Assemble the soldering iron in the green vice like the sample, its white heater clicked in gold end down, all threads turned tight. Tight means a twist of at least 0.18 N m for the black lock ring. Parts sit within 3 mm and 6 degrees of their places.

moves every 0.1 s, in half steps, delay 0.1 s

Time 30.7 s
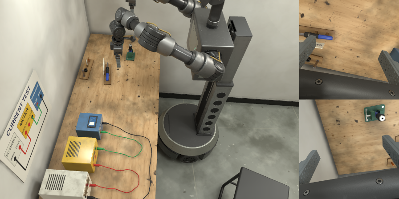C552 R481750640500600500502500400110e513677588 L467754524500600500502500400110e511678481

hold
B500500503
B500500510
B500500521
L501500496 B500500532
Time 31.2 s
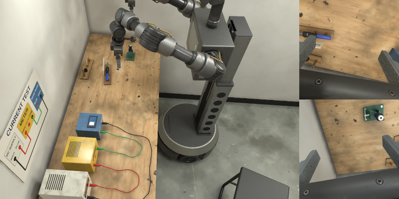C552 R478750637500600500505500400110e512677586 L468754521500600500505500400110e513678478

R500498494 B500500541
R500498494 B500500550
B500500558
L501498498 B500500566
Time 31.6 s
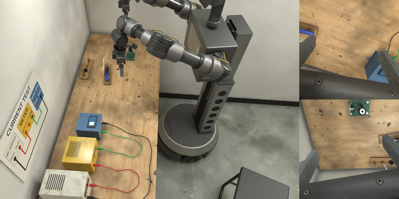C552 R466750616500600500519500402110e508677571 L473755500500600500519500402110e524678465

R500500497 B500500571
B500500576
L503500497 B500500579
R501498498 B500500580
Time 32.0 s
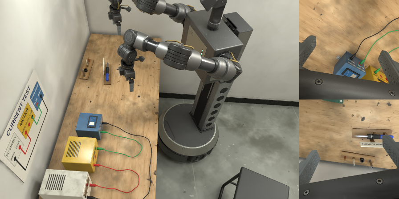C552 R455750583500600500540500408110e505677549 L487754471500600500540500408110e545678448

B500500583
B500500581
B500500577
B500500575
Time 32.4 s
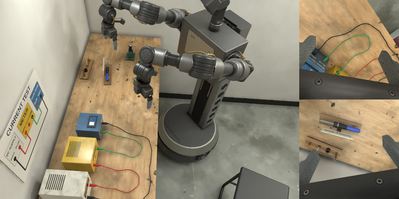C552 R451750545500600500561500421110e508677524 L509754444500600500561500421110e571678435

B500500570
L499500502 B500500564
B500500556
R500500503 B500500548
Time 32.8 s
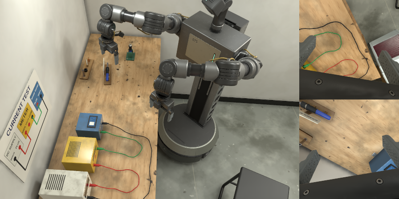C552 R455750515500600500575500434110e515677505 L531755427500600500575500434110e593678430

R499500504 B500500539
L497498503 B500500528
B500500518
R497500503 B500500508
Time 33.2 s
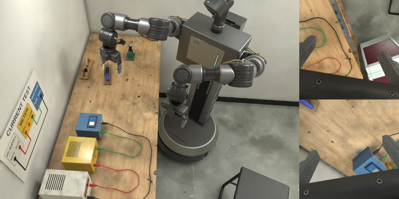C552 R458750501500600500581500441110e519677496 L542754420500600500581500441110e603678429

R498500506 L497500503
hold
hold
R501500498
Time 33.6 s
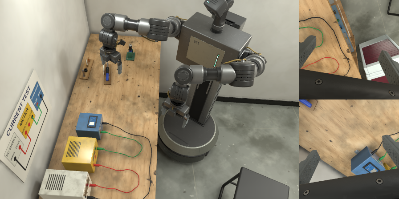C552 R458750501500600500581500441110e519677496 L542754420500600500581500441110e604678429

hold
hold
hold
R493504512500504500460e494492508
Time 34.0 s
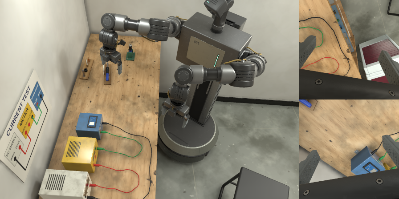C552 R458750501500600500581500441110e519677496 L542755420500600500581500441110e604678429

R482508524500510500460e485482518
R467516545500518500460e467476530
R453526562500524500460e450492526
R441532579500530500460
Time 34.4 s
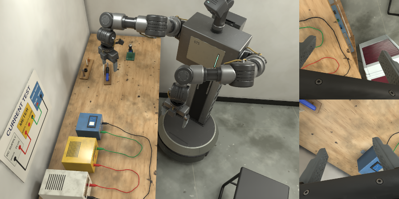C552 R453753509500600500574500433064e513674501 L542754420500600500581500441110e603678429

R435536584500534500462
R433536585500534500500
R432536590502534501500
R435534589502534501500
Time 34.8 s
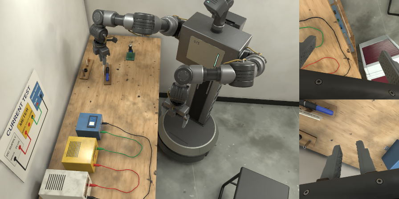C552 R440760526501600500557500418026e497677507 L542755420500600500581500441110e604678429

R434534588500536500500e423514558
R432534587499536502500e423514566
R434536588499536502500e424518569
R435536586502534501500e429522569
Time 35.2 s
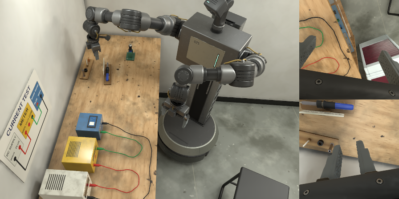C552 R427767543500600500535499406026e482681520 L542754420500600500581500441110e604678429

R434536588502534501500
R435538586500534500500
R435540586499534502500
R439548582499532502500
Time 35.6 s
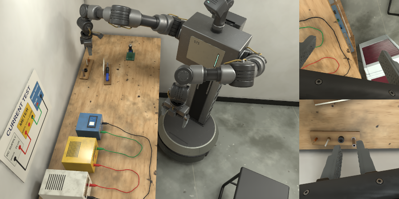C552 R413775561501600500511500401026e468686537 L542755420500600500581500441110e604678429

R441558576502530501500
R448572568502528501500
R455582556499524502500
R467590543499516502500e469564552
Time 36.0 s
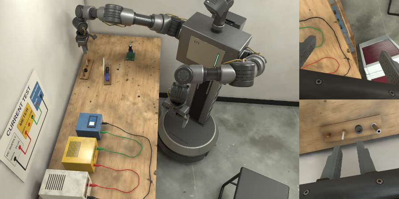C552 R403789575501600500492500400026e458698552 L542754420500600500581500441110e604678429

R480588527500510503500e475558539
R490570512e485548518
R497546503500502500500
R501522498
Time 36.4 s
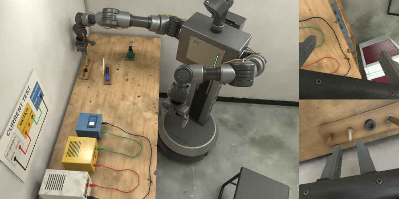C552 R400803579500600500487500401026e454708558 L542754420500600500581500441110e604678429

hold
hold
hold
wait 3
R501498498
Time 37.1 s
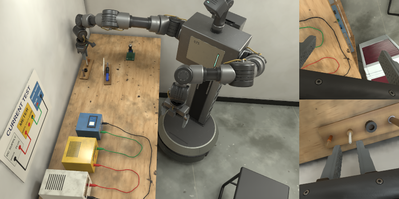C552 R400804579500600500487500401026e454709558 L542754420500600500581500441110e603678429

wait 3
R501512498
R503524497
R503540497
R500548497
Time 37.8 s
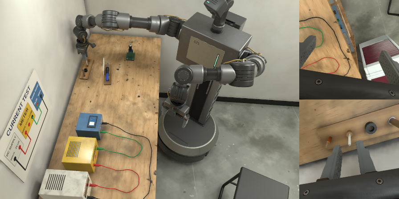C552 R401807578501600500487500401026e454711557 L542754420500600500581500441110e603678429

R500544500
R500530500
R501514498
hold
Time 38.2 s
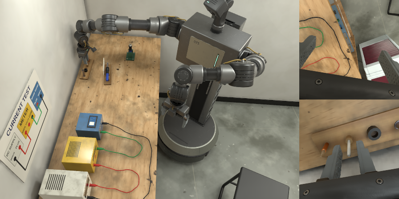C552 R400815578501600500487500401026e453717558 L542754420500600500581500441110e604678429

hold
R500500500502500501474
hold
R502500501500500500500
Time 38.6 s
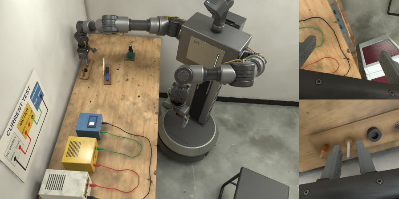C552 R400815578500600500487500401026e453717557 L542754420500600500581500441110e603678429

R502498501
hold
hold
hold
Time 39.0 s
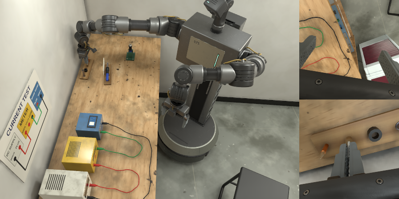C552 R400815578500600500487500401004e453717557 L542754420500600500581500441110e603678429

hold
R500486500
R500468500
R500442500
R504422501
R510402503500504500500e516424493
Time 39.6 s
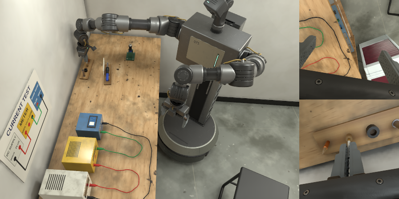C552 R400807578500600500487500401004e454710556 L542755420500600500581500441110e603678429

R522392508500508500500e523410491
R538396517500518500500
R557408525501524498500
R575430532501532498500
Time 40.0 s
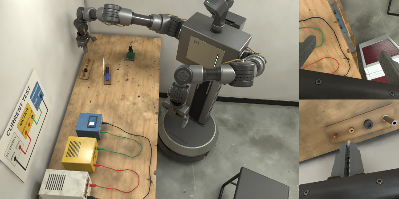C552 R406787580499600500479499402004e460692553 L542755420500600500581500441110e603678429

R587450537501536498500
R590474539500538497500
R591488540500538497500
R591498540501540498500e519472490
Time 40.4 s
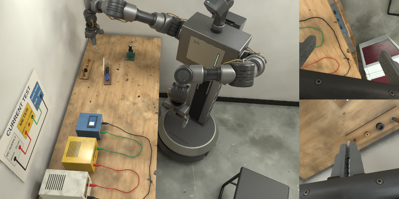C552 R423778588500600500456500410004e466683548 L542755420500600500581500441110e603678429

R591500540500540500500e516474493
R591500540500540500500e511480499
R593500542501540498500e507486504
R591500540501540498500
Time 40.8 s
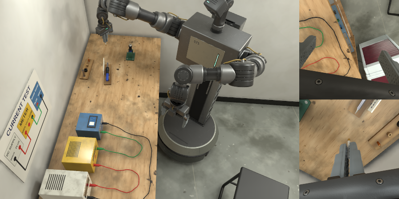C552 R441778595499600500433499426004e468678547 L542754420500600500581500441110e603678429

R591500540500538497500
R591500540500538497500
R591502540500540500500
R590502539500540500500
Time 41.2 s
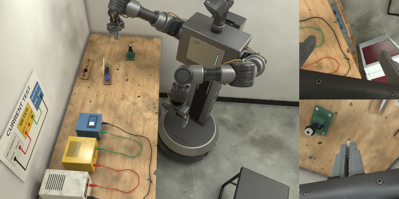C552 R459778603500600500416500446004e469676551 L542755420500600500581500441110e603678429

R588502538501538498500
R574506531500530497500
R553512524501522498500
R530522514500512500500
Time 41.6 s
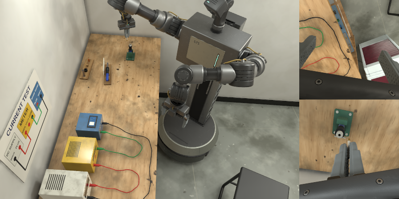C552 R475779610500600500406500467004e467676559 L542754420500600500581500441110e603678429

R515528507500506500500
R504530501e489514517
R502526501
R500516500500500500500
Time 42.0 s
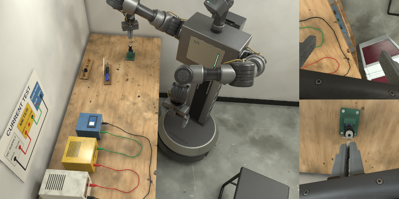C552 R478784611500600500404500471004e465679563 L542755420500600500581500441110e604678429

hold
hold
hold
R500504497
R498510496
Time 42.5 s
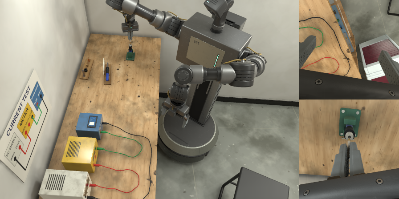C552 R478785611500600500404500471004e464680563 L542754420500600500581500441110e603678429

R500512497
R500512500
R500510500
R500510500
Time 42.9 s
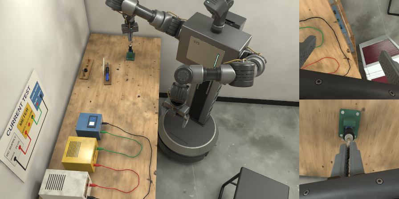C552 R477788611500600500404500471004e463681564 L542754420500600500581500441110e603678429

hold
hold
hold
R500500500
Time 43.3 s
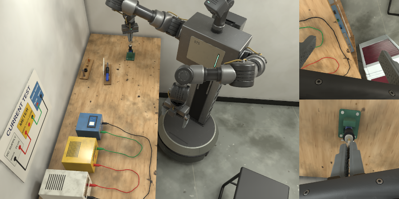C552 R477788611500600500404500471004e463682564 L542755420500600500581500441110e603678429

R500492500
R500486500
R501482498
R503488500
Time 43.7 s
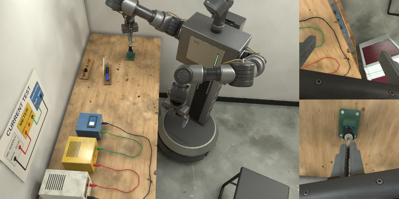C552 R477786611500600500404500471004e464680563 L542754421500600500581500441110e603678429

hold
hold
hold
hold
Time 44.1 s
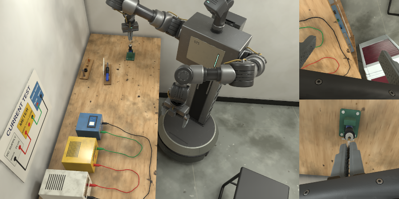C552 R478785611500600500404500471004e464680563 L542754420500600500581500441110e603678429

R500504500
R499510502
R499512502
R499512502
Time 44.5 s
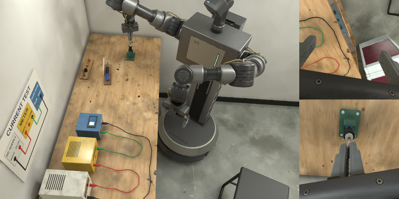C552 R477787611500600500404500471004e464681564 L542754420500600500581500441110e604678429

R500510500
R501510498
hold
R500504500
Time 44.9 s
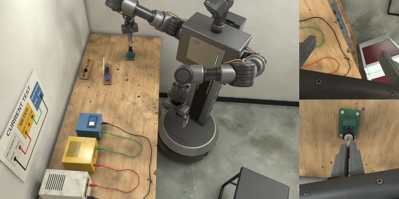C552 R477789611500600500404500471004e463682564 L542754420500600500581500441110e603678429

hold
hold
hold
R500506500
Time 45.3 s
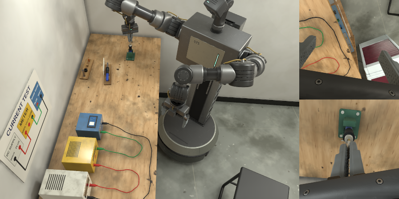C552 R477789611500600500404500471004e463682564 L542754420500600500581500441110e603678429

R500514500
R500516500
R500514500
R500512500
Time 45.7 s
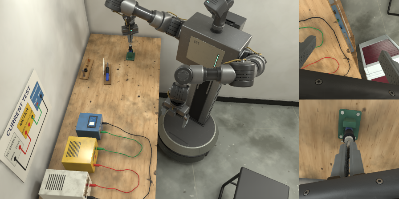C552 R477791611500600500404500471004e462684565 L542754420500600500581500441110e603678429

R498516499
hold
R498514499
R498508499
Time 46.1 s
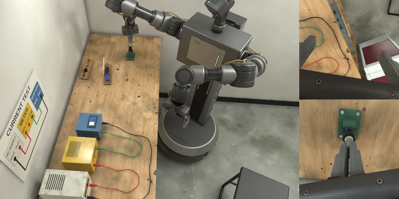C552 R477791611500600500404500471004e462684565 L543755420500600500581500441110e603678429

R498500499
R498494499
R500492500
hold
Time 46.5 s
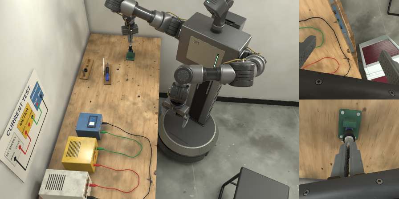C552 R477791611501600500404501472004e462684565 L542754421500600500581500441110e603678429

hold
R501498498500500500500
hold
hold
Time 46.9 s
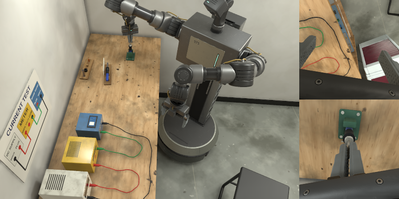C552 R477791611500600500404500472004e462684565 L542754420500600500581500441110e603678429

hold
R500500500500500500500
hold
hold
hold
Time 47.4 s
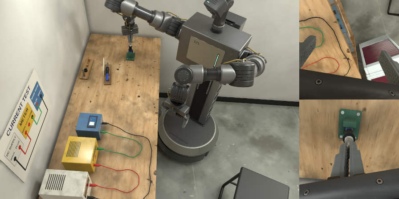C552 R477791611500600500404500471004e462684565 L542754420500600500581500441110e603678429

R500500500500500500525
R500496500
R500492500
R501492498
R501496498
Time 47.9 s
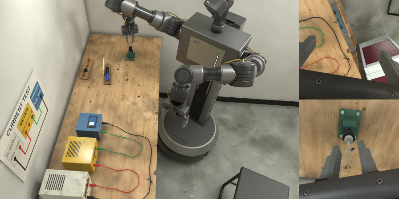C552 R477790611500600500404500471029e462683564 L542754420500600500581500441110e603678429

hold
R500498500
R500490500
R500476500
R497458497499498502500
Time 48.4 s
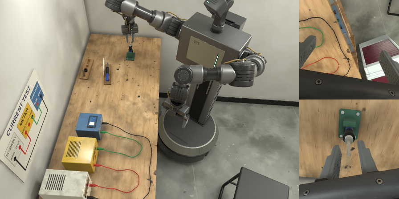C552 R477789611500600500404500471029e463682563 L542754420500600500581500441110e603678429

R493448496499496502500
R475456492500488500500
R449474486501478498500
R426492479501468498500
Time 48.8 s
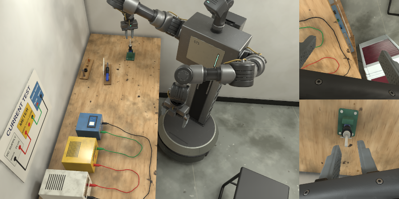C552 R474780610500600500406500466029e467676558 L542754420500600500581500441110e603678429

R413502476500464500500
R406504475499460502500
R407502474499460502500
R408502475499460502500
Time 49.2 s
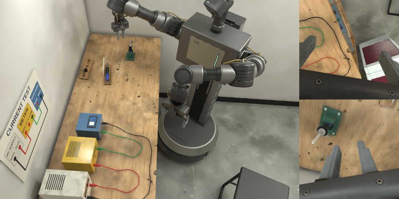C552 R457780606500600500417500444029e467679553 L542755420500600500581500441110e603678429

R410502474500458500500
R407504474502458501500e492514501
R405504473500458503500
R407504474499460502500
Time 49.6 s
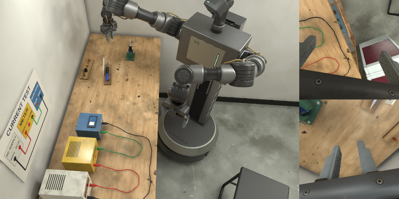C552 R438780600501600500437501423029e465682552 L542754420500600500581500441110e604678429

R408504475499460502500
R407510477500460500500
R408518475499460502500
R410538474499460502500
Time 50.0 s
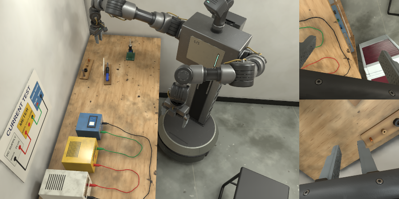C552 R419782595501600500461500408029e461688557 L542754420500600500581500441110e604678429

R416558476500464503500
R427578481500470503500
R451590487499478502500
R473584495499488502500
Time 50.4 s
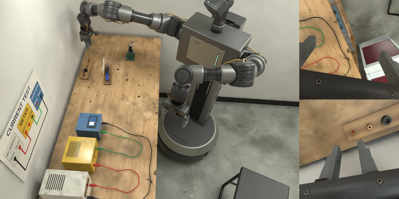C552 R404794591500600500483500401029e455703563 L542754420500600500581500441110e604678429

R488564498e490544512
R498534499
R503512500
hold
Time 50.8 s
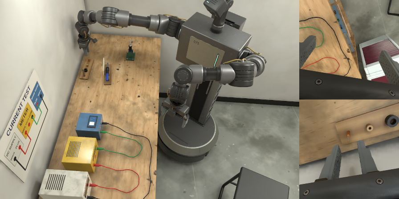C552 R401805590500600500487500401029e453709565 L542754420500600500581500441110e604678429

hold
hold
hold
R500502500
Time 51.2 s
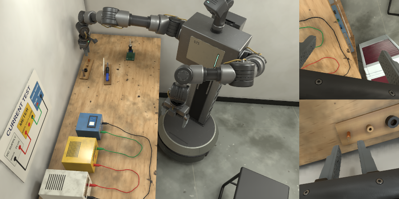C552 R401805590500600500486500401029e453709565 L542754420500600500581500441110e603678429

R500510500
R502522501
R500542503
R499556502
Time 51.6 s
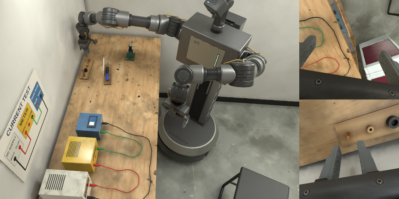C552 R401808591500600500486500401029e453713565 L542754420500600500581500441110e603678429

R500560500
R500554500
R502540501
R502526501
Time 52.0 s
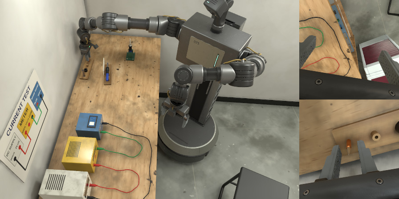C552 R401820591500600500486500401029e452721567 L542755420500600500581500441110e604678429

R501512498
hold
R500500497500498500500
R500500500500498500471
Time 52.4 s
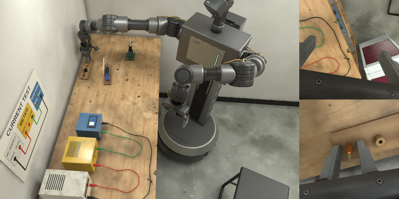C552 R401822591500600500486500401029e452722567 L542754420500600500581500441110e603678429

hold
hold
hold
hold
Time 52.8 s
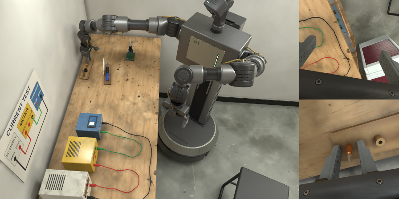C552 R401822591500600500487500401024e452723567 L542754420500600500581500441110e603678429

hold
hold
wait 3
R500484500
R500466500
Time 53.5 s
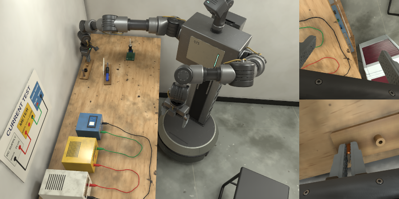C552 R401822591500600500487500401008e452722567 L542754420500600500581500441110e603678429

R501438498e505446491
R503416500
R503394500
R504386501501502498500
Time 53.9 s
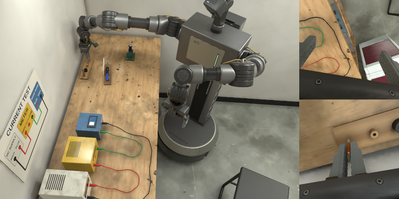C552 R401809591499600500487499401008e453710565 L542754420500600500581500441110e603678429

R513384503501506498500
R525386508501512498500
R547396513500520500500e532410480
R567408517500528500500
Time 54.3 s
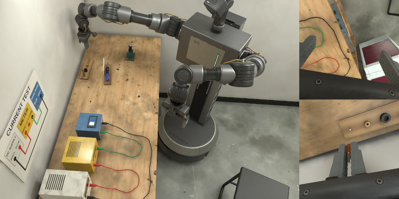C552 R404786592499600500482500402008e458693562 L542755420500600500581500441110e603678429

R584432521498534499500
R592456525500538497500
R593478526500542497500
R593492526501542498500
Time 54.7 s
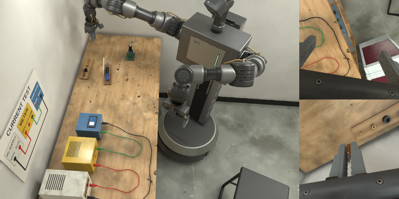C552 R421774596499600499459499409008e465681555 L542754420500600500581500441110e603678429

R593498526501542498500e520474480
R595500527501540498500
R596500526500540497500
R596502526500540497500
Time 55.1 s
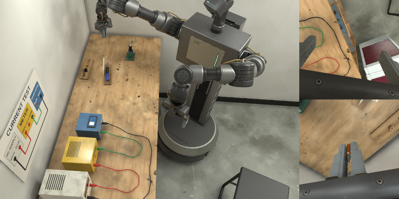C552 R439773601499600500435499424008e468676552 L542754420500600500581500441110e603678429

R592502525501540498500
R593500526501540498500
R593500526500540500500
R593500526498540499500e505482525
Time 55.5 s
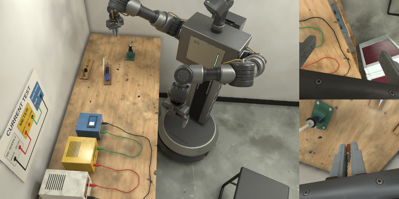C552 R458773606499600500417500445008e470674552 L542755420500600500581500441110e603678429

R589502525500538497500
R579504522500534497500
R557514516501526498500
R533522510500516500500
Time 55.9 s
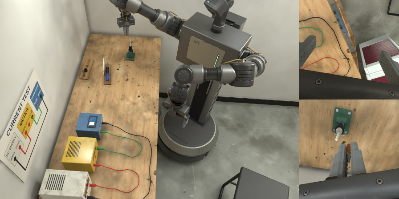C552 R474774610500600500406500467008e470672558 L542754421500600500581500441110e603678429

R515528504
R504526501
R502516501
hold
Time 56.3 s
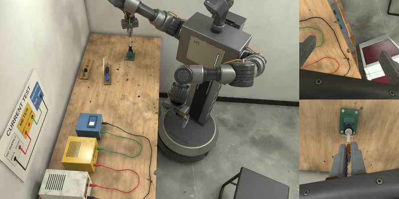C552 R477779611500600499404500471008e467675561 L542754420500600500581500441110e603678429

R501500498
hold
hold
R500502500
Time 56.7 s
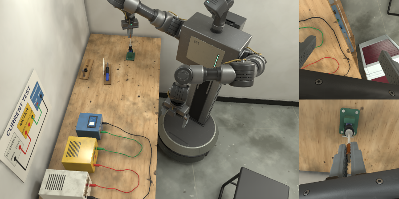C552 R477779611500600500404500471008e467675561 L542754420500600500581500441110e603678429

R499506502
R502510501
R502510501
R501510498
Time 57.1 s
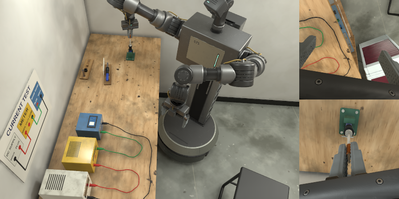C552 R478781611500600500404500471008e466677562 L542754420500600500581500441110e603678429

R500510500
R500512500
R500512500
R500510500
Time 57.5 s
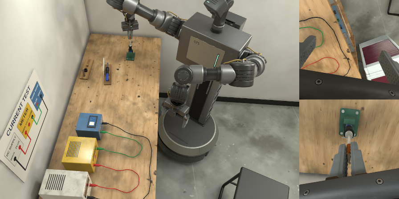C552 R477783611500600500404500471008e465678562 L542754420500600500581500441110e603678429

R500510500
R500510500
R500510500
R500510500
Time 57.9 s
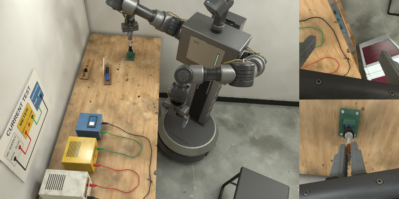C552 R477785611500600500404500471008e464680563 L542754420500600500581500441110e603678429

R501512498
R501512498
R500510500
R500508500
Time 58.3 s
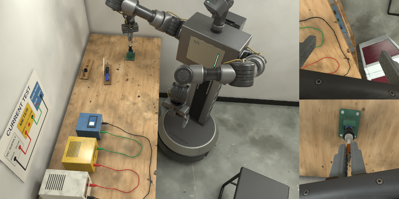C552 R477788611500600500404500471008e463682564 L542754420500600500581500441110e603678429

hold
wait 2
R500500500500500500525
hold
hold
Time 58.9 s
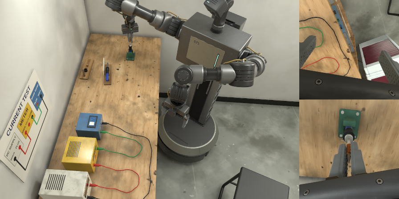C552 R477788611500600500404500471009e463682564 L542754420500600500581500441110e603678429

hold
hold
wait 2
R501498498
R501490498
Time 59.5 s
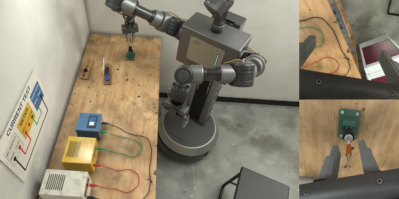C552 R477788611500600500404500471033e463682564 L542754420500600500581500441110e603678429

R500474500
R500454500
R500434500
R491436492500496500500
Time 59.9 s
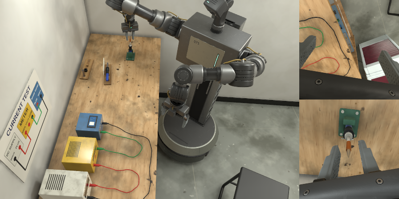C552 R477782611500600500404500471033e467676561 L542754421500600500581500441110e603678429

R476454482500490500500
R453478463501480498500
R427494447501470498500e516500440
R411500435500462500500
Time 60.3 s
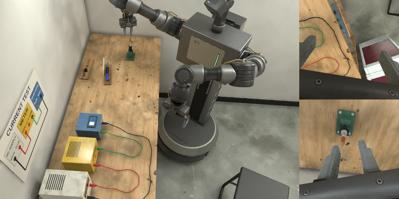C552 R471774606500600500407500462033e471673551 L542754421500600500581500441110e604678429

R406502429499460502500
R403502426499458502500
R403502426500458500500
R400502426500458500500
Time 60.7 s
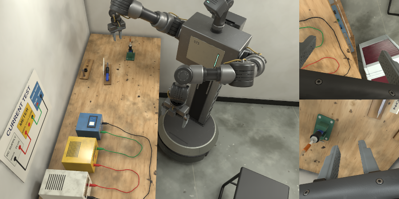C552 R452774592500600500421500438033e472676540 L542754420500600500581500441110e603678429

R400504426499458502500
R403504426499458502500e496516489
R403502426499460502500
R400502426499458502500
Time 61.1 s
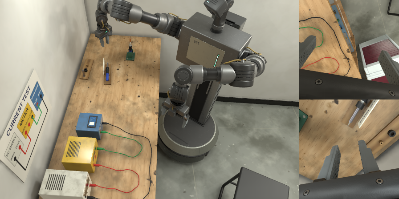C552 R432775578501600500442501419033e472680537 L542755420500600500581500441110e604678429

R402506428499458502500
R405518430499460502500
R406532431499462502500
R417554440499466502500
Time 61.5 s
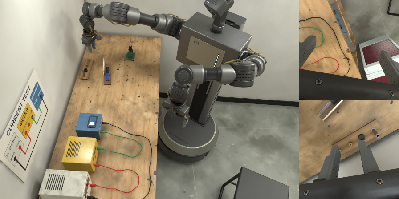C552 R413777563501600500467501406033e466688539 L542754420500600500581500441110e604678429

R429578451499470502500
R449596465499478502500e465582520
R468602479499486502500e473578514
R482590490
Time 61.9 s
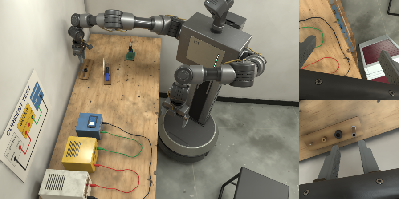C552 R400793554501600500485501401033e459704544 L542754420500600500581500441110e604678429

R493568499
R500540503
R500516503
R502504501
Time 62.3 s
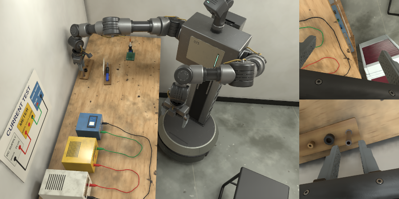C552 R399805553501600500487500401033e457711544 L542754420500600500581500441110e604678429

hold
hold
hold
hold
hold
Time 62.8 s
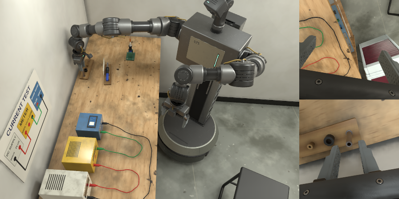C552 R399805553500600500486500401033e457712544 L542754420500600500581500441110e603678429

R500498503
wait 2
R500500500
hold
R500502500
R501514498
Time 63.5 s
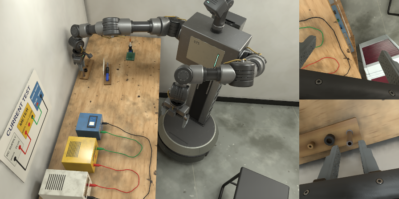C552 R399805554500600500486500401033e457712545 L542754420500600500581500441110e603678429

R501530498
R500548497
R500560500
R500554500
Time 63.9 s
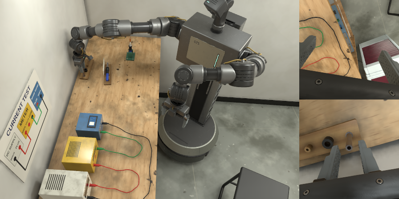C552 R399812553500600500486500401033e456718545 L542754420500600500581500441110e604678429

R500538500
R500518500
hold
hold
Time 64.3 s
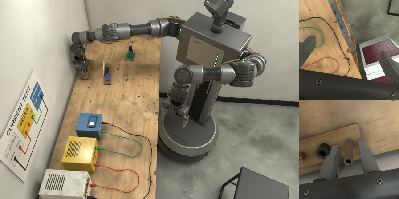C552 R399819553500600500486500401033e456722546 L542754420500600500581500441110e603678429

R500498500500498500467
hold
R500500500500500500500
hold
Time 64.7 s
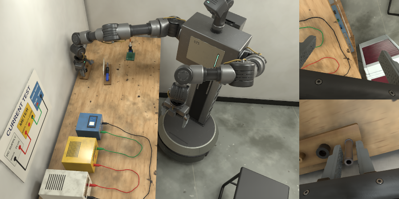C552 R399819553500600500487500401012e455722546 L542754420500600500581500441110e603678429

hold
hold
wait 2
R500486500
R500468500
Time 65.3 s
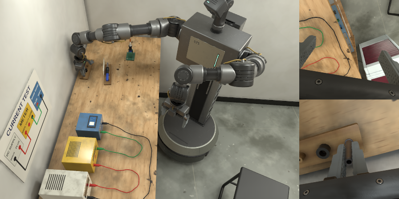C552 R399818553500600500487500401011e456722546 L542755420500600500581500441110e603678429

R501442498
R503420500e511434491
R503400500
R502388501
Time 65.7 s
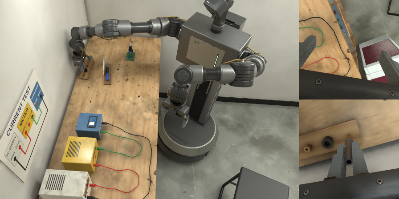C552 R399804553500600500487500401011e457710544 L542754420500600500581500441110e603678429

R506382505500502500500
R515386513500506500500
R532394524500512500500
R548404536501520498500e539412491
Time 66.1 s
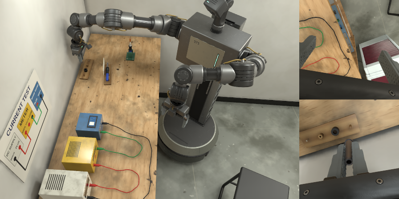C552 R402781556499600499483499401011e462694543 L542755420500600500581500441110e603678429

R565424547501528498500
R579444559501534498500
R588468566501536498500
R592486567501538498500
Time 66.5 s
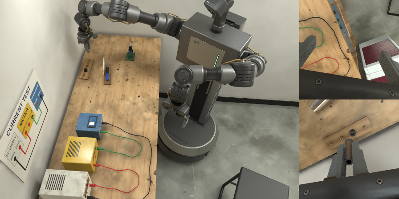C552 R416769566499600500462499407011e470680539 L542754420500600500581500441110e603678429

R594496569501540498500e524470487
R594500571501540498500
R594502571501540498500
R596502573501540498500
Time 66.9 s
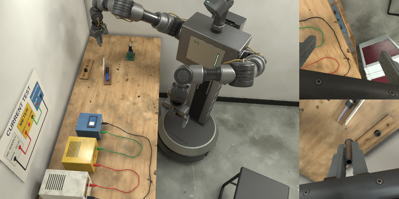C552 R435769580499600500439499421011e475675537 L542754420500600500581500441110e603678429

R594502571501540498500
R594502571501540498500e501482527
R594502571500540497500
R594502571500538497500
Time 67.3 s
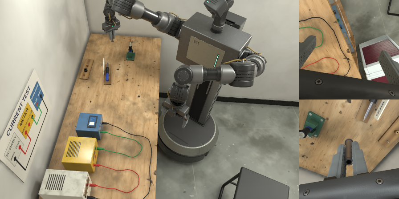C552 R453769593499600500420499440011e475671542 L542755420500600500581500441110e603678429

R596502573501538498500
R593502570501538498500
R582502561501536498500
R567504551501528498500
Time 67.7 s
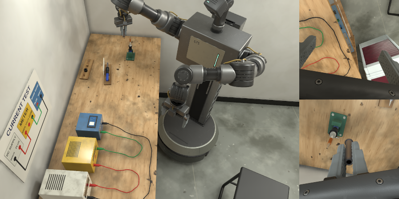C552 R471769607499600499407499463011e473669552 L542755420500600500581500441110e603678429

R544510535501518498500
R526516519501510498500
R510514506
hold
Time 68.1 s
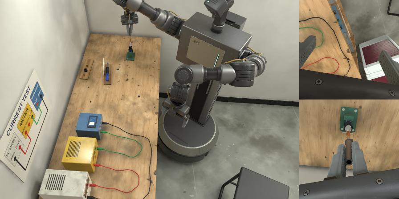C552 R477771611500600500404500471011e471670558 L542754421500600500581500441110e604678429

hold
hold
hold
R500510503
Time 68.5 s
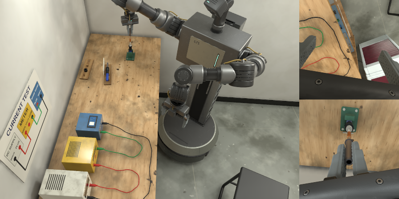C552 R477771611500600500404500471011e471670557 L542754420500600500581500441110e603678429

R500520503
R502528501e490514515
R500532500
R500538500
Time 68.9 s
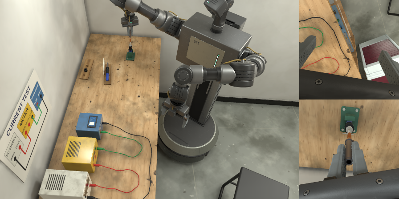C552 R477776611500600500404500471011e469673560 L542755420500600500581500441110e603678429

R500544500
R501550498
R500548500
R502544501
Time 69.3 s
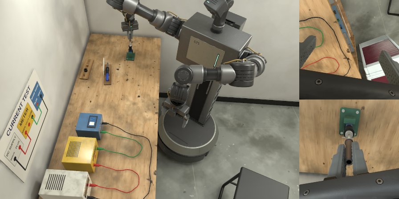C552 R477786611500600500404500471011e464680563 L542754420500600500581500441110e604678429

R502534501
R501524498
R501516498
R500508500
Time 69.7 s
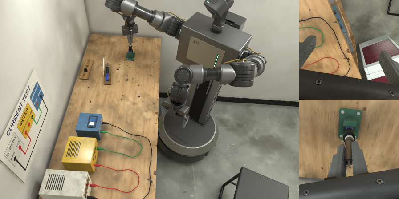C552 R478792611500600500404500471011e462684565 L542754420500600500581500441110e604678429

R500502500
R500500500
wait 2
R500500500500500500531
hold
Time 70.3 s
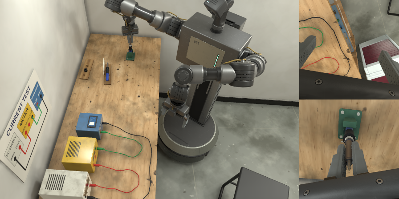C552 R477792611500600500404500471011e462684565 L542754420500600500581500441110e603678429

hold
hold
hold
hold
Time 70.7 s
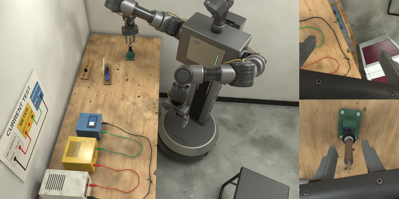C552 R477792611500600500404500471042e462685565 L542754420500600500581500441110e603678429

hold
R500498500
R500490500
R500476500
R503454500
R503430500
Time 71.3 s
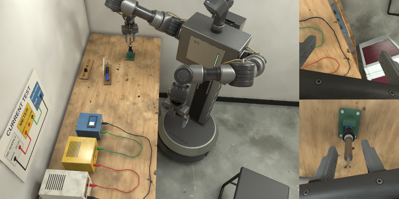C552 R477788612500600500404500471042e463681564 L542754421500600500581500441110e603678429

R497422497
R488432493500496500500
R470456480500488500500
R445480466498480499500
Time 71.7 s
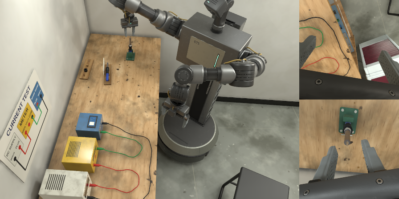C552 R475774610500600500405500468042e470673556 L542754420500600500581500441110e603678429

R422498456498474499500e510502454
R407504445500468500500e507508454
R401502440500464503500
R400502439499464502500
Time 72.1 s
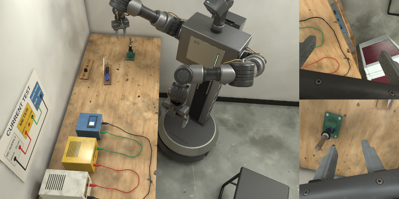C552 R457774600500600500414500449042e471674547 L542754420500600500581500441110e603678429

R400502439500464500500
R397504439500464500500
R397504439499464502500
R397504439499464502500e490516499
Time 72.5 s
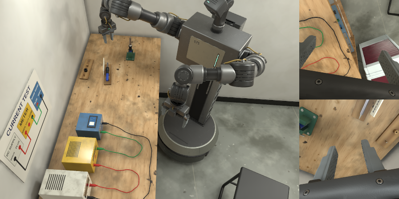C552 R437775588501600500429501429042e470678542 L542755420500600500581500441110e604678429

R398504441499464502500
R398506441499464502500
R401516440499466502500
R401532443499466502500
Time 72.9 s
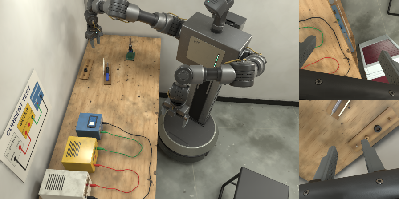C552 R417776576501600500448501414042e466684544 L542754420500600500581500441110e604678429

R412556449499470502500
R425578458499474502500
R446598471500480503500
R467608483500488503500e471584512
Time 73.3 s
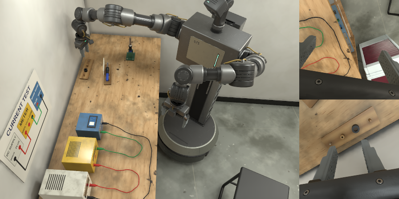C552 R402790567501600500465501406042e459699549 L542754420500600500581500441110e604678429

R484612491499494502500e478580510
R494606498e482578509
R499590502e488564505
R500566503
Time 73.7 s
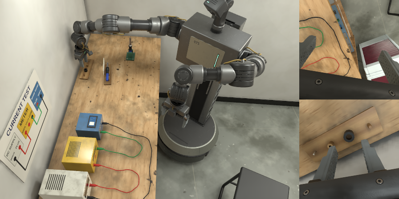C552 R400811566501600500468501405042e455714551 L542754420500600500581500441110e604678429

R500538503
hold
R502502501
hold
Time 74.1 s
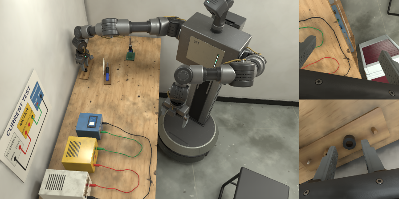C552 R400816566500600500467500405042e454718551 L542754420500600500581500441110e603678429

hold
R500514500
R500528500
R500536500
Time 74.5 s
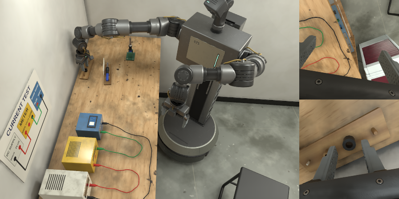C552 R400819566500600500467500405042e454720551 L542755420500600500581500441110e603678429

R500530500
R500518500
hold
hold
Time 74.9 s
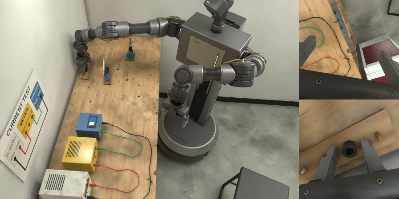C552 R400823566500600500467500405042e454723552 L542754420500600500581500441110e603678429

R500498500499500502460
R500500500500500500460
R500500500500500500460
R500500500500500500472
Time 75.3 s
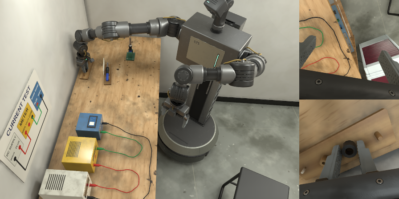C552 R400823566500600500467500405024e454723552 L542754420500600500581500441110e603678429

hold
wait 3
R501486498
R501468498
R501440498
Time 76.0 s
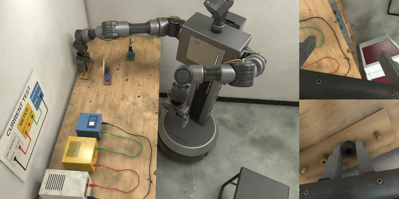C552 R399821566500600499467499405023e454721551 L542755420500600500581500441110e603678429

R502418501
R502398501
R502390501e515418497
R507388504501502498500e520414498
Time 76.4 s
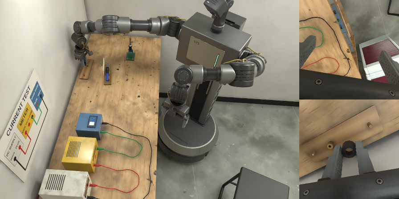C552 R400802566500600500467499405023e456707550 L542754420500600500581500441110e603678429

R518390510501506498500e524414497
R533396520500510500500e530416489
R548406530500516500500e536418486
R569424540501524498500
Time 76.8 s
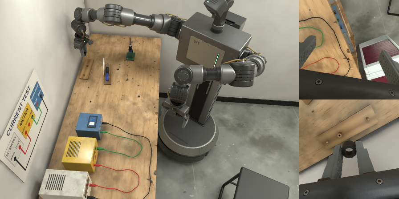C552 R405781569499600500461499408023e462690548 L542755420500600500581500441110e603678429

R582446548501530498500
R593468555501532498500
R597484558500534497500
R599496560500534497500e522472490
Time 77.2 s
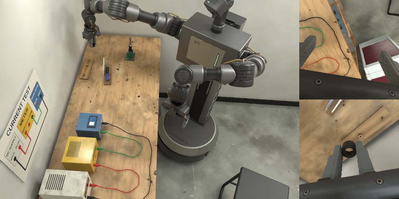C552 R423773579499600500443499418023e469680543 L542755420500600500581500441110e603678429

R600500561501536498500e517476496
R600502558501536498500e514480499
R602500559501536498500
R602502559501534498500
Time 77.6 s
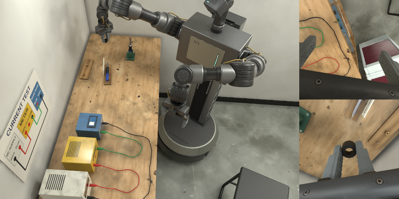C552 R443773591500600500424499434023e472676543 L542755420500600500581500441110e603678429

R599502560501534498500
R599502560501534498500
R599502560501534498500e497484544
R594502559500534500500e495484553
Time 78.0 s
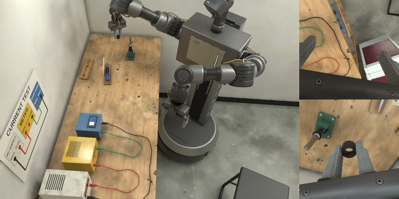C552 R462773602499600500411500454023e472673549 L542754420500600500581500441110e603678429

R588502553498532499500
R569512542501524498500
R548522527501516498500
R527530515501508498500
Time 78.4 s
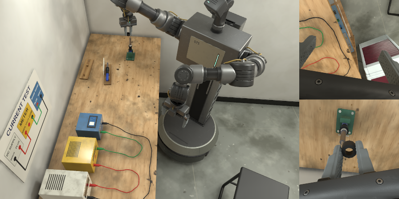C552 R476775611499600500405499470023e470672558 L542754421500600500581500441110e603678429

R510530506
R502520501
R500508500
hold
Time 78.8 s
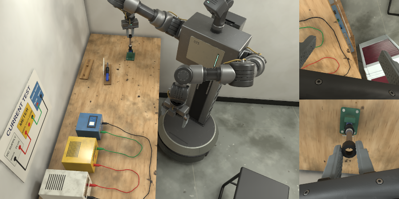C552 R478779611500600500404500471023e467675561 L542754420500600500581500441110e604678429

hold
R500502500
R500506500
R500508500
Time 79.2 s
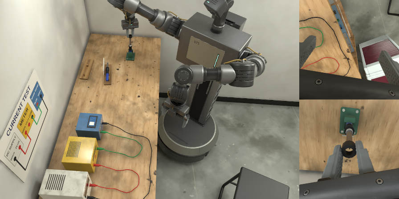C552 R478780611500600500404500471023e467676561 L542754420500600500581500441110e603678429

R501508498
R501510498
R501510498
R500510500500502500500
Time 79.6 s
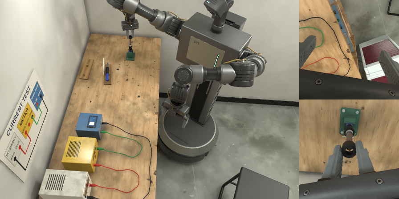C552 R478782611500600500404500471023e466677562 L542754420500600500581500441110e603678429

R500510500
R500510500
R500508500
R500506500
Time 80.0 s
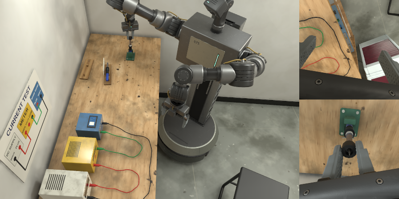C552 R478784611500600500404500472023e465679562 L542754420500600500581500441110e603678429

hold
hold
hold
R500514500
R500530500
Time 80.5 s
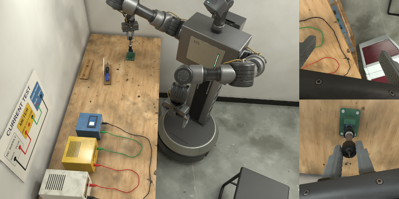C552 R478785611500600500404500472023e464680563 L542754420500600500581500441110e603678429

R500544500
R500548500
R500540500
R500526500
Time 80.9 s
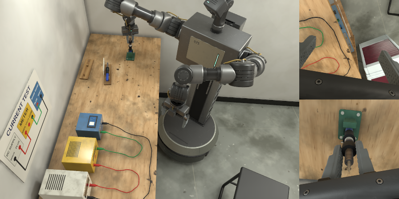C552 R477794611500600500404500472023e461686566 L542754421500600500581500441110e604678429

R503518500
R501514498
hold
R500504500
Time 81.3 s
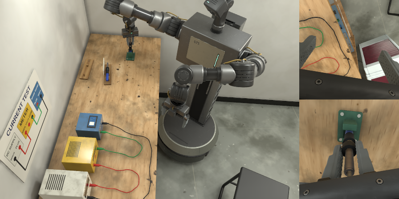C552 R477797611500600500404500472023e460688567 L542754420500600500581500441110e603678429

hold
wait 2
R500502500500544500500
R500502500500590500500e500500503
R500502500500616500500
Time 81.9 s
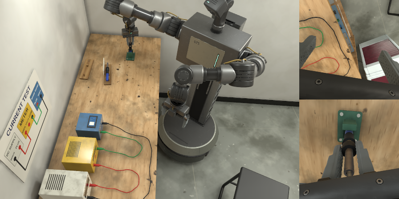C552 R477797611500600500401500490023e460689567 L542755420500600500581500441110e603678429

R500502500500618500500
R500502500500618500500
R500502500500620500500
R500502500500620500500
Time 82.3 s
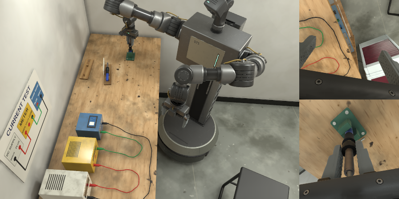C552 R477797611500600500423500564023e459689566 L542755420500600500581500441110e603678429

R500502500500620500500
R500502500500620500500
R500502500500620500500e500502503
R500502500500620500500
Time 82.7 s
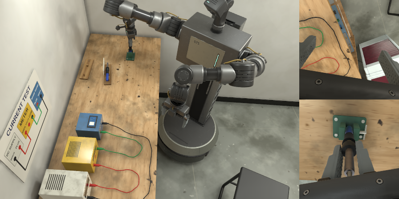C552 R477797611500600500494500600023e459691565 L542754420500600500581500441110e603678429

R500502500500620500500
R500502500500620500500
R500502500500618500500
R500502500500620500500
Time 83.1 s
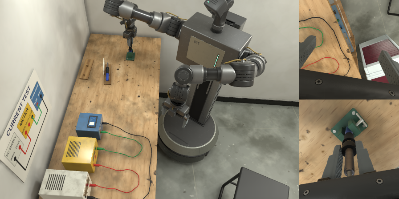C552 R477797611500600500568500573023e458692565 L542754420500600500581500441110e603678429

R500502500499622502500
R500504500500620500500
R500504500500618500500
R500504500500618500500e500502506
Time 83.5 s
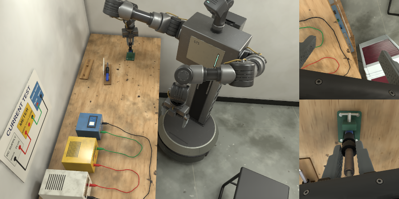C552 R477797611500600500600500500023e458693564 L542754420500600500581500441110e603678429

R500504500500620500500
R500504500500622500500
R500504500500622500500
R500504500500620500500
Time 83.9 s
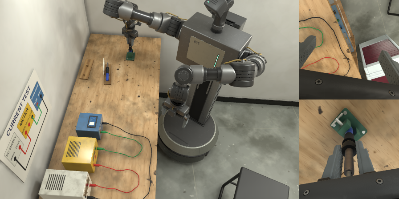C552 R477797611500600500569500428023e458693564 L542754420500600500581500441110e603678429

R500504500500618500500
R500504500500620500500
R500504500500612500500
R500504500500576500500
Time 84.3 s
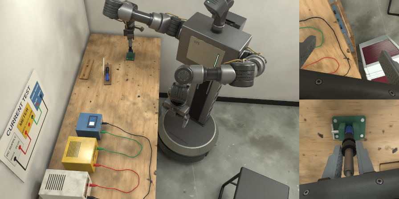C552 R477797611500600500495500400023e457695564 L542754420500600500581500441110e603678429

hold
R500504500500508500500
hold
hold
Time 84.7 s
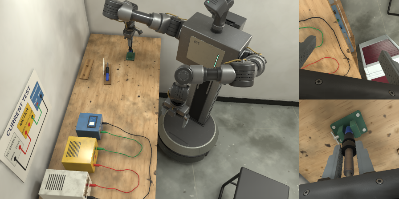C552 R477797611500600500472500404023e457695563 L542754420500600500581500441110e603678429

R500500500
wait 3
R500502500500498500512
R500502500500496500500
R500504500500492500500
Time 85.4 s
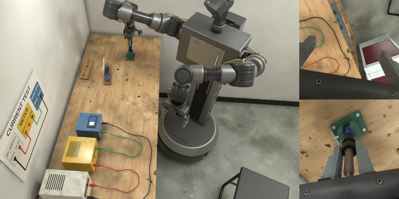C552 R477797611500600500473500404029e457695563 L542754420500600500581500441110e603678429

R502502501500482500500
R502500501500446500500
R500498500500410500500
R500498500500386500500
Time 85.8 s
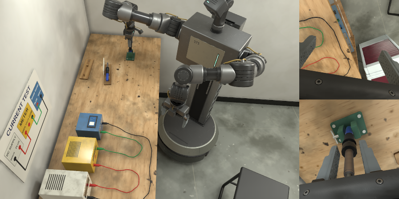C552 R478797611500600500498500400035e457695564 L542754420500600500581500441110e603678429

R500500500500384500500
R500500500500384500500
R500500500499382502500e502488507
R501500498499382502500
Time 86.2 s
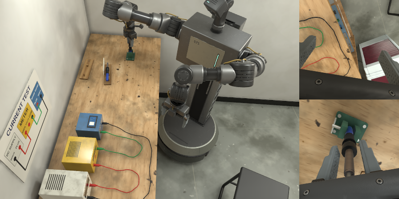C552 R477797611500600500570500428035e457694564 L542754420500600500581500441110e603678429

R503500500500380500500
R502500501502380501500
R500500500500382500500
R500500500500382500500
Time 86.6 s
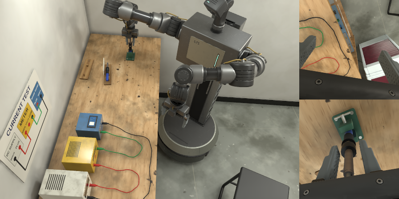C552 R478797611500600500600500502035e458693565 L542754420500600500581500441110e603678429

R500500500500382500500
R500500500500380500500e503490503
R500500500500382500500
R500498500500382500500
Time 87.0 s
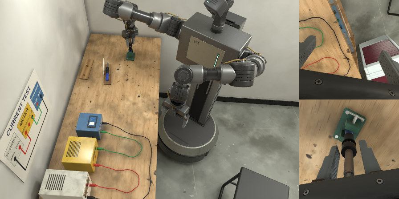C552 R477797611500600500567500574035e458692565 L542754420500600500581500441110e603678429

R500498500499382502500
R501500498499382502500
R501500498500382500500
R500500500502382501500
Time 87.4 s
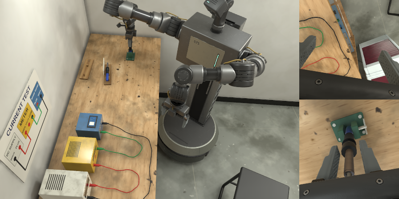C552 R478797611500600499492501600035e458691566 L542754420500600500581500441110e603678429

R500500500500382500500
R500500500500382500500e504490508
R500500500500382500500
R500500500500380500500
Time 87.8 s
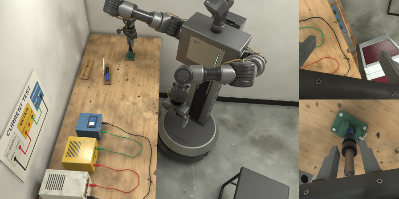C552 R477797611500600500422500563035e459690566 L542754420500600500581500441110e603678429

R502500501500382500500
R500498500500380500500
R502498501500380500500
R503500500500382500500
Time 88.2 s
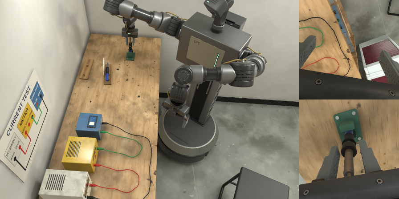C552 R477797611500600500401500486035e459689567 L542755420500600500581500441110e603678429

R503500500500390500500
R500500500500426500500
hold
hold
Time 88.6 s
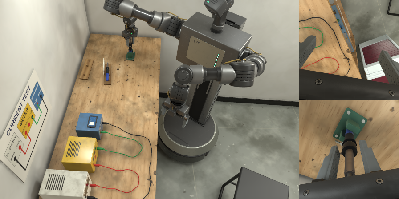C552 R478797611500600500428500431035e459689567 L542754420500600500581500441110e603678429

R500500500500500500465
hold
hold
hold
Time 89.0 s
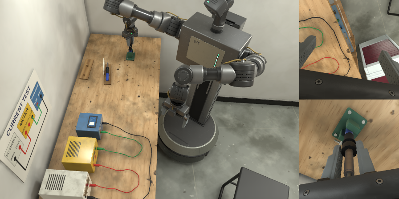C552 R477797611500600500428500430024e459689567 L542754420500600500581500441110e603678429

R500500500500508500500
R500500500500546500500e503496503
R500500500500588500500
R500500500500614500500
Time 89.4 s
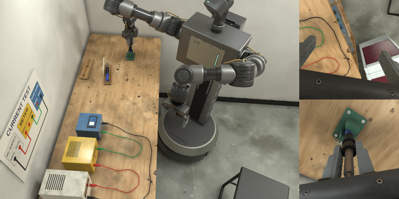C552 R477797611500600500416500445023e459689567 L542755420500600500581500441110e603678429

R500500500500620500500
R500500500500620500500
R500500500500622500500
R500500500500618500500
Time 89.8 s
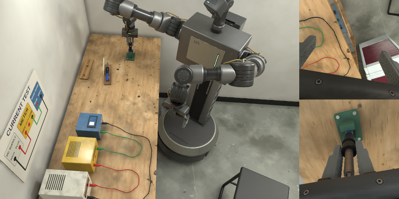C552 R477797611500600500403500524023e459690566 L542754420500600500581500441110e603678429

R500500500500618500500
R500500500500618500500e500500503
R500500500500620500500
R500500500500620500500
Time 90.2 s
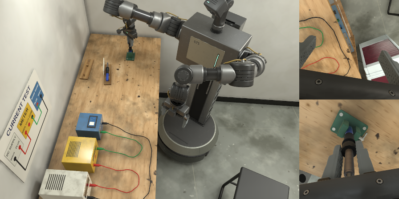C552 R478797611500600500452500587023e459691566 L542754420500600500581500441110e603678429

R500500500500620500500
R500500500500620500500
R500500500500620500500
R500500500500620500500
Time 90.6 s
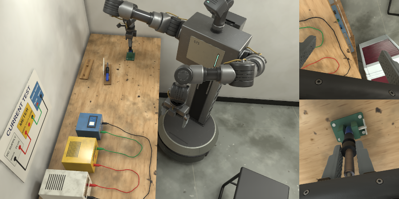C552 R478797611500600500531500595023e458692565 L542755420500600500581500441110e603678429

R500500500500622500500
R500500500500620500500
R500500500500620500500e500500503
R500500500500620500500
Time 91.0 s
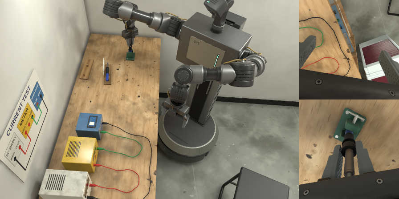C552 R478797611500600500591500542023e458693565 L542754420500600500581500441110e603678429

R500500500500620500500
R500500500500620500500
R500500500500620500500
R500500500500620500500
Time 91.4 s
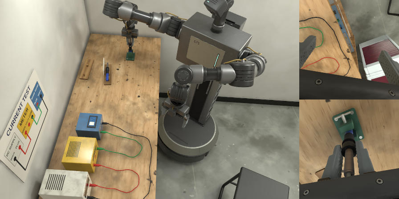C552 R477797611500600500592500462023e457694564 L542754420500600500581500441110e603678429

R500500500500620500500
R500500500500618500500
R500500500500620500500e502502504
R500500500500620500500
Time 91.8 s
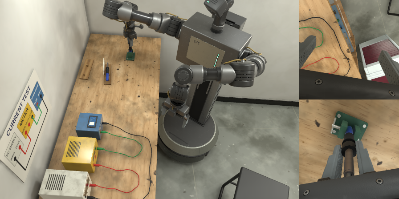C552 R477798611500600500535500406023e457695564 L542754420500600500581500441110e603678429

R500500500500612500500
R500500500500574500500
R500500500500532500500
hold
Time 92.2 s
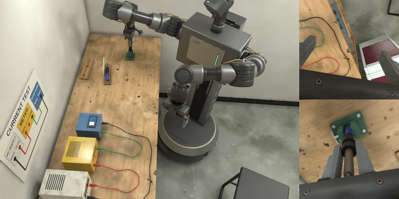C552 R477798611500600500473500404023e457696564 L542754420500600500581500441110e603678429

hold
R500500500500498500512
R500500500500496500500
R500500500500492500500
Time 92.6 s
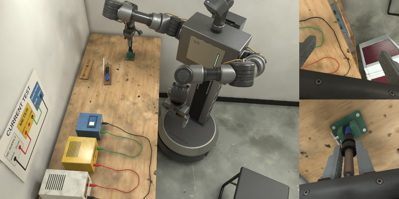C552 R477798611500600500473500404032e457696564 L542754420500600500581500441110e603678429

R502500501500482500500
R503500500500446500500
R503500500500410500500
R500500500500388500500
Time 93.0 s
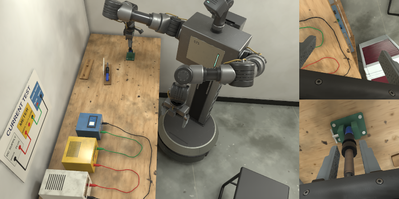C552 R478798611500600500506500400035e457696564 L542754420500600500581500441110e603678429

R500500500500382500500
R500500500500382500500e503490505
R500500500500382500500
R500500500500380500500
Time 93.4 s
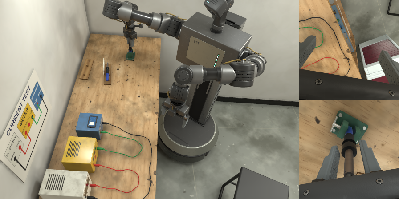C552 R477798611500600500577500436035e457694565 L542755420500600500581500441110e603678429

R500498500500382500500
R501498498500382500500
R500500500500382500500
R500500500500382500500
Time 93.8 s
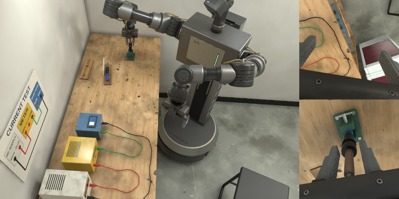C552 R478798611500600500599500512035e458694565 L542755420500600500581500441110e603678429

R500500500499382502500e502490507
R500500500499382502500
R502500501500380500500
R502500501502382501500
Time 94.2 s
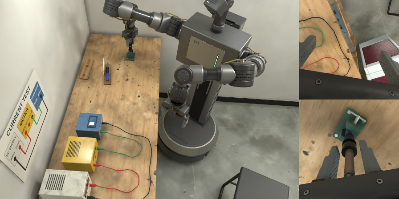C552 R477798611500600500560500580035e458693566 L542754421500600500581500441110e603678429

R501500498502382501500
R501500498500382500500
R500498500500380500500e503490505
R500498500500382500500
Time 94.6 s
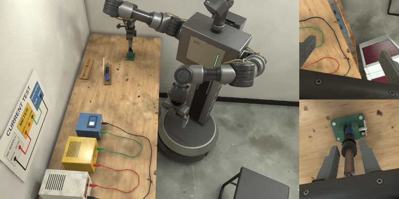C552 R478798611500600500483500598035e458692566 L542755420500600500581500441110e603678429

R500500500500382500500
R500500500500382500500
R500500500500382500500
R500500500500382500500
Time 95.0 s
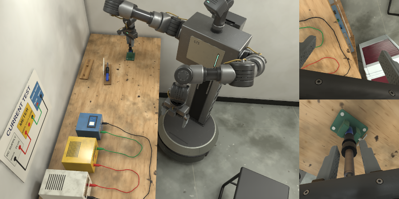C552 R477798611500600500417500555035e459691566 L542755420500600500581500441110e603678429

R500500500500382500500
R500500500500380500500e505490507
R503498500500382500500
R503498500500380500500
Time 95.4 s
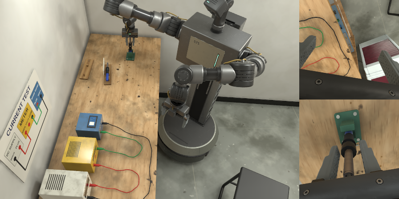C552 R477798611500600500403500477035e459689567 L542755420500600500581500441110e603678429

R500498500500388500500
R500500500500426500500
hold
R500500500500494500500
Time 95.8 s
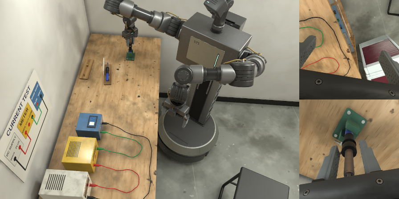C552 R478798611500600500428500431035e459689568 L542754420500600500581500441110e603678429

R500500500500500500465
hold
hold
hold
hold
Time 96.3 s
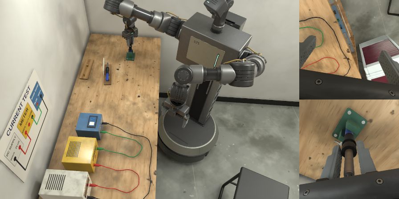C552 R478798611500600500428500431024e459689568 L542754420500600500581500441110e603678429

hold
R500500500500508500500
R500500500500546500500
R500500500500588500500
R500500500500612500500
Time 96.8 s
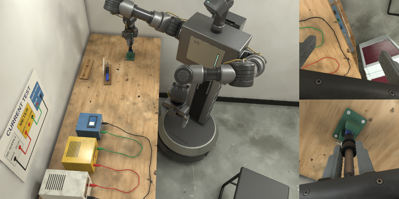C552 R478798611500600500415500447023e459690567 L542754420500600500581500441110e603678429

R500500500500618500500
R500500500500620500500e500502500
R500500500500620500500
R500500500500618500500
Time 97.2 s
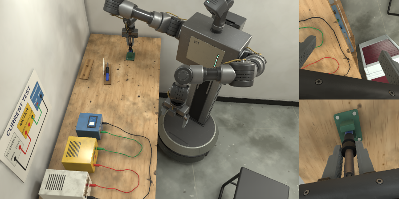C552 R477798611500600500403500525023e459690567 L542754420500600500581500441110e603678429

R500500500498620499500
R500500500498620499500
R500500500500620500500
R500500500500620500500
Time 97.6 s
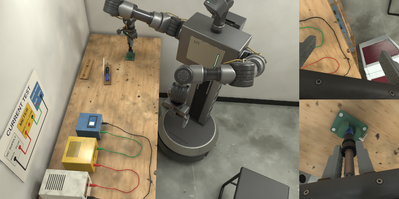C552 R477798611500600500452500588023e458692566 L542754420500600500581500441110e603678429

R500500500500618500500e500500503
R500500500500622500500
R500500500500620500500
R500500500500620500500
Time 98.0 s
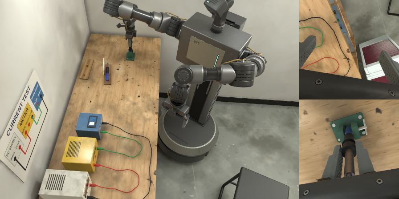C552 R477798611500600500532500595023e458692565 L542754420500600500581500441110e603678429

R500500500500620500500
R501500498500618500500
R500500500500618500500
R500500500500620500500
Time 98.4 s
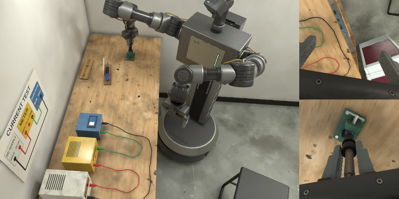C552 R477798611500600500591500542023e458694565 L542754421500600500581500441110e603678429

R500500500500622500500
R500500500500620500500e500500503
R500500500500620500500
R500500500500620500500
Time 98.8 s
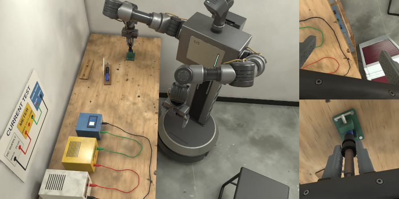C552 R478798611500600500592500462023e457694565 L542754420500600500581500441110e603678429

R500500500500620500500
R500500500500620500500
R500500500500618500500
R500500500500618500500
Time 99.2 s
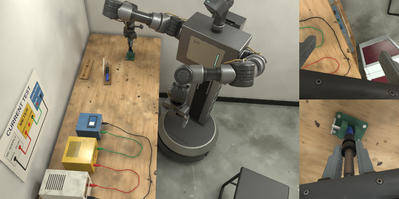C552 R478798611500600500535500406023e457696564 L542754420500600500581500441110e603678429

R500500500500614500500
R500500500500574500500
R500500500500532500500
hold
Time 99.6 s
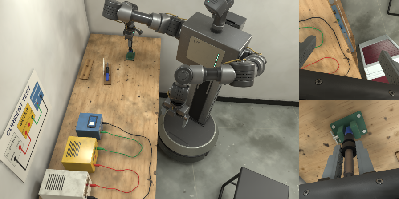C552 R478798611500600500473500404023e457696564 L542754420500600500581500441110e603678429

hold
R500500500500498500512
R500500500500496500500
R500500500500492500500
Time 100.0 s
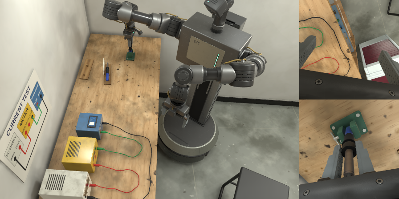C552 R478798611500600500473500404030e457696564 L542754420500600500581500441110e603678429

R500500500500482500500
R500500500500446500500e503492505
R500500500500410500500
R503500500500388500500
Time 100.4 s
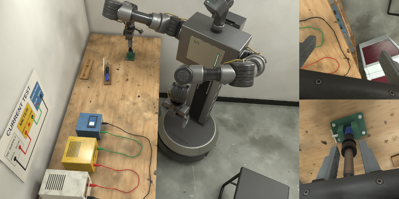C552 R477798611500600500507500400035e457695564 L542755420500600500581500441110e603678429

R503500500500384500500
R500500500500380500500
R500500500500382500500
R500500500500382500500
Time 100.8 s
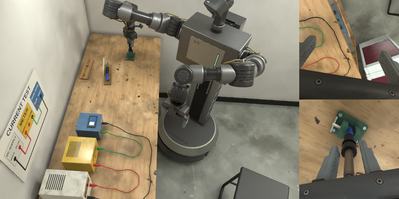C552 R477798611500600500577500436035e457695564 L542754420500600500581500441110e603678429

R500500500500382500500e505490507
R500498500500380500500
R500498500500382500500
R502498501500382500500
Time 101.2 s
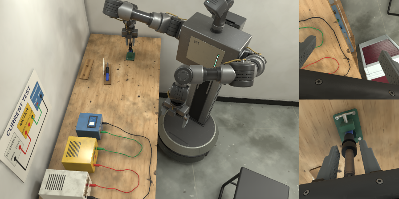C552 R477798611500600500599500512035e458693565 L542754420500600500581500441110e603678429

R500500500499382502500
R500500500499380502500
R500500500500382500500
R502500501502382501500
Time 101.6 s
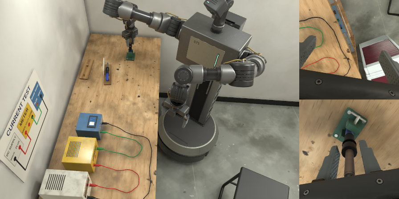C552 R477798611500600500559500581035e458693565 L542754421500600500581500441110e603678429

R501500498502382501500
R501500498500382500500e503490505
R500500500500382500500
R500500500500382500500
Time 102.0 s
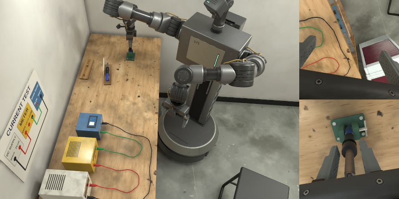C552 R477798611500600500482500598035e458692566 L542754420500600500581500441110e603678429

R502500501500384500500
R500498500500382500500
R500498500500382500500
R500500500500380500500
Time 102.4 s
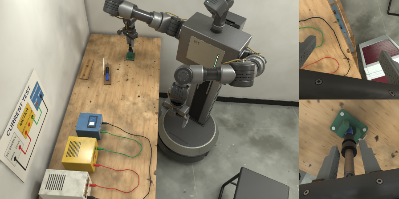C552 R477798611500600500416500555035e458691566 L542755420500600500581500441110e603678429

R500500500500382500500
R500500500500384500500e503492505
R500500500500382500500
R503500500500380500500
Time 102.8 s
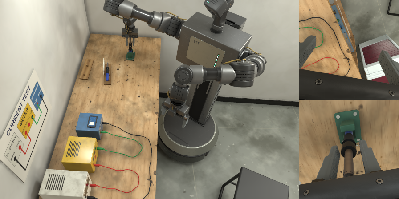C552 R477798611500600500403500477035e459690567 L542755420500600500581500441110e603678429

R502498501500388500500
R500498500500428500500
R500500500500468500500
hold
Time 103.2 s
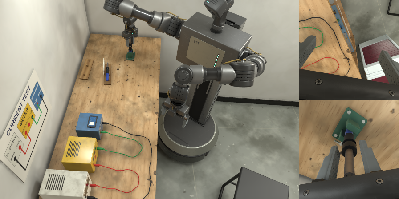C552 R477798611500600500428500430035e459689568 L542754420500600500581500441110e603678429

R500500500500500500465
hold
hold
hold
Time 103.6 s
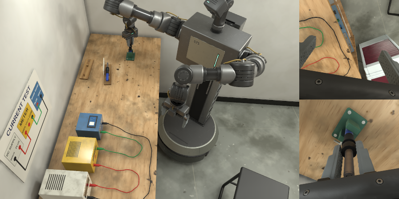C552 R477798611500600500428500430024e459690568 L542754420500600500581500441110e603678429

R501500498500508500500
R501500498500546500500
R501500498500588500500
R501500498500614500500e500502500
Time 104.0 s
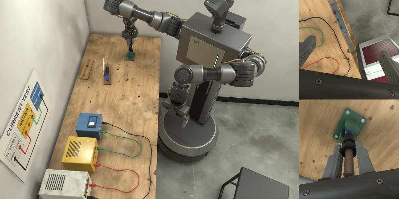C552 R477798611500600500411500454023e459690567 L542754421500600500581500441110e603678429

R501500498498618499500
R501500498498620499500
R501500498498620499500
R500500500498620499500
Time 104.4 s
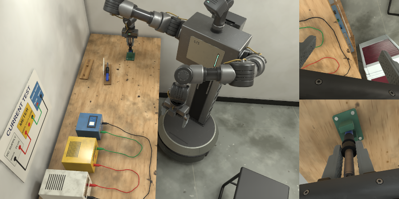C552 R478798611500600500406500534023e459691567 L542754421500600500581500441110e603678429

R500500500498620499500
R500500500498618499500
R500500500498620499500
R500500500498620499500e500500500
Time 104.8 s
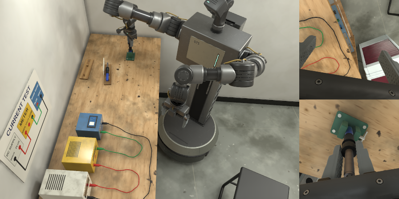C552 R478798611500600500461500592023e458692566 L542754420500600500581500441110e604678429

R500500500500620500500
R500500500500620500500
R500500500500618500500
R500500500500620500500
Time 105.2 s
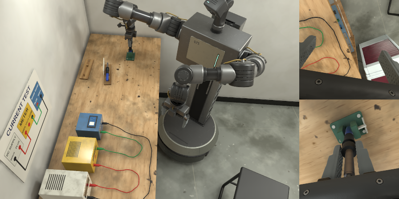C552 R478798611500600500540500591023e458693565 L542754420500600500581500441110e604678429

R500500500500620500500
R500500500500618500500e500500503
R500500500500620500500
R500500500500620500500
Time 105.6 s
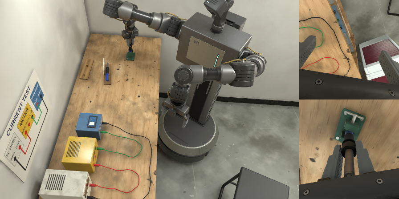C552 R478798611500600500595500532023e458693565 L542754420500600500581500441110e603678429

R500500500500620500500
R500500500500620500500
R500500500500620500500
R500500500500620500500
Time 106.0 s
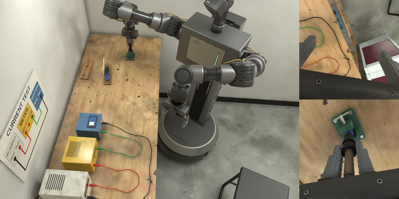C552 R477798611500600500588500453023e457695564 L542755420500600500581500441110e603678429

R502500501500620500500
R502500501500620500500e500500503
R502500501500620500500
R502500501500622500500
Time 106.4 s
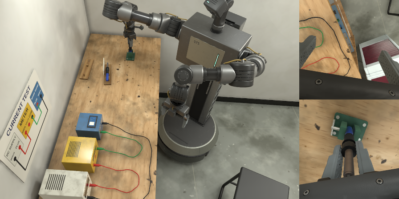C552 R477798611500600500525500403023e457695564 L542755420500600500581500441110e604678429

R500500500500612500500
R501500498500576500500
hold
hold
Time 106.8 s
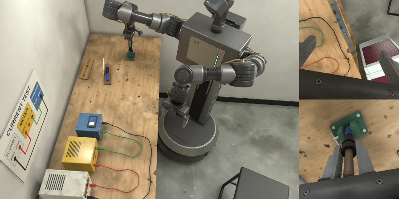C552 R477798611500600500472500404023e457696564 L542754420500600500581500441110e603678429

hold
R502500501500498500512
R502500501500496500500
R502500501500492500500
R500500500500482500500
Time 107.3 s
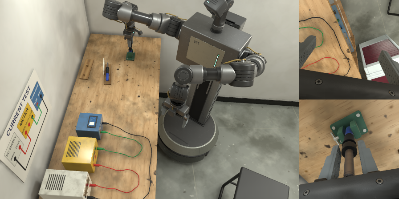C552 R478798611500600500473500404035e457696564 L542755420500600500581500441110e603678429

R500500500500448500500
R500500500500410500500
R501500498500390500500
R501500498500384500500e503490505
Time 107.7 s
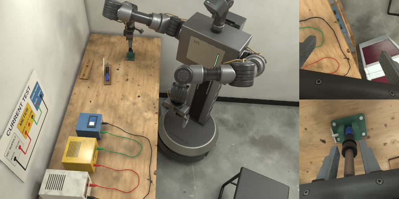C552 R478798611500600500516500401035e457696564 L542754420500600500581500441110e603678429

R500500500500384500500
R500500500500384500500
R500498500500384500500
R500498500500382500500
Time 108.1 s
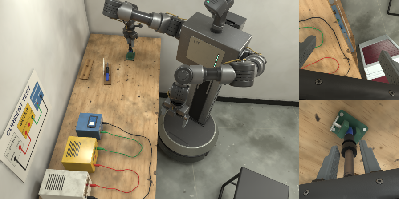C552 R478799611500600500582500442035e457695565 L542754420500600500581500441110e603678429

R500500500500382500500
R500500500500384500500
R500500500500384500500
R500498500499384502500e502490504
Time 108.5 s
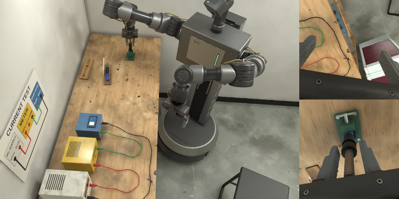C552 R477798611500600500598500519035e457694565 L542754420500600500581500441110e603678429

R500500500499384502500
R503500500500386500500
R502500501500384500500
R500500500500384500500
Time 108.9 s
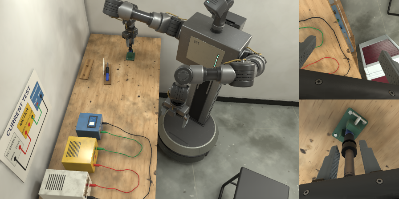C552 R478798611500600500555500583035e458693565 L542754420500600500581500441110e603678429

R500500500500382500500e503490505
R500500500502390501500
R500498500499428502500
R502498501500470500500
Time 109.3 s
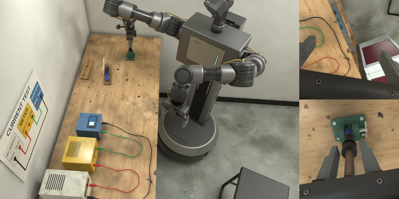C552 R477798611500600500482500598035e458692566 L542754420500600500581500441110e603678429

hold
R501500498500500500465
hold
hold
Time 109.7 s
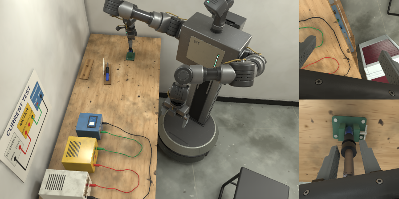C552 R478798611500600500476500597028e458692566 L542755420500600500581500441110e603678429

R500500500
R500500500500506500500
R500500500500540500500
R500500500500576500500
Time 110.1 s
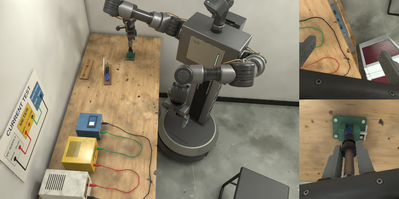C552 R478798611500600500479500598023e458692566 L542754420500600500581500441110e603678429

R500500500500598500500
R500500500500600500500
R500500500500602500500
R500500500500602500500
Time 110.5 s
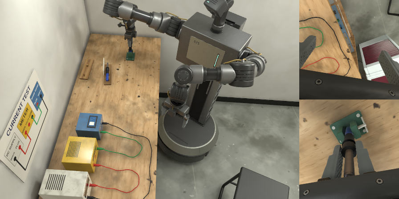C552 R478798611500600500543500590023e458693566 L542754420500600500581500441110e603678429

R500500500500604500500
R500500500500604500500e502500501
R500500500500602500500
R500500500500602500500
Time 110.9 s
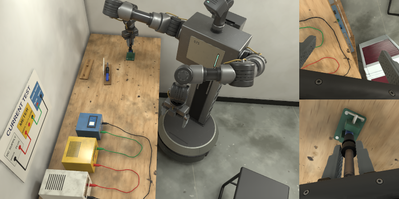C552 R478798611500600500592500540023e458694565 L542755420500600500581500441110e603678429

R500500500500602500500
R500500500500600500500
R500500500500588500500
R500500500500576500500
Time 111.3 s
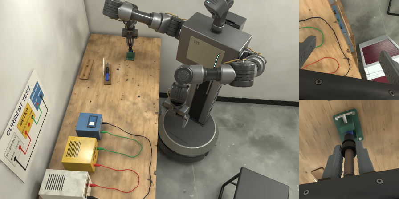C552 R477798611500600500596500472023e457695564 L542754420500600500581500441110e603678429

R500500500500568500500
R500500500500568500500
R500500500500570500500
R500500500500566500500
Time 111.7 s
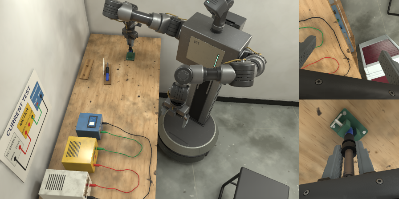C552 R477798611500600500573500431023e457696564 L542754420500600500581500441110e603678429

R500500500500542500500e502498507
hold
hold
hold
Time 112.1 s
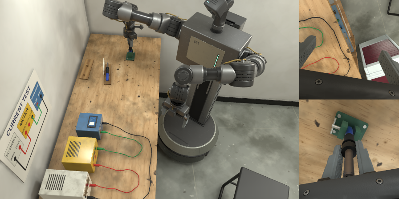C552 R477798611500600500554500416023e457695564 L542754420500600500581500441110e603678429

R500500500500502500521
hold
hold
hold
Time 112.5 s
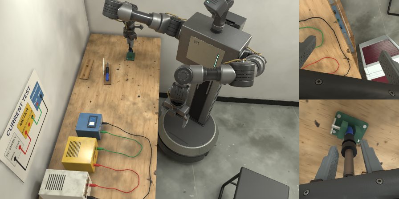C552 R477799611500600500553500415044e457695564 L542755420500600500581500441110e603678429

R503494500
R503482500
R500464500
R500442500
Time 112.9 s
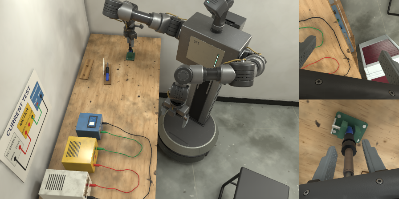C552 R478795611500600500553500415044e458693563 L542754420500600500581500441110e603678429

R500422500
R501408498
R500406500
R500414500
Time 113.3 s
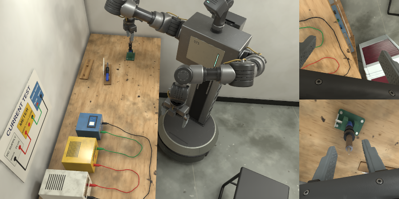C552 R478778611500600500553500415044e464681557 L542754420500600500581500441110e603678429

R502430501
R502450501
R500472500
hold
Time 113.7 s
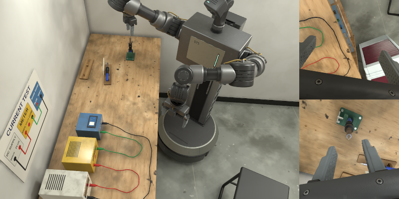C552 R478767611500600500553500415044e469674554 L542754420500600500581500441110e603678429

hold
hold
hold
hold
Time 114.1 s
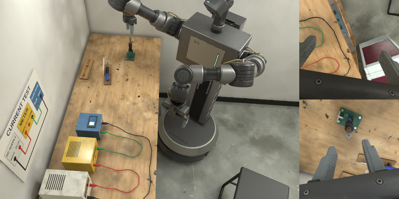C552 R478767611500600500553500415044e469674554 L542754420500600500581500441110e603678429

hold
hold
hold
hold
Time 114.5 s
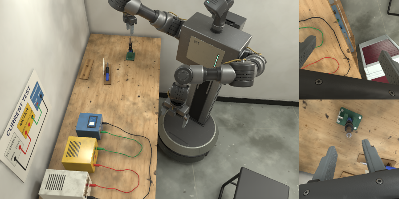C552 R478767611500600500553500415044e469674554 L542754420500600500581500441110e603678429

done
